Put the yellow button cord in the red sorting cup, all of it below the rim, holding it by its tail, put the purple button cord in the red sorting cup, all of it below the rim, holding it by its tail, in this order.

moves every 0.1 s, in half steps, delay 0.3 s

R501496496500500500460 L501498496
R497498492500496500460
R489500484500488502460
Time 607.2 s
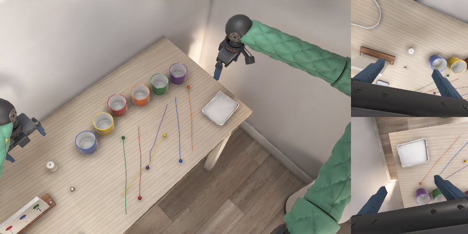C563 R562743428500600500436500423110e674698367 L395742343500600500565500576110e401703216

R476502468500482502500 L500496498
R461506450500480502500
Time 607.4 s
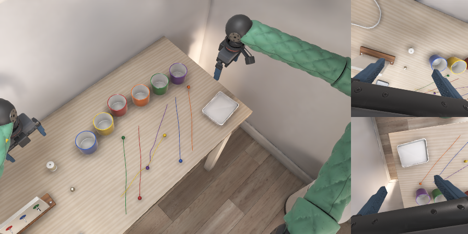C563 R562743427500600500437500423110e674698367 L395742342500600500565500576110e401703216

R446510434500480502460
R436514422500482502460
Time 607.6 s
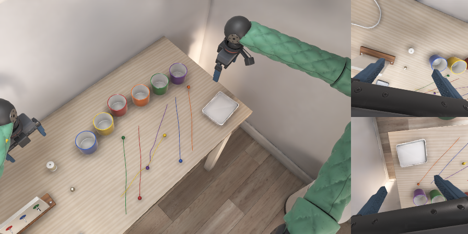C563 R559744424499600500442500419100e673698367 L395742343500600500565500576110e401703216

R431514417500482502469
R433514418500482502500
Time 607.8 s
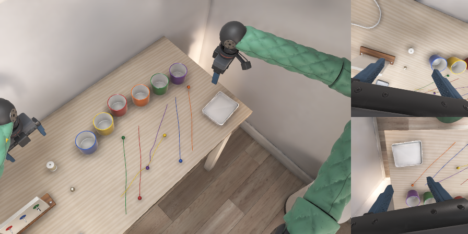C563 R554745418499600500448499415059e671696368 L395742343500600500565500576110e401703216

R430516415500480502500
R431516417500480502500
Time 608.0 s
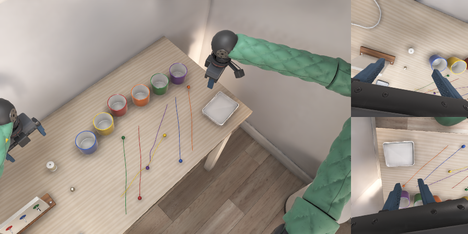C563 R546747410499600500454500411028e667692368 L395742343500600500565500576110e401703216

R431516417498482502500
R431516417498482502500
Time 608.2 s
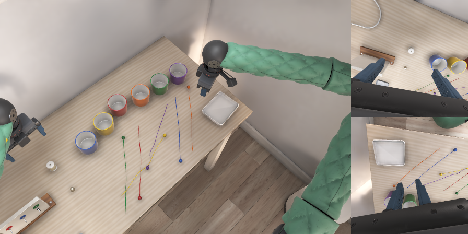C563 R539749401498600501461500408028e663687369 L395742343500600500565500576110e401703216

R431516419500480502500
R428516415501480504500
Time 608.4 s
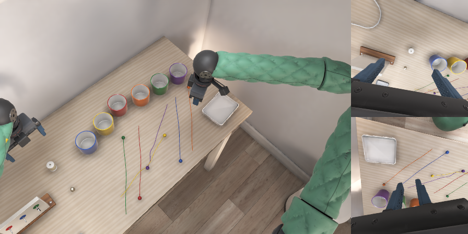C563 R531752392498600500467500406028e656682369 L395742343500600500565500576110e401702216

R428518415499482504500
R431518419498482502500
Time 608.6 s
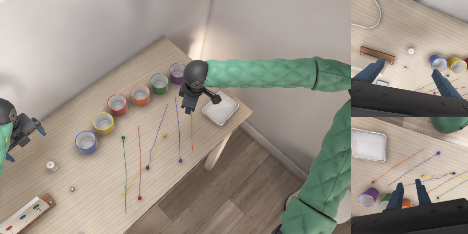C563 R521754382498600500476500403028e649677370 L395742343500600500565500576110e401702216

R431520419498480502500
R431522417501480504500
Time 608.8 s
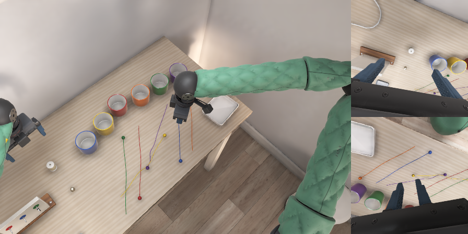C563 R516756375497600500481499402028e641672370 L395742343500600500565500576110e401702216

R431522417501482504500
R431522417500482502500
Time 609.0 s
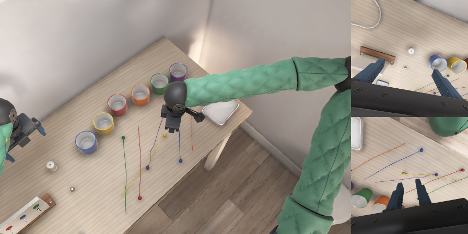C563 R508759367497600499488499401028e632668371 L395742343500600500565500576110e401702216

R431526421498480502500e398510522
R431528419498480502500e399536536
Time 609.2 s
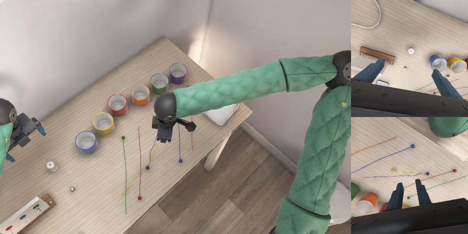C563 R501761358496600500495500400028e622664370 L395742343500600500565500576110e401702216

R433532420498482502500e397550540
R433534420501482504500e391540529
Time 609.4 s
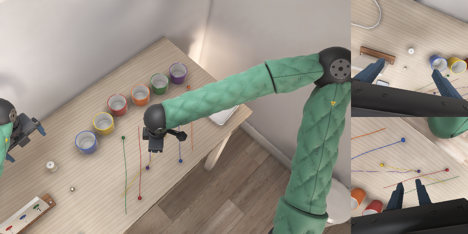C563 R493764349496600499502499400028e612664371 L395742342500600500565500576110e401702217

R434540422501480504500e389548527
R436542424500480502500e387540515
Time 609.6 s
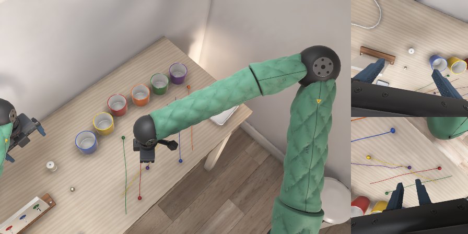C563 R486768341496600499509499400028e602668375 L395742343500600500565500576110e401702217

R439552427498480502500e385530502
R442558433499482504500e390532499
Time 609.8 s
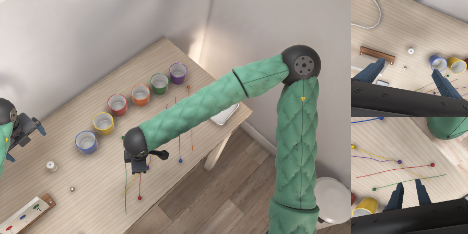C563 R479772333495600499517500401028e592671377 L395742343500600500565500576110e401702217

R454562445501482504500e405558512
R470560465500482502500e433578526
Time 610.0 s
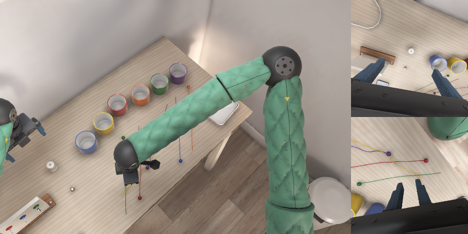C563 R472778326495600498524499403028e580673377 L395742343500600500565500576110e401702216

R485546482500480502500e460570525
R495530493500480502500
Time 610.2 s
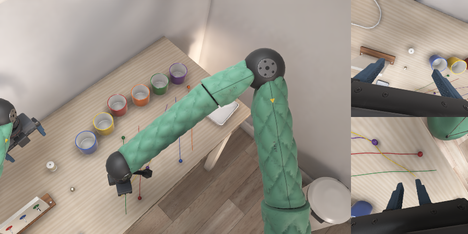C563 R467785319494600498531500405028e570678378 L395742342500600500565500576110e401702217

R499514496500486502500
hold
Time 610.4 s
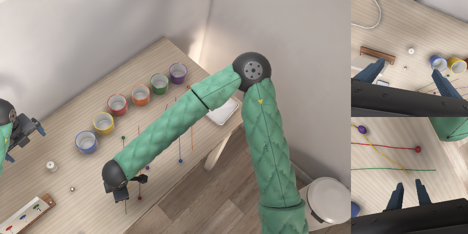C563 R465791317494600497538500407028e566685380 L395742343500600500565500576110e401702217

hold
hold
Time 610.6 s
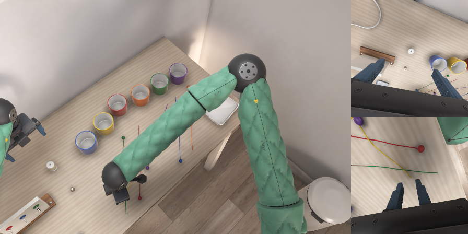C563 R465793317493600497543500410028e566687381 L395742343500600500565500576110e401702216

hold
hold
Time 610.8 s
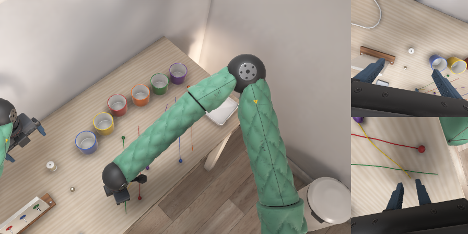C563 R465793317493600497543500410028e565687381 L395741342500600500565500576110e401702216

hold
R504494497
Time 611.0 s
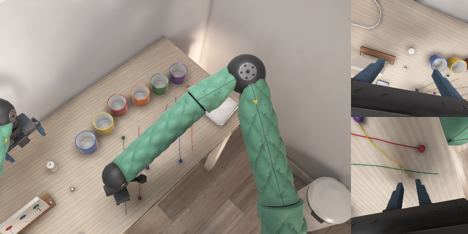C563 R465793317493600497543500410028e565687381 L395742342500600500565500576110e401702216

hold
hold
hold
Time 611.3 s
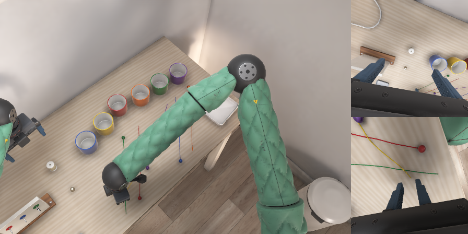C563 R465793317493600497543500410028e566687381 L395742343500600500565500576110e401702216

R500498498500500500497
R502502498500502502496
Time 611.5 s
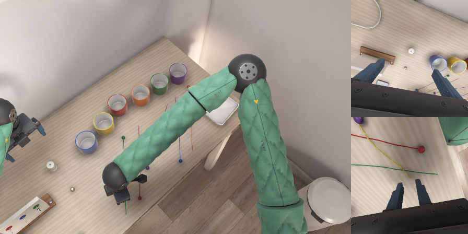C563 R465793317493600497543500410028e566686381 L395742343500600500565500576110e401702217

R502506500498504502500
R504506499498504502497
R504508499
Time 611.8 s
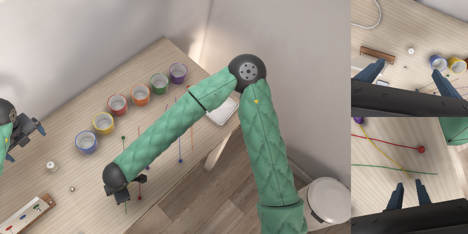C563 R465793317493600497543500410024e566687381 L395742343500600500565500576110e401702217

R504506499500502500497
R502506500500504500500
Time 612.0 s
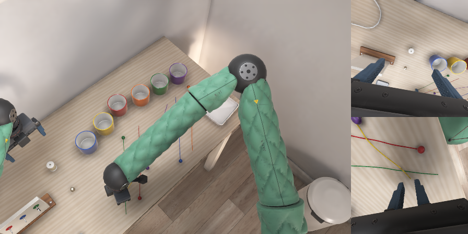C563 R465794317492600496541500409021e566687382 L395742343500600500565500576110e401702217

R502506500500504502497
R504508497500504502500
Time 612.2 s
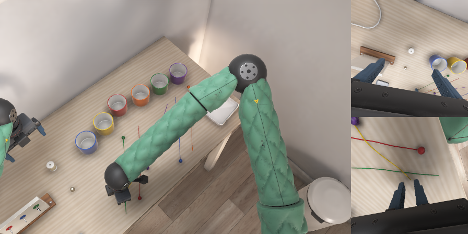C563 R465795317492600496541500409018e566688382 L395742343500600500565500576110e401702216

R504508497
R502508498
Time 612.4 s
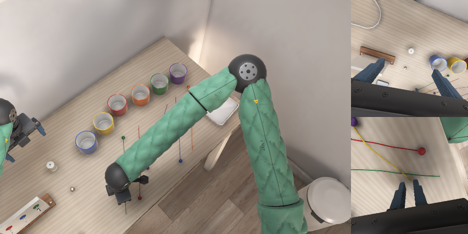C563 R466797318491600496539500408015e566688382 L395742343500600500565500576110e401702217

R500508498
R500510498
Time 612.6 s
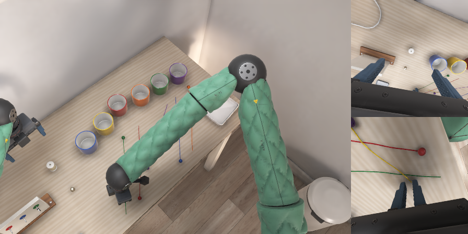C563 R466797318491600496538500408015e566688382 L395742343500600500565500576110e401702217

R502510498
R502498498
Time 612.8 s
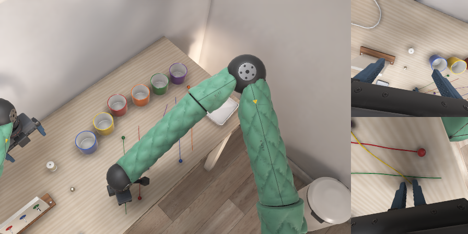C563 R466799318491600496538500408015e566689382 L395742343500600500565500576110e401702217

hold
hold
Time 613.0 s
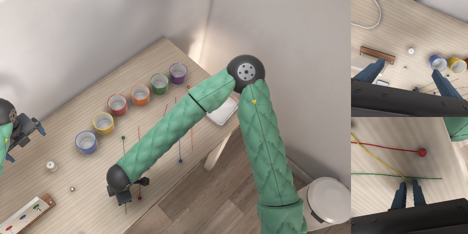C563 R466799318491600496538500408015e566689382 L395742343500600500565500576110e401702217

hold
hold
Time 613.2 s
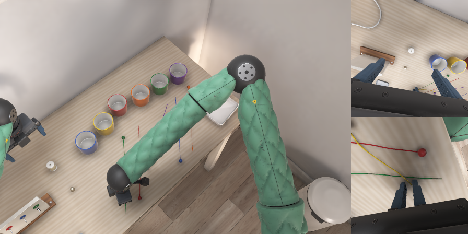C563 R466799318491600496538500408015e566688382 L395742343500600500565500576110e401702217

hold
R500498498500500500497
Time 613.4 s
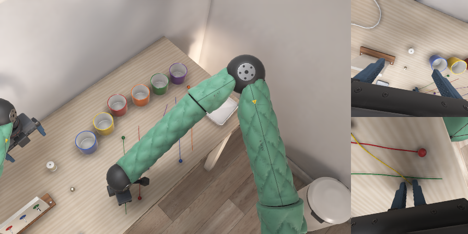C563 R466799318491600496538500408015e566688382 L395742343500600500565500576110e401702217

hold
hold
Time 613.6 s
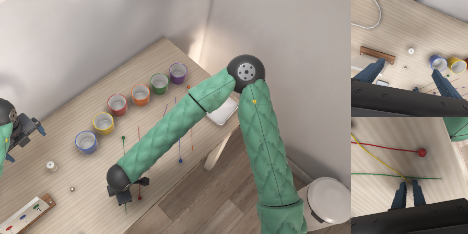C563 R466799318491600496538500408015e566688382 L395742343500600500565500576110e401702217

R502498498500500500497
hold
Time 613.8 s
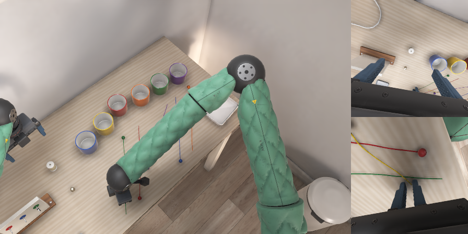C563 R466799318491600496538500408012e566688382 L395742343500600500565500576110e401702217

R502498498500500500497
hold
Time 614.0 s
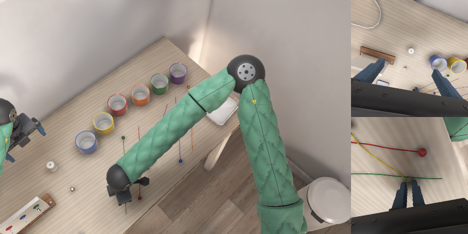C563 R466799318491600496538500408009e566688382 L395742343500600500565500576110e401702217

R500498498500500500497
hold
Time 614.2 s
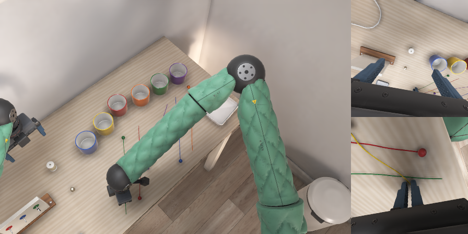C563 R466799318491600496538500408002e566688382 L395742343500600500565500576110e401702217

hold
R502498498
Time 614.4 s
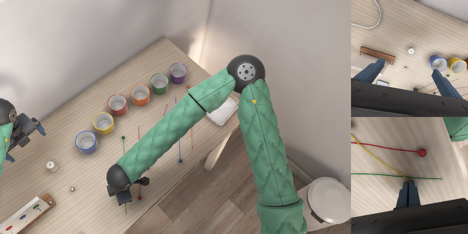C563 R466799318491600496538500408000e566688382 L395742343500600500565500576110e401702217

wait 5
R499498496
hold
hold
hold
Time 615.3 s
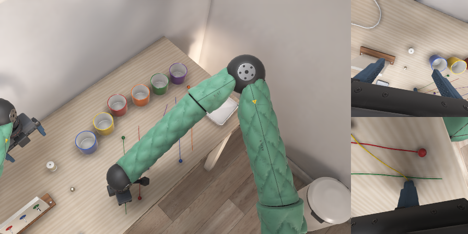C563 R466799318491600496538500408000e566688382 L395742343500600500565500576110e401702217

R505486505
R510468512
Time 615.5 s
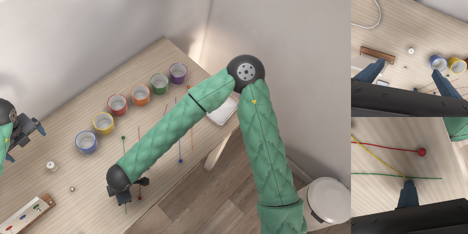C563 R466799317491600496538500408000e565688382 L395742343500600500565500576110e401702217

R519448525
R527436538e559498514
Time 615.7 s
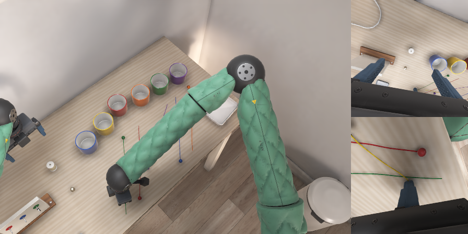C563 R466799317491600496538500408000e566688382 L395742343500600500565500576110e401702217

R534430555e576504517
R540430568e584506516
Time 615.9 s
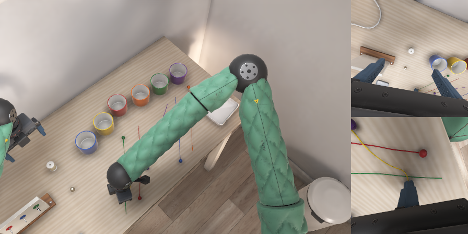C563 R467795320491600496538500408000e572686382 L395742343500600500565500576110e401702216

R546428575500500500500e592506515
R545430571e585508512
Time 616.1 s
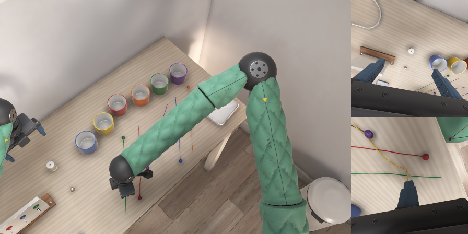C563 R470788324491600496538500408000e581686384 L395742342500600500565500576110e401702216

R545428571e578512507
R543430572e574512503
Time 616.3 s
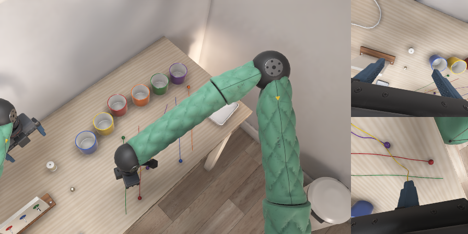C563 R475780333491599496538500408000e592686385 L395742343500600500565500576110e401702216

R543430572e569514502
R545428571e565514501
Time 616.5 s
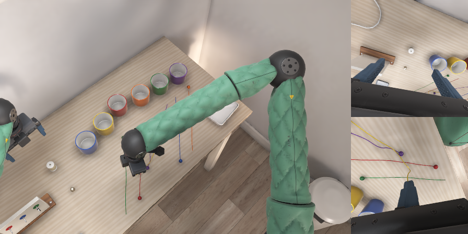C563 R480773341490599496538500408000e603686386 L395742343500600500565500576110e401702216

R543430572e557514500
R543430572e551512499
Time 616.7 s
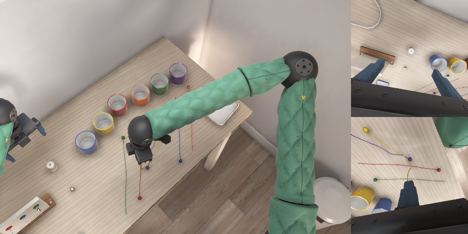C563 R485765349490599496538500408000e612688386 L395742343500600500565500576110e401702216

R543430572e546512498
R545428571e542512497
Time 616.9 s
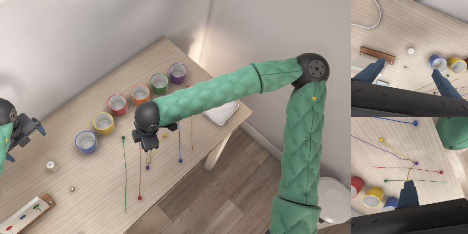C563 R490758357490599496538500408000e620689385 L395742343500600500565500576110e401702216

R539428560e530506495
R528428546e515498495
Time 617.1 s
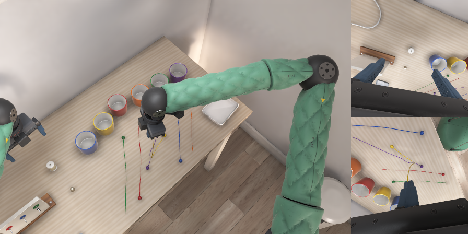C563 R495751365490599496538500408000e627690385 L395742343500600500565500576110e401702216

R519426529
R511426516
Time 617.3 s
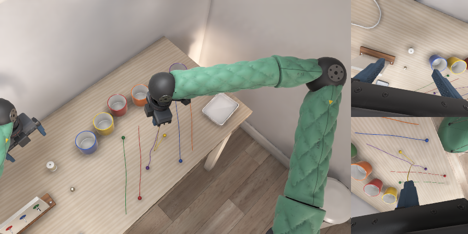C563 R500741374490599496538500408000e632691384 L395742343500600500565500576110e401702216

R501426508
R492424503
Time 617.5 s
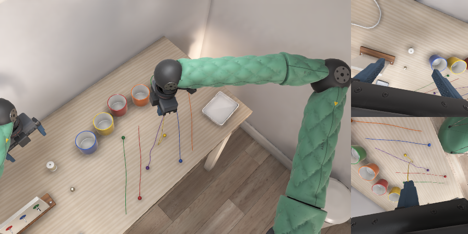C563 R503734378490599496538500408000e634691383 L395742343500600500565500576110e401702216

R485426507e465474496
R477430510
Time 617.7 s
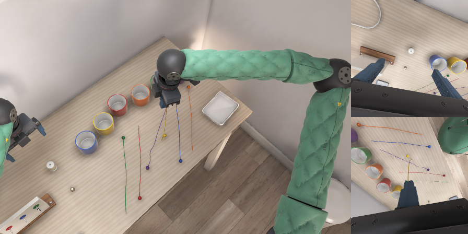C563 R503728379491599496538500408000e634688382 L395742343500600500565500576110e401702216

R468436516
R461440519
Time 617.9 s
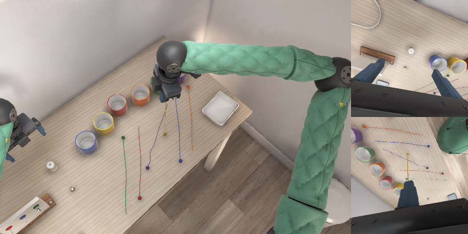C563 R502720380491599496538500408000e631684381 L395742343500600500565500576110e401702216

R453452524
R444458530
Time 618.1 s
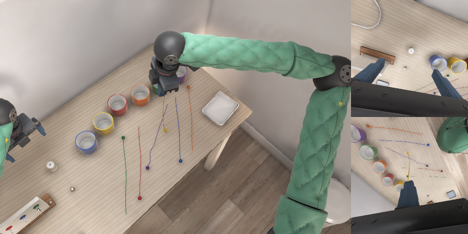C563 R499713382491599496538500408000e627681380 L395742343500600500565500576110e401702216

R437470535e419482502
R430478539e411488503
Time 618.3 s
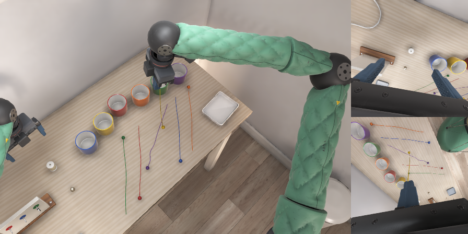C563 R495707384491599496538500408000e622677379 L395742343500600500565500576110e401702216

R424484542e405490500
R420488542e400492497
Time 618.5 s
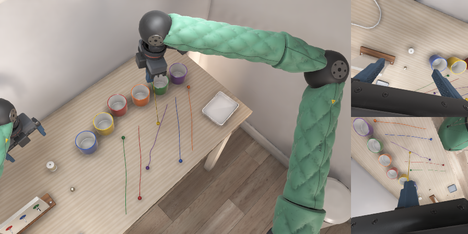C563 R486703389491600496538499408000e615674378 L395742343500600500565500576110e401702216

R424492542e400498497
R431494536
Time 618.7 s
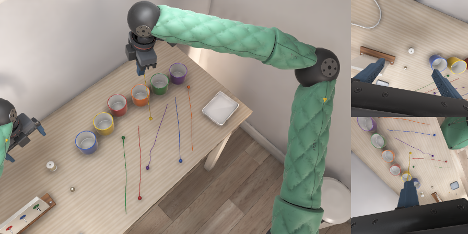C563 R480702393491600495538499408000e606673378 L395742343500600500565500576110e401702216

R439496533
R448496527
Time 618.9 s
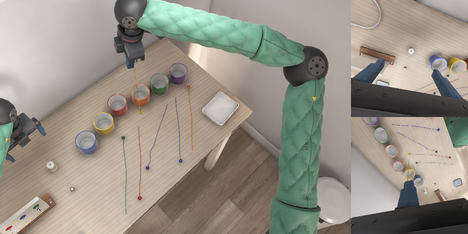C563 R472701398491600495538499408000e597672378 L395742343500600500565500576110e401702216

R455498524
R465496518
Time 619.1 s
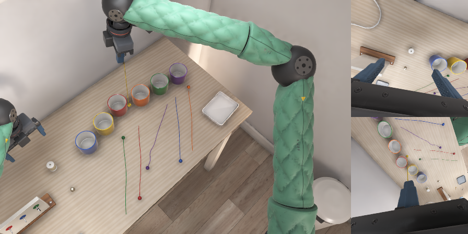C563 R464701403491600495538499408000e590671377 L395742343500600500565500576110e401702216

R474496513
R479494508
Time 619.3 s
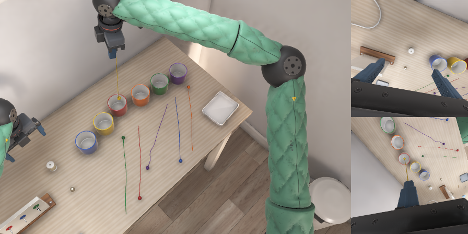C563 R459701406491600495538499408000e584671376 L395742343500600500565500576110e401702216

R489496504
R496496501
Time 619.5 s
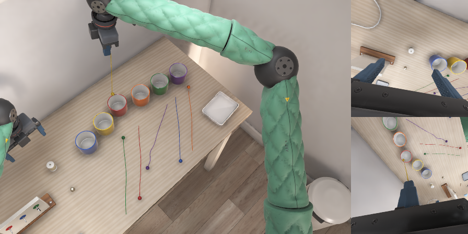C563 R455701408491600496538499408000e580671376 L395742343500600500565500576110e401702216

hold
R499496496
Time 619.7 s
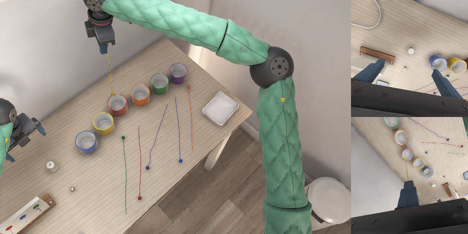C563 R453701409491600496538500408000e578671375 L395742343500600500565500576110e401702216

hold
hold
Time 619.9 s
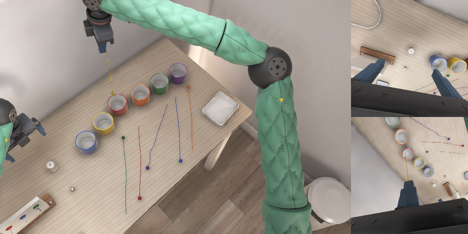C563 R453701410491599496538500408000e578671375 L395742343500600500565500576110e401702216

hold
hold
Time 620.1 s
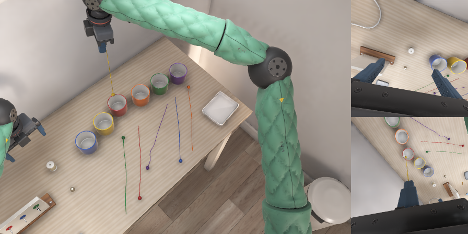C563 R453701410491599496538500408000e578671375 L395742343500600500565500576110e401702216

R501496496
hold
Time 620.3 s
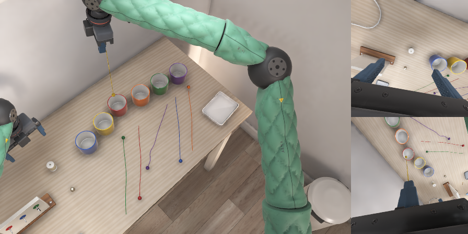C563 R453701410491599496538500408000e578671375 L395742343500600500565500576110e401702216

hold
hold
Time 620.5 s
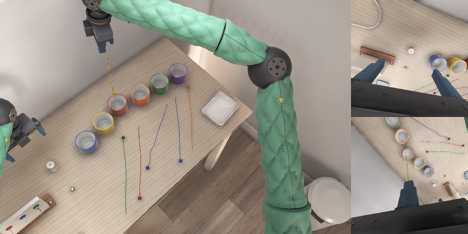C563 R453701410491599496538500408000e578671375 L395742343500600500565500576110e401702216

hold
hold
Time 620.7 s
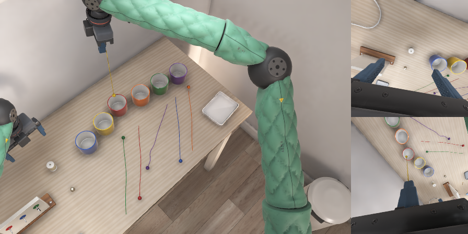C563 R453701410491599496538500408000e578671375 L395742343500600500565500576110e401702216

hold
hold
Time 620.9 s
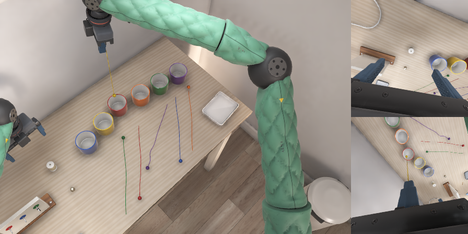C563 R453701410491599496538500408000e578671375 L395742343500600500565500576110e401702216

hold
hold
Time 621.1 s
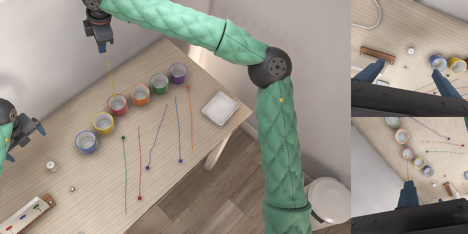C563 R453701410491599496538500408000e578671375 L395742343500600500565500576110e401702216

hold
hold
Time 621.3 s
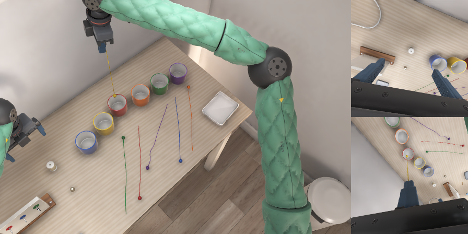C563 R453701410491599496538500408000e578671375 L395742343500600500565500576110e401702216

hold
hold
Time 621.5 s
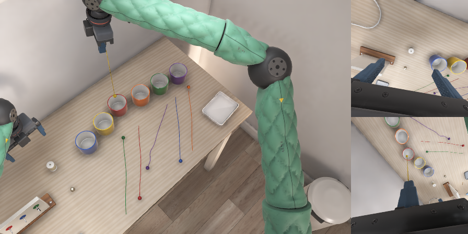C563 R453701410491599496538500408000e578671375 L395742343500600500565500576110e401702216

hold
hold
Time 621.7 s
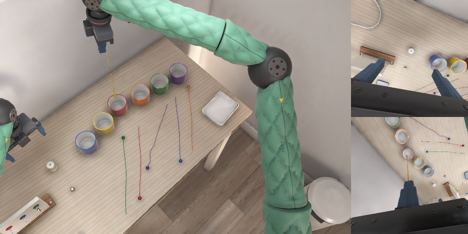C563 R453701410491599496538500408000e578671375 L395742343500600500565500576110e401702216

hold
hold
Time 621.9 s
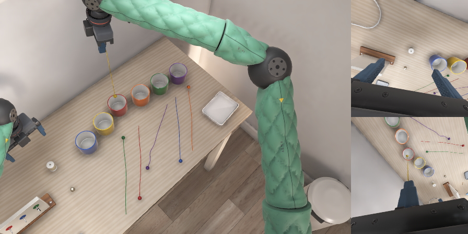C563 R453701410491599496538500408000e578671375 L395742343500600500565500576110e401702216

hold
hold
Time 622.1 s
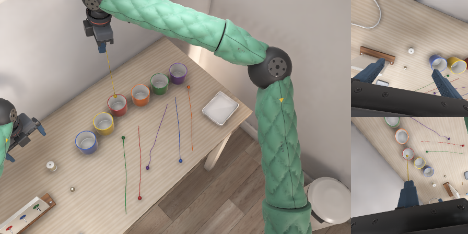C563 R453701410491599496538500408000e578671375 L395742343500600500565500576110e401702216

hold
hold
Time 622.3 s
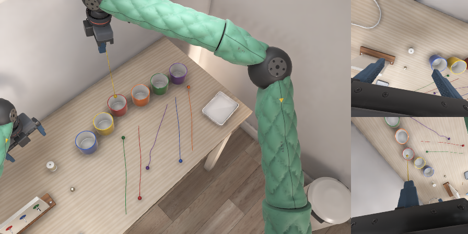C563 R453701410491599496538500408000e578671375 L395742343500600500565500576110e401702216

R503502493
R505510491
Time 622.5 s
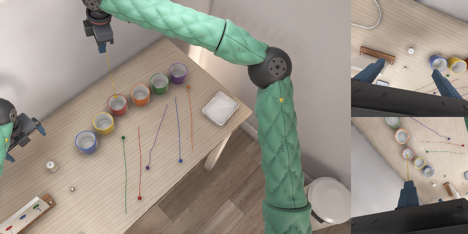C563 R453701410491599496538500408000e578671375 L395742343500600500565500576110e401702216

R506526489
R508540490
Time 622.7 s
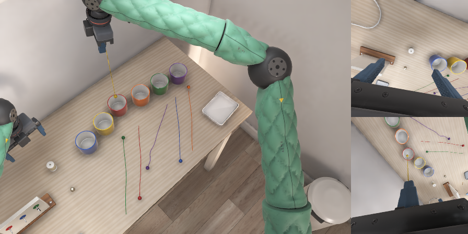C563 R453701409491599496538500408000e578672375 L395742343500600500565500576110e401702216

R507558493
R503576495
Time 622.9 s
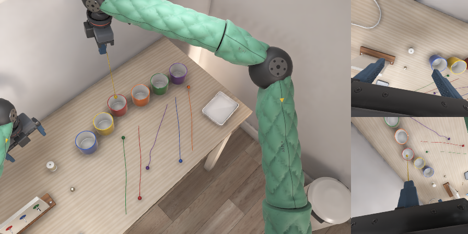C563 R453703409491599496538500408000e580672376 L395742343500600500565500576110e401702216

R500588498e490546526
R500594498
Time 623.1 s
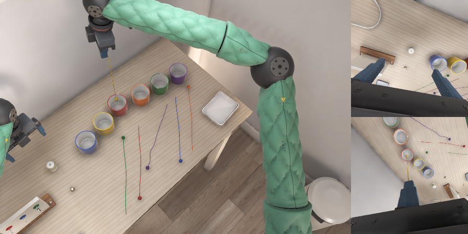C563 R454708408491599496538500408000e582674378 L395742343500600500565500576110e401702216

R499598496
R501594496
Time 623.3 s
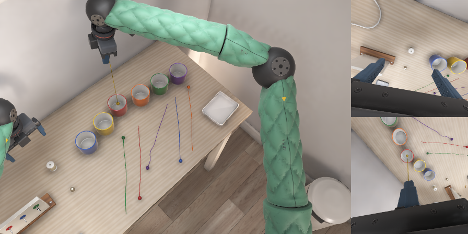C563 R454717408491600496538500408000e583678380 L395742343500600500565500576110e401702216

R501596496
R502596498
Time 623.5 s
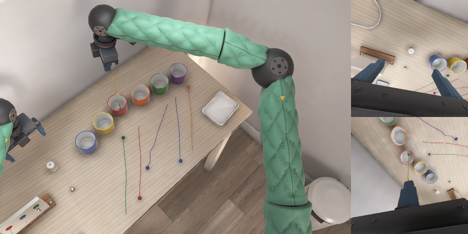C563 R454729408491600496538500408000e584682382 L395742343500600500565500576110e401702216

R502596498e481550520
R502596500e481552520
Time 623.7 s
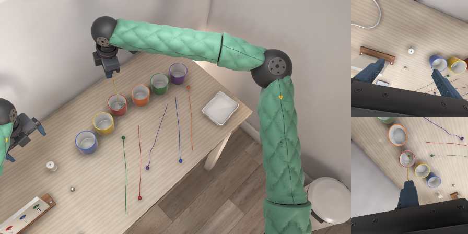C563 R454739408491600496538500408000e585685384 L395742343500600500565500576110e401702216

R502596502e479550518
R502594500e476546516
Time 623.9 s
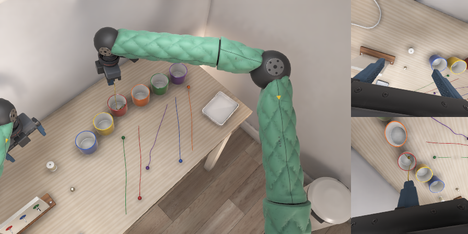C563 R454753408491600496538500408000e585689386 L395742343500600500565500576110e401702216

R502596500e474548515
R502596502e474550515
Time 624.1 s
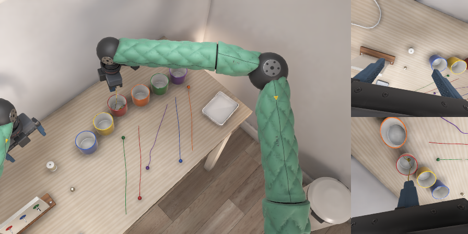C563 R454761408491600496538500408000e584694388 L395742343500600500565500576110e401702216

R502578502e471532507
R502560500e467508498
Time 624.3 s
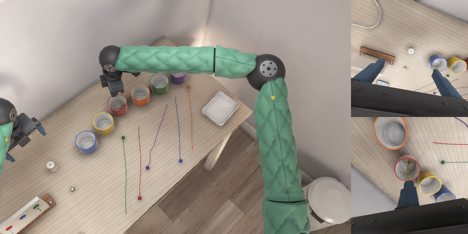C563 R455772409491600496538500408000e584698390 L395742343500600500565500576110e401702216

R502536498e469506497
R502520498500500500516e474512500
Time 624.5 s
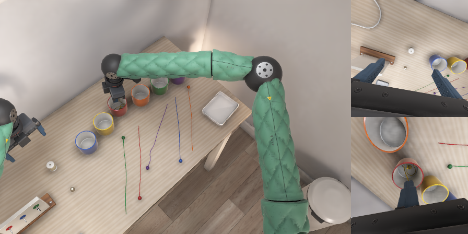C563 R455783409491600496538500408000e583701391 L395742343500600500565500576110e401702216

R502508500
hold
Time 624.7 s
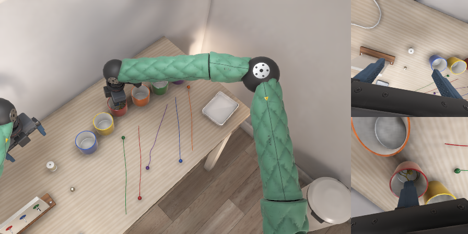C563 R455790409491600496538500408000e581700390 L395742343500600500565500576110e401702216

R500496498
hold
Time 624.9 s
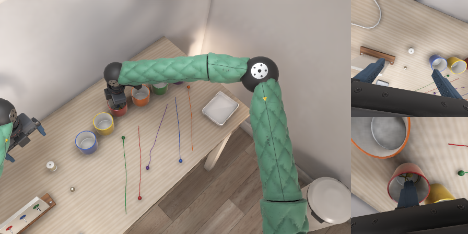C563 R455791409491599496538499408009e581700390 L395742343500600500565500576110e401702216

hold
hold
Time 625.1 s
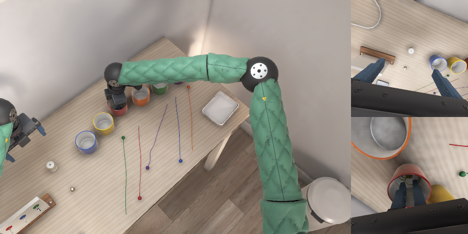C563 R455791410491599496538499408016e581700390 L395742343500600500565500576110e401702216

hold
hold
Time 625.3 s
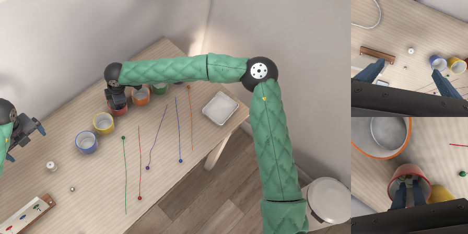C563 R455791410491599496538499408016e581700390 L395742343500600500565500576110e401702216

hold
hold
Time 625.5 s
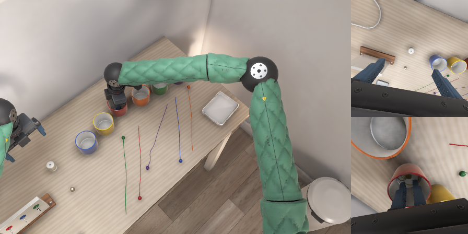C563 R455791409491599496538499408016e581700390 L395742343500600500565500576110e401702216

hold
hold
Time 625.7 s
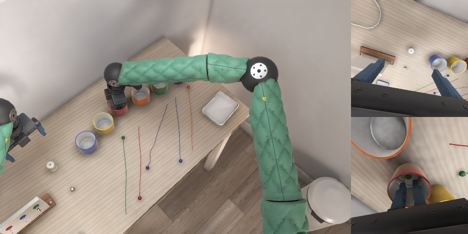C563 R455791410491599496538499408016e581700390 L395742343500600500565500576110e401702216

R502484498
R502470498502498500500
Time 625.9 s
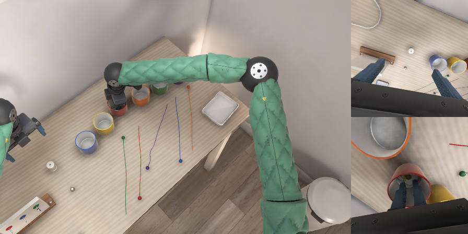C563 R455791410491599496538499408016e581700390 L395742343500600500565500576110e401702216

R506446497502486500500
R516430497502474500522
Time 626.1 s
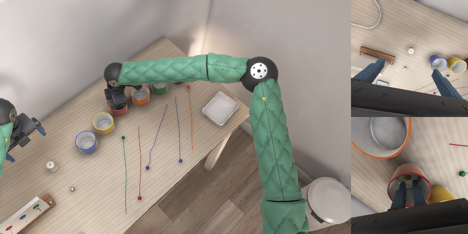C563 R455791410491599496538499408016e581700390 L395742343500600500565500576110e401702216

R549432502504470497500
R582452504504470497500
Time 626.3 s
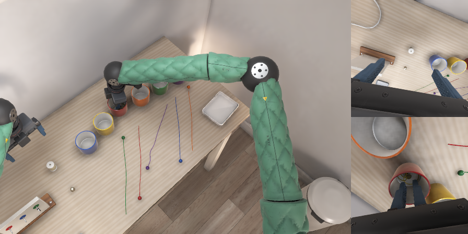C563 R455786410491600496542500409016e582698390 L395742343500600500565500576110e401702216

R601474507504470497500
R607490508504470497500e573496500
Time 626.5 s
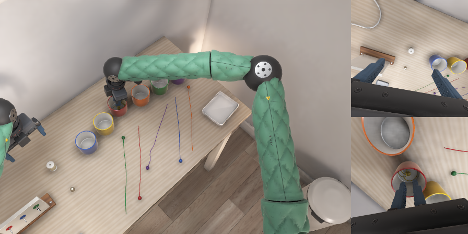C563 R458780410492600496550501413020e587696389 L395742343500600500565500576110e401702216

R609496508504470497500e575496497
R607496506501470496500
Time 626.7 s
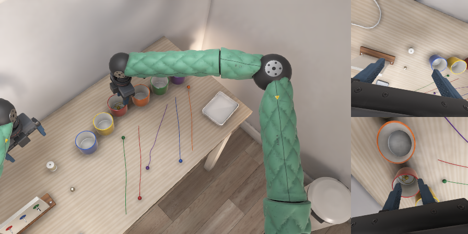C563 R468775410493600497559501419038e598696390 L395742343500600500565500576110e401702216

R609504508501468496500
R603514509504468497500
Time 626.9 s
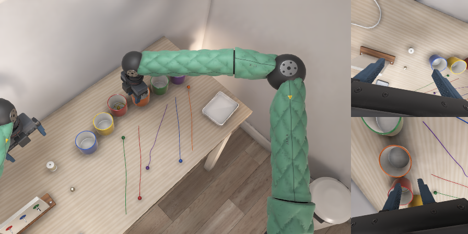C563 R479775411494600497568502427038e608694389 L395742343500600500565500576110e401702216

R585544508504470497500
R558568504503470495500
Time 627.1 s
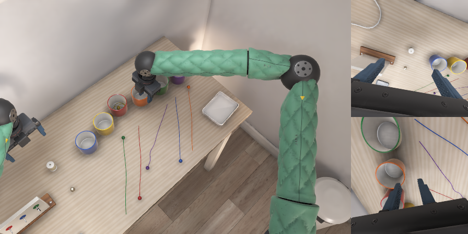C563 R491775412495600497576502435038e619697389 L395742342500600500565500576110e401702216

R531574501503468495500
R508564499504470497500 L497500496
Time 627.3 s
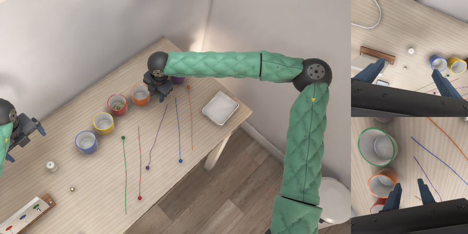C563 R502778413496600498583503445038e628701389 L395742343500600500565500576110e401702216

R502542498504470497500e466490504
R502524498502472498500
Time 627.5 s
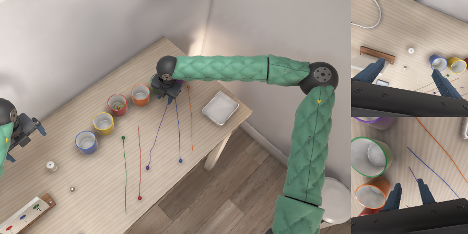C563 R507787414498600499589501455038e630705389 L395742343500600500565500576110e401703216

R502504498502482500500
R502500498
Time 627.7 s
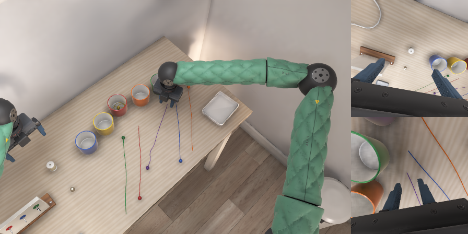C563 R507794414499600500594501466038e628704390 L395742343500600500565500576110e401703216

L502496498
hold
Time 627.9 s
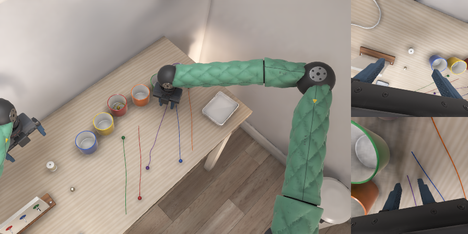C563 R508796414499600500597501476038e628704389 L395742343500600500565500576110e401702216

hold
hold
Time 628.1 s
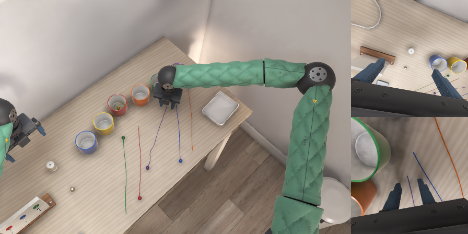C563 R508796414499600501597501476038e628704389 L395742343500600500565500576110e401702216

hold
R500494498
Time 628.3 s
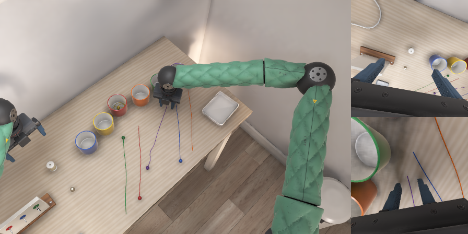C563 R508796414499600501597501476038e628704390 L395742343500600500565500576110e401702216

hold
hold
hold
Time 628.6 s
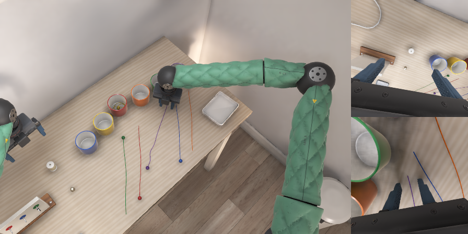C563 R508796414499600501597501476038e628704390 L395742343500600500565500576110e401702216

R499500496500500498497
R499504496500500498496
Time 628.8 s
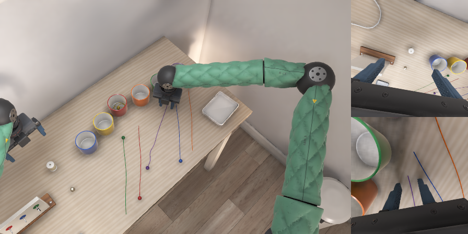C563 R507796414499600501597501476038e628704390 L395742343500600500565500576110e401702216

R500508498
R502508500500502500497
R502508498
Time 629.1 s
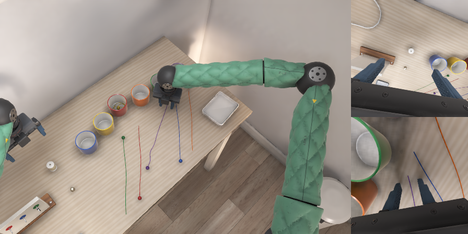C563 R507796414500600500597500476034e627703390 L395742343500600500565500576110e401702216

R502508498500500500497
R502508498
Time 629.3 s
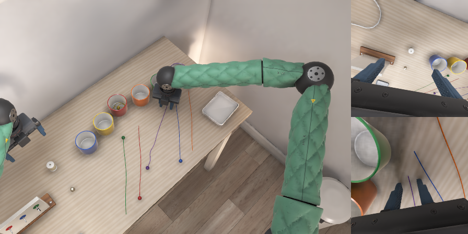C563 R507797414500600500597500476031e626704390 L395742343500600500565500576110e401702216

R500506498500500500497
R500496498
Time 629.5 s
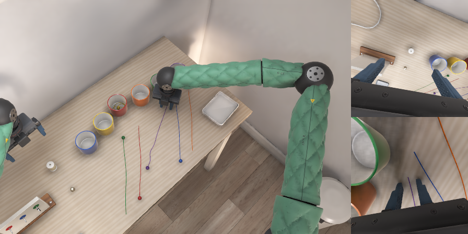C563 R507799414500600500597500475028e626704390 L395742343500600500565500576110e401702216

R502496498500500500497
hold
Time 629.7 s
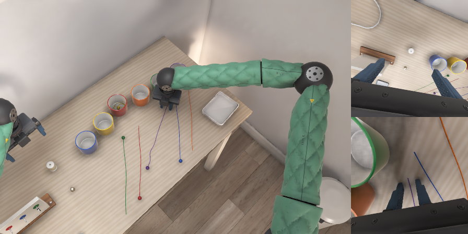C563 R507799414500600500597500476025e626704390 L395742343500600500565500576110e401702216

hold
hold
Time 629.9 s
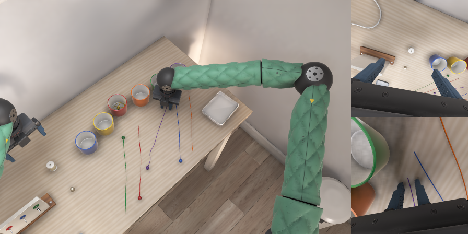C563 R507799414500600500597500476022e626704390 L395742343500600500565500576110e401703216

hold
R499496496500500500497
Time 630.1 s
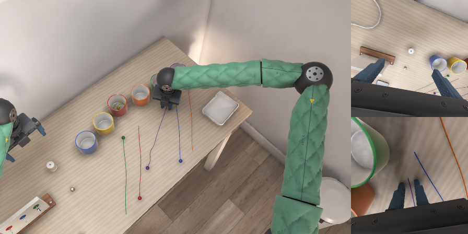C563 R507799414500600500597500476022e626704390 L395742343500600500565500576110e401703216

hold
R500496498500500500497
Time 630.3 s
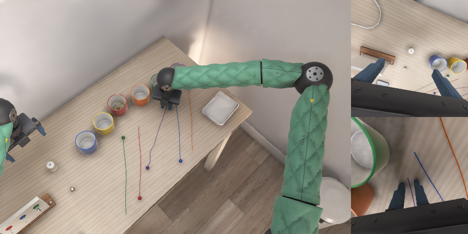C563 R507799414500600500597500476022e626704390 L395742343500600500565500576110e401702216

hold
R502496498500500500497
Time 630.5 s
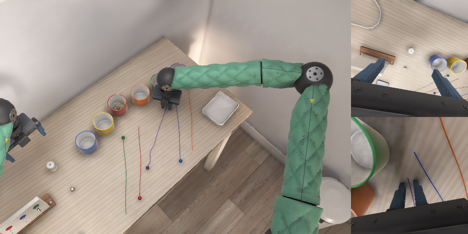C563 R507799414500600500597500476019e626704390 L395742343500600500565500576110e401702216

hold
R502496498502500500497
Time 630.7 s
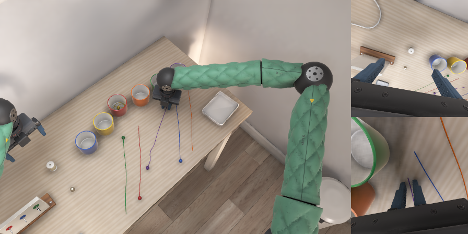C563 R507799414500600500597500475016e626704390 L395742343500600500565500576110e401702216

hold
R499496496500500500497
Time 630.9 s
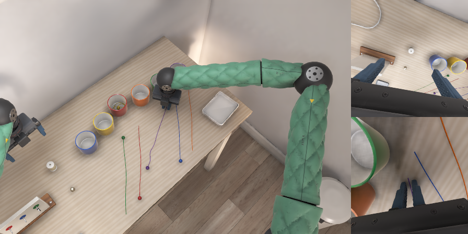C563 R507799414500600500597500476013e626704390 L395742343500600500565500576110e401702216

hold
R500496498500500500497
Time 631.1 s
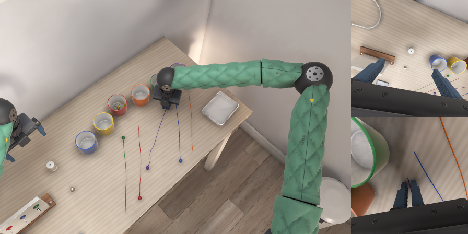C563 R507799414500600500597500476010e626704390 L395742343500600500565500576110e401702216

hold
R502496498
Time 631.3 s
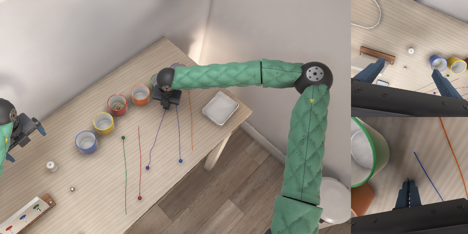C563 R507799414500600500597500476004e626704390 L395742343500600500565500576110e401702216

hold
hold
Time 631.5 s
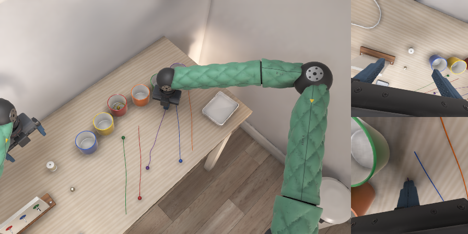C563 R507799414500600500597500476000e626704390 L395742343500600500565500576110e401702216

R498482490
R497468480
R494450466
R490438453
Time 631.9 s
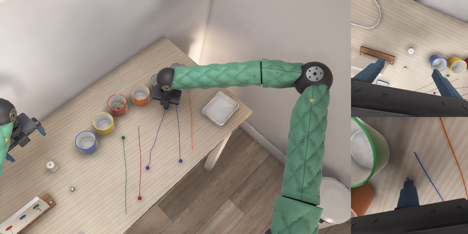C563 R507799414500600500597500476000e626704390 L395742343500600500565500576110e401702216

R485430436
R482430422
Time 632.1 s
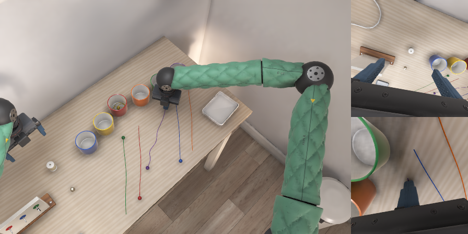C563 R507795412500600500597500476000e627702389 L395742343500600500565500576110e401702216

R479430414
R479430416e472468493
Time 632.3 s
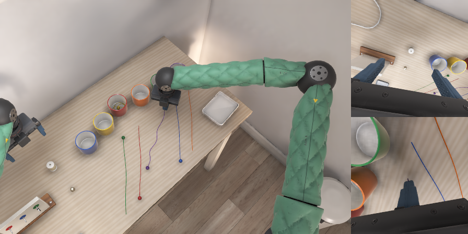C563 R505789407500600500597500476000e627698388 L395742343500600500565500576110e401702216

R481432416e474470492
R481432414
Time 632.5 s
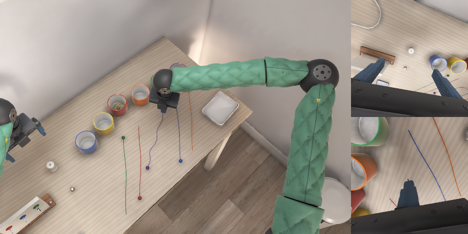C563 R503781398500600501597500476000e626694386 L395742343500600500565500576110e401702216

R481432414
R479428414
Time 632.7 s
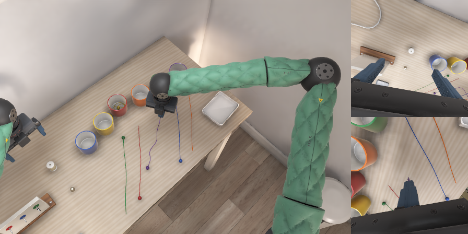C563 R501774389500600501597500476000e625690385 L395742343500600500565500576110e401702216

R481432414
R481432416
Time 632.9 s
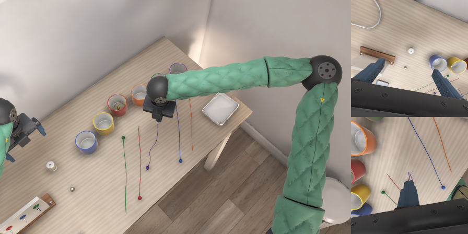C563 R499767380500600501597500476000e623686383 L395742343500600500565500576110e401703216

R482434418e461462484
R480430418e458462483
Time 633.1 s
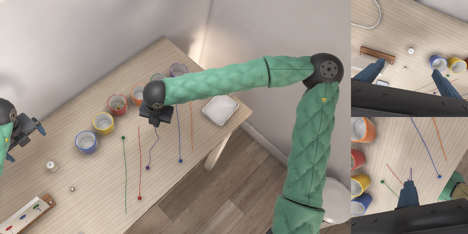C563 R496760371500600501597500475000e620680381 L395742343500600500565500576110e401702216

R483432428
R488432441
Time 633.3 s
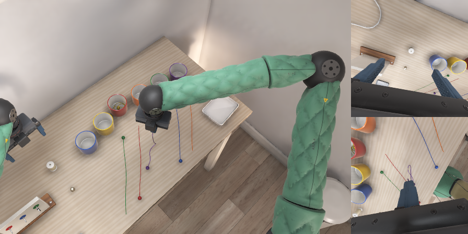C563 R494753363500600501597500476000e618675379 L395742343500600500565500576110e401702216

R493432461
R496430476
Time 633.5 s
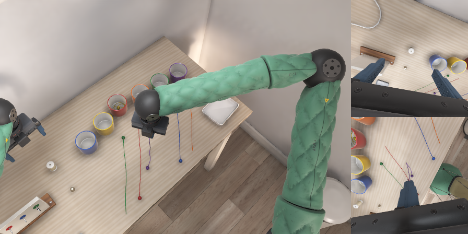C563 R492744353500600501597500476000e615671376 L395742343500600500565500576110e401702217

R495428493
R494424503
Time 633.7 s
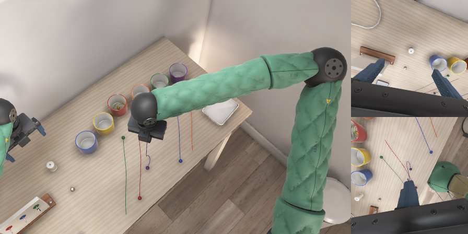C563 R491739349500600501597500476000e614667373 L395742343500600500565500576110e401702217

R492428512
R487430520e479492496
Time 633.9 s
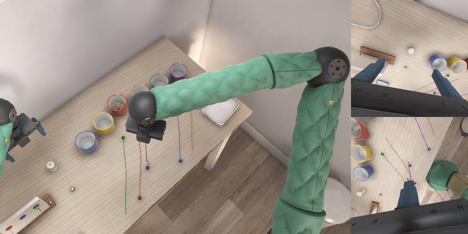C563 R490732347500600500597500476000e614664372 L395742343500600500565500576110e401702217

R483436529e473496499
R479442540
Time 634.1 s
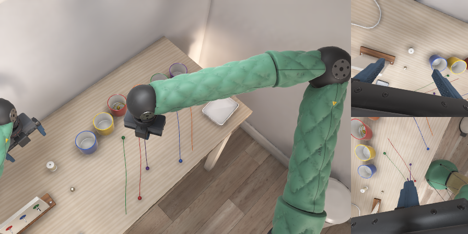C563 R490724348500600500597500476000e614662370 L395742343500600500565500576110e401702217

R474452547
R469458556
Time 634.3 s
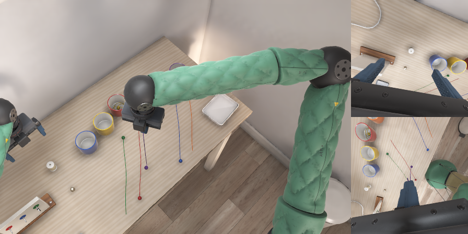C563 R488717351500600500597500476000e613662369 L395742343500600500565500576110e401703217

R464470563
R462478572
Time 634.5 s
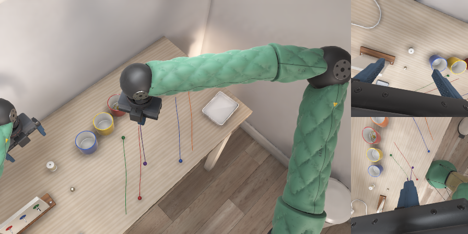C563 R486711356500600500597500476000e611661369 L395742343500600500565500576110e401703217

R457484580
R454488585
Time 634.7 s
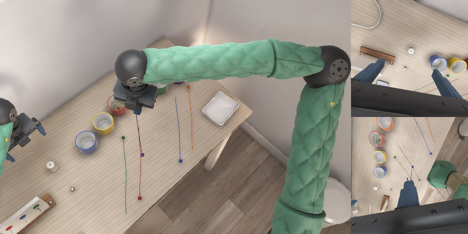C563 R481707365500600500597500476000e608660369 L395742343500600500565500576110e401703217

R452492587
R452496585
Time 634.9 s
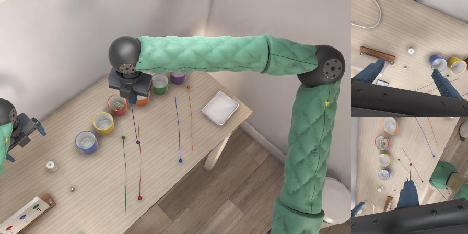C563 R476705374500600500597500476000e603661370 L395742343500600500565500576110e401703217

R455498581
R460498574
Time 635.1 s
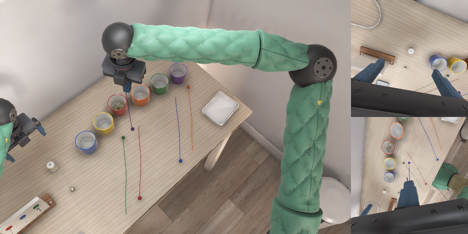C563 R473704381501600499597499476000e597662370 L395742343500600500565500576110e401703217

R466496563
R469496556
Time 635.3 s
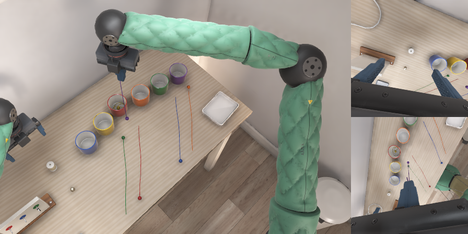C563 R466705393501600499597499476000e591663371 L395742343500600500565500576110e401702216

R474496547
R478496538
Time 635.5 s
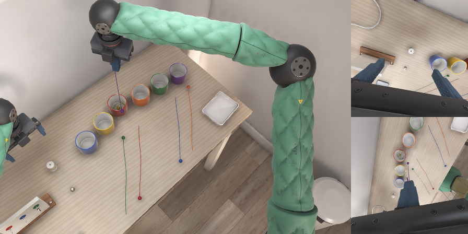C563 R463705401501600499597499476000e586664371 L395742343500600500565500576110e401702216

R482496527e449530513
R487496520e456534516
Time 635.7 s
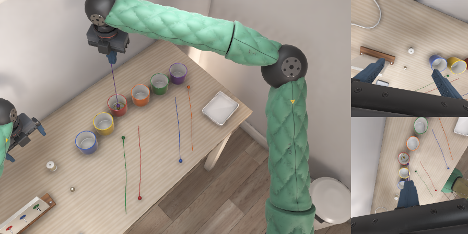C563 R460704407500600500597499476000e582665372 L395742343500600500565500576110e401702216

R494498513e464528512
R497496507e469520507
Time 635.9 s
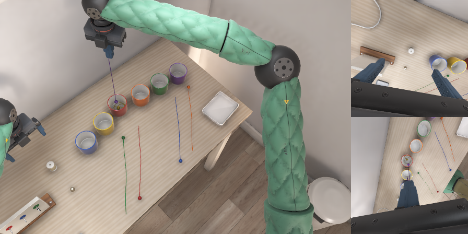C563 R457704410500600500597500476000e578667372 L395742343500600500565500576110e401702216

hold
hold
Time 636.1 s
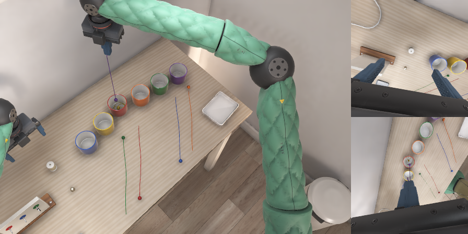C563 R457705412500600500597500476000e577669374 L395742343500600500565500576110e401702216

hold
hold
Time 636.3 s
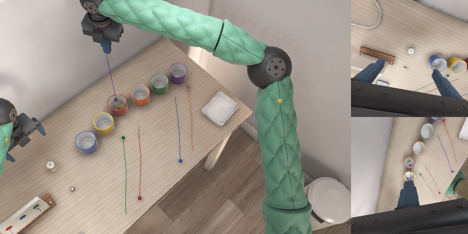C563 R456705413500600500597500476000e577670374 L395742343500600500565500576110e401702216

hold
hold
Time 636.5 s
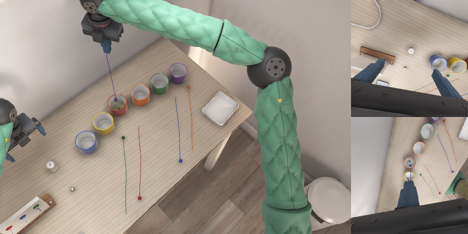C563 R456704413500600500597500476000e577670374 L395742343500600500565500576110e401702216

hold
hold
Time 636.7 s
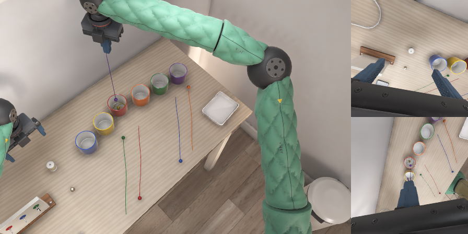C563 R456704413500600500597500476000e577670374 L395742343500600500565500576110e401702216

hold
hold
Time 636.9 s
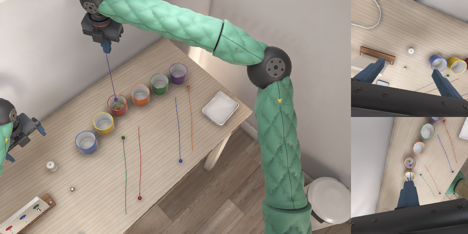C563 R456705413500600500597500476000e577670374 L395742343500600500565500576110e401702216

R500504498
R500512500
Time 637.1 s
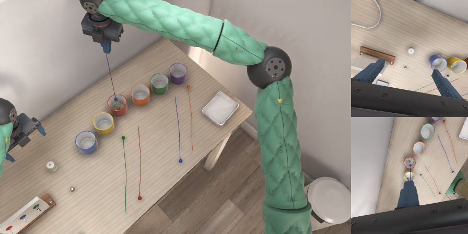C563 R456705413500600500597500476000e577670374 L395742343500600500565500576110e401702216

R501526504
R501540504
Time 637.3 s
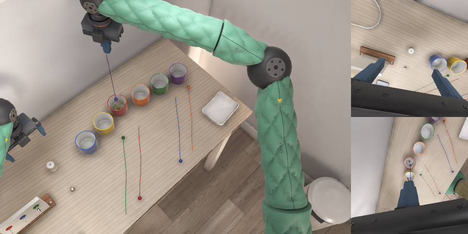C563 R456705413500600500597500476000e577670374 L395742343500600500565500576110e401702216

R502558502
R502572498
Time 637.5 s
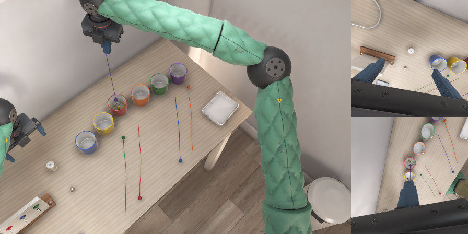C563 R456707413500600500597500476000e577671375 L395742343500600500565500576110e401702216

R501584496
R501590496
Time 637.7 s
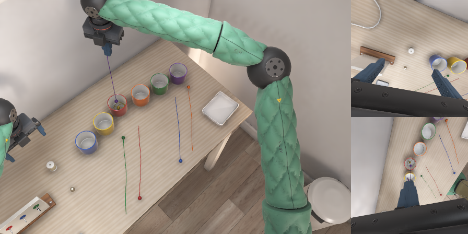C563 R456712414500600500597500476000e578673376 L395742343500600500565500576110e401702216

R499592496
R499594496
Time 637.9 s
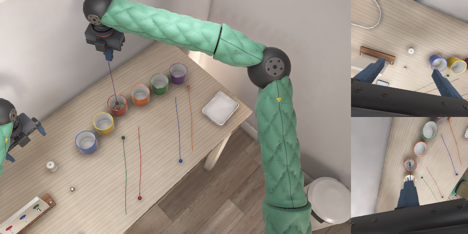C563 R456721414500600500597500476000e579676378 L395742343500600500565500576110e401702216

R502590498
R502592498
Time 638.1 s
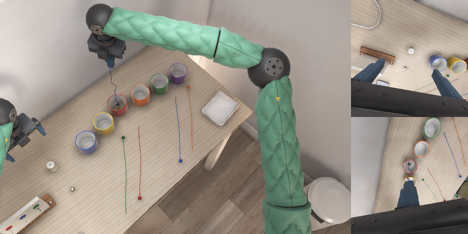C563 R457731414500600500597500476000e580679381 L395742343500600500565500576110e401702216

R501594494
R500592490
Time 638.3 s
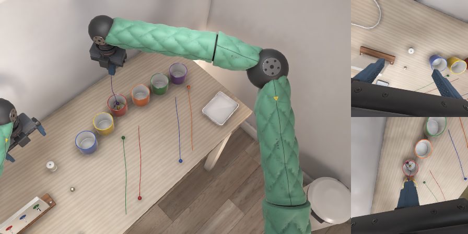C563 R456742414500600500597500476000e580683382 L395742343500600500565500576110e401702216

R500592490e475550519
R500592490e471550517
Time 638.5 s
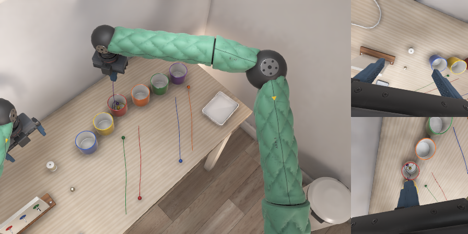C563 R456752414500600500597500476000e580686384 L395742343500600500565500576110e401702216

R500594490e470550515
R498590488e470548513
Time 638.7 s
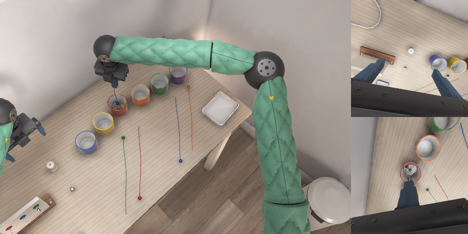C563 R456763413500600500597500476000e580690386 L395742343500600500565500576110e401702216

R498576490
R501558492
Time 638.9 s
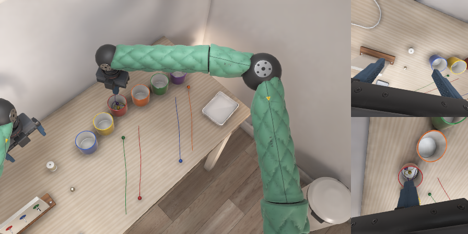C563 R456773412501600500597499476000e579694387 L395742343500600500565500576110e401702216

R501538494
R501522496500500500516
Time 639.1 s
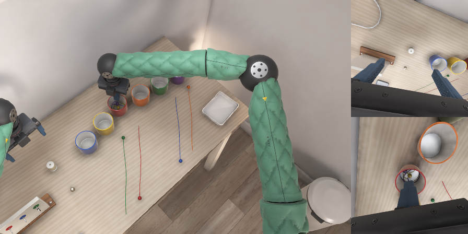C563 R456783411500600500597500476000e578698389 L395742343500600500565500576110e401702216

R499506496
hold
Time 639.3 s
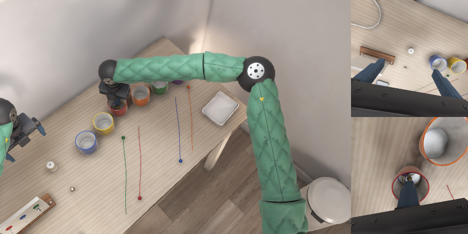C563 R456789411500600500597500476000e577699389 L395742343500600500565500576110e401702216

hold
hold
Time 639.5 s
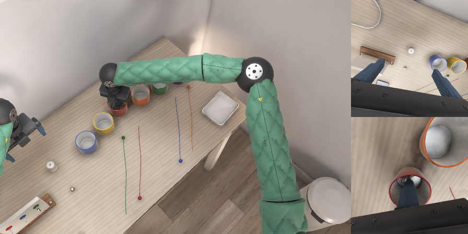C563 R456791411500600500597500476001e577700389 L395742343500600500565500576110e401702216

hold
R502496498
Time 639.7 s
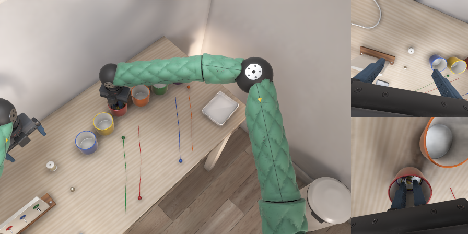C563 R456792411500600500597500476016e577700389 L395742343500600500565500576110e401702216

hold
hold
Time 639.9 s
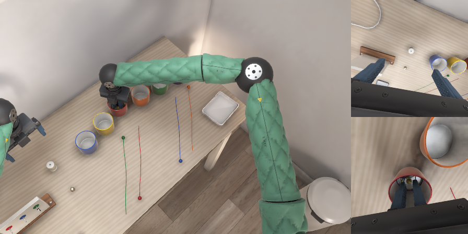C563 R456791411500600500597500476016e577700389 L395742343500600500565500576110e401702216

hold
hold
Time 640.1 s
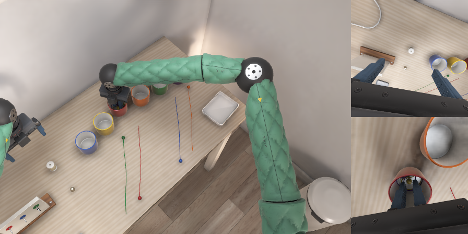C563 R456792411500600500597500476016e577700389 L395742343500600500565500576110e401702216

hold
R500486498
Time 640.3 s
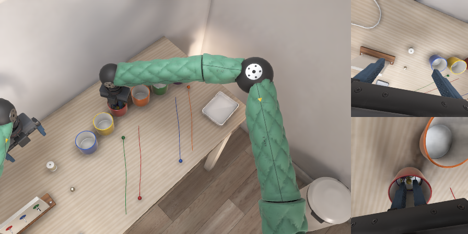C563 R456792411500600500597500476016e577700389 L395742343500600500565500576110e401702216

R500470498
R502446498
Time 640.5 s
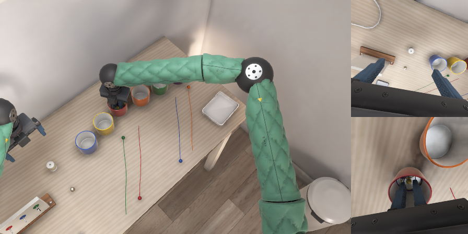C563 R456792411500600500597500476016e577700389 L395742343500600500565500576110e401702216

R503426495500500500540
R507410491500500500540
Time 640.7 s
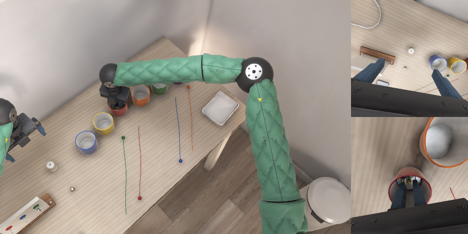C563 R456790411500600500597500476016e577699389 L395742343500600500565500576110e401702216

R512400486500500500540
R519400479500500500540
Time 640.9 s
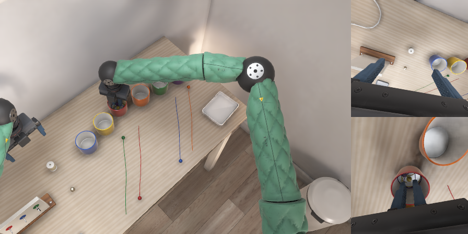C563 R456782411500600500597500476016e579696388 L395742343500600500565500576110e401702216

R525406471500500500540
R527420469500500498533
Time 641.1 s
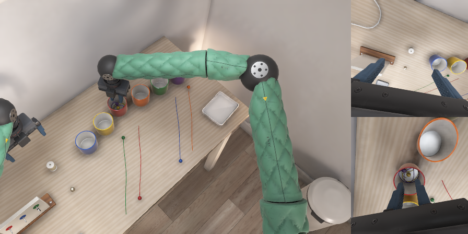C563 R457774410500600500597500476048e581692387 L395742343500600500565500576110e401702216

R524436474
R517458481
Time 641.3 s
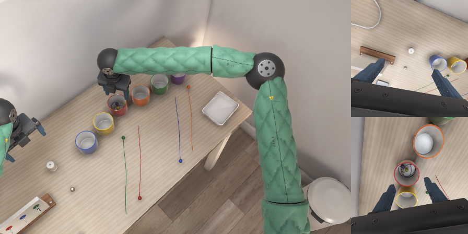C563 R459764408500600500597500476087e585687385 L395742343500600500565500576110e401702216

R510476488e492506503
R505486493
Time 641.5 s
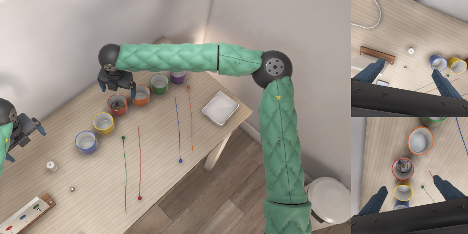C563 R462754404500600500597500476110e588684384 L395742343500600500565500576110e401702216

hold
hold
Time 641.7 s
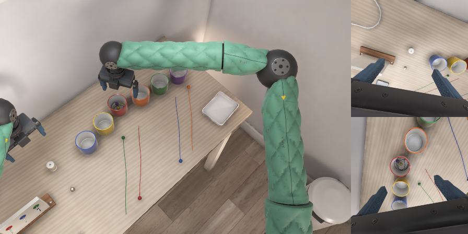C563 R463752403501600500597499476110e589684384 L395742343500600500565500576110e401702216

hold
R501496496
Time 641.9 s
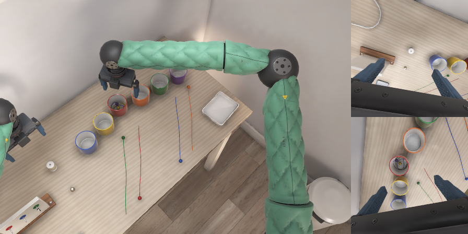C563 R464751403501600500597499476110e589684384 L395742343500600500565500576110e401702216

hold
hold
hold
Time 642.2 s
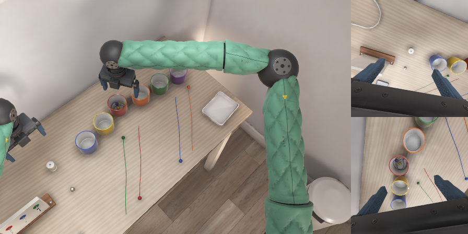C563 R464751403501600500597499476110e589684384 L395742343500600500565500576110e401702216

hold
hold
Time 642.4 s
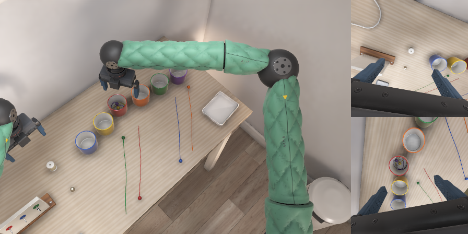C563 R464751403501600500597499476110e589684384 L395742343500600500565500576110e401702216

hold
hold
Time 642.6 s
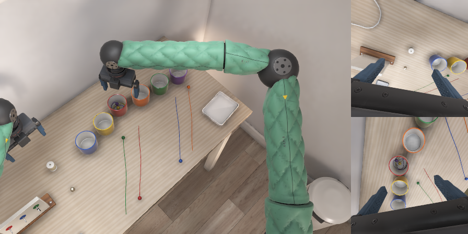C563 R464751403501600500597499476110e589684384 L395742343500600500565500576110e401702216

hold
hold
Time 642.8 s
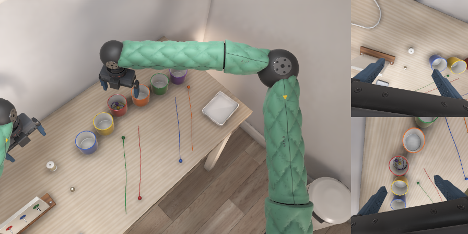C563 R464751403501600500597499476110e589684384 L395742343500600500565500576110e401702216

hold
hold
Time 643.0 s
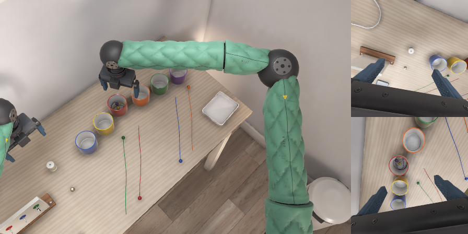C563 R464751403501600500597499476110e589684384 L395742343500600500565500576110e401702216

done
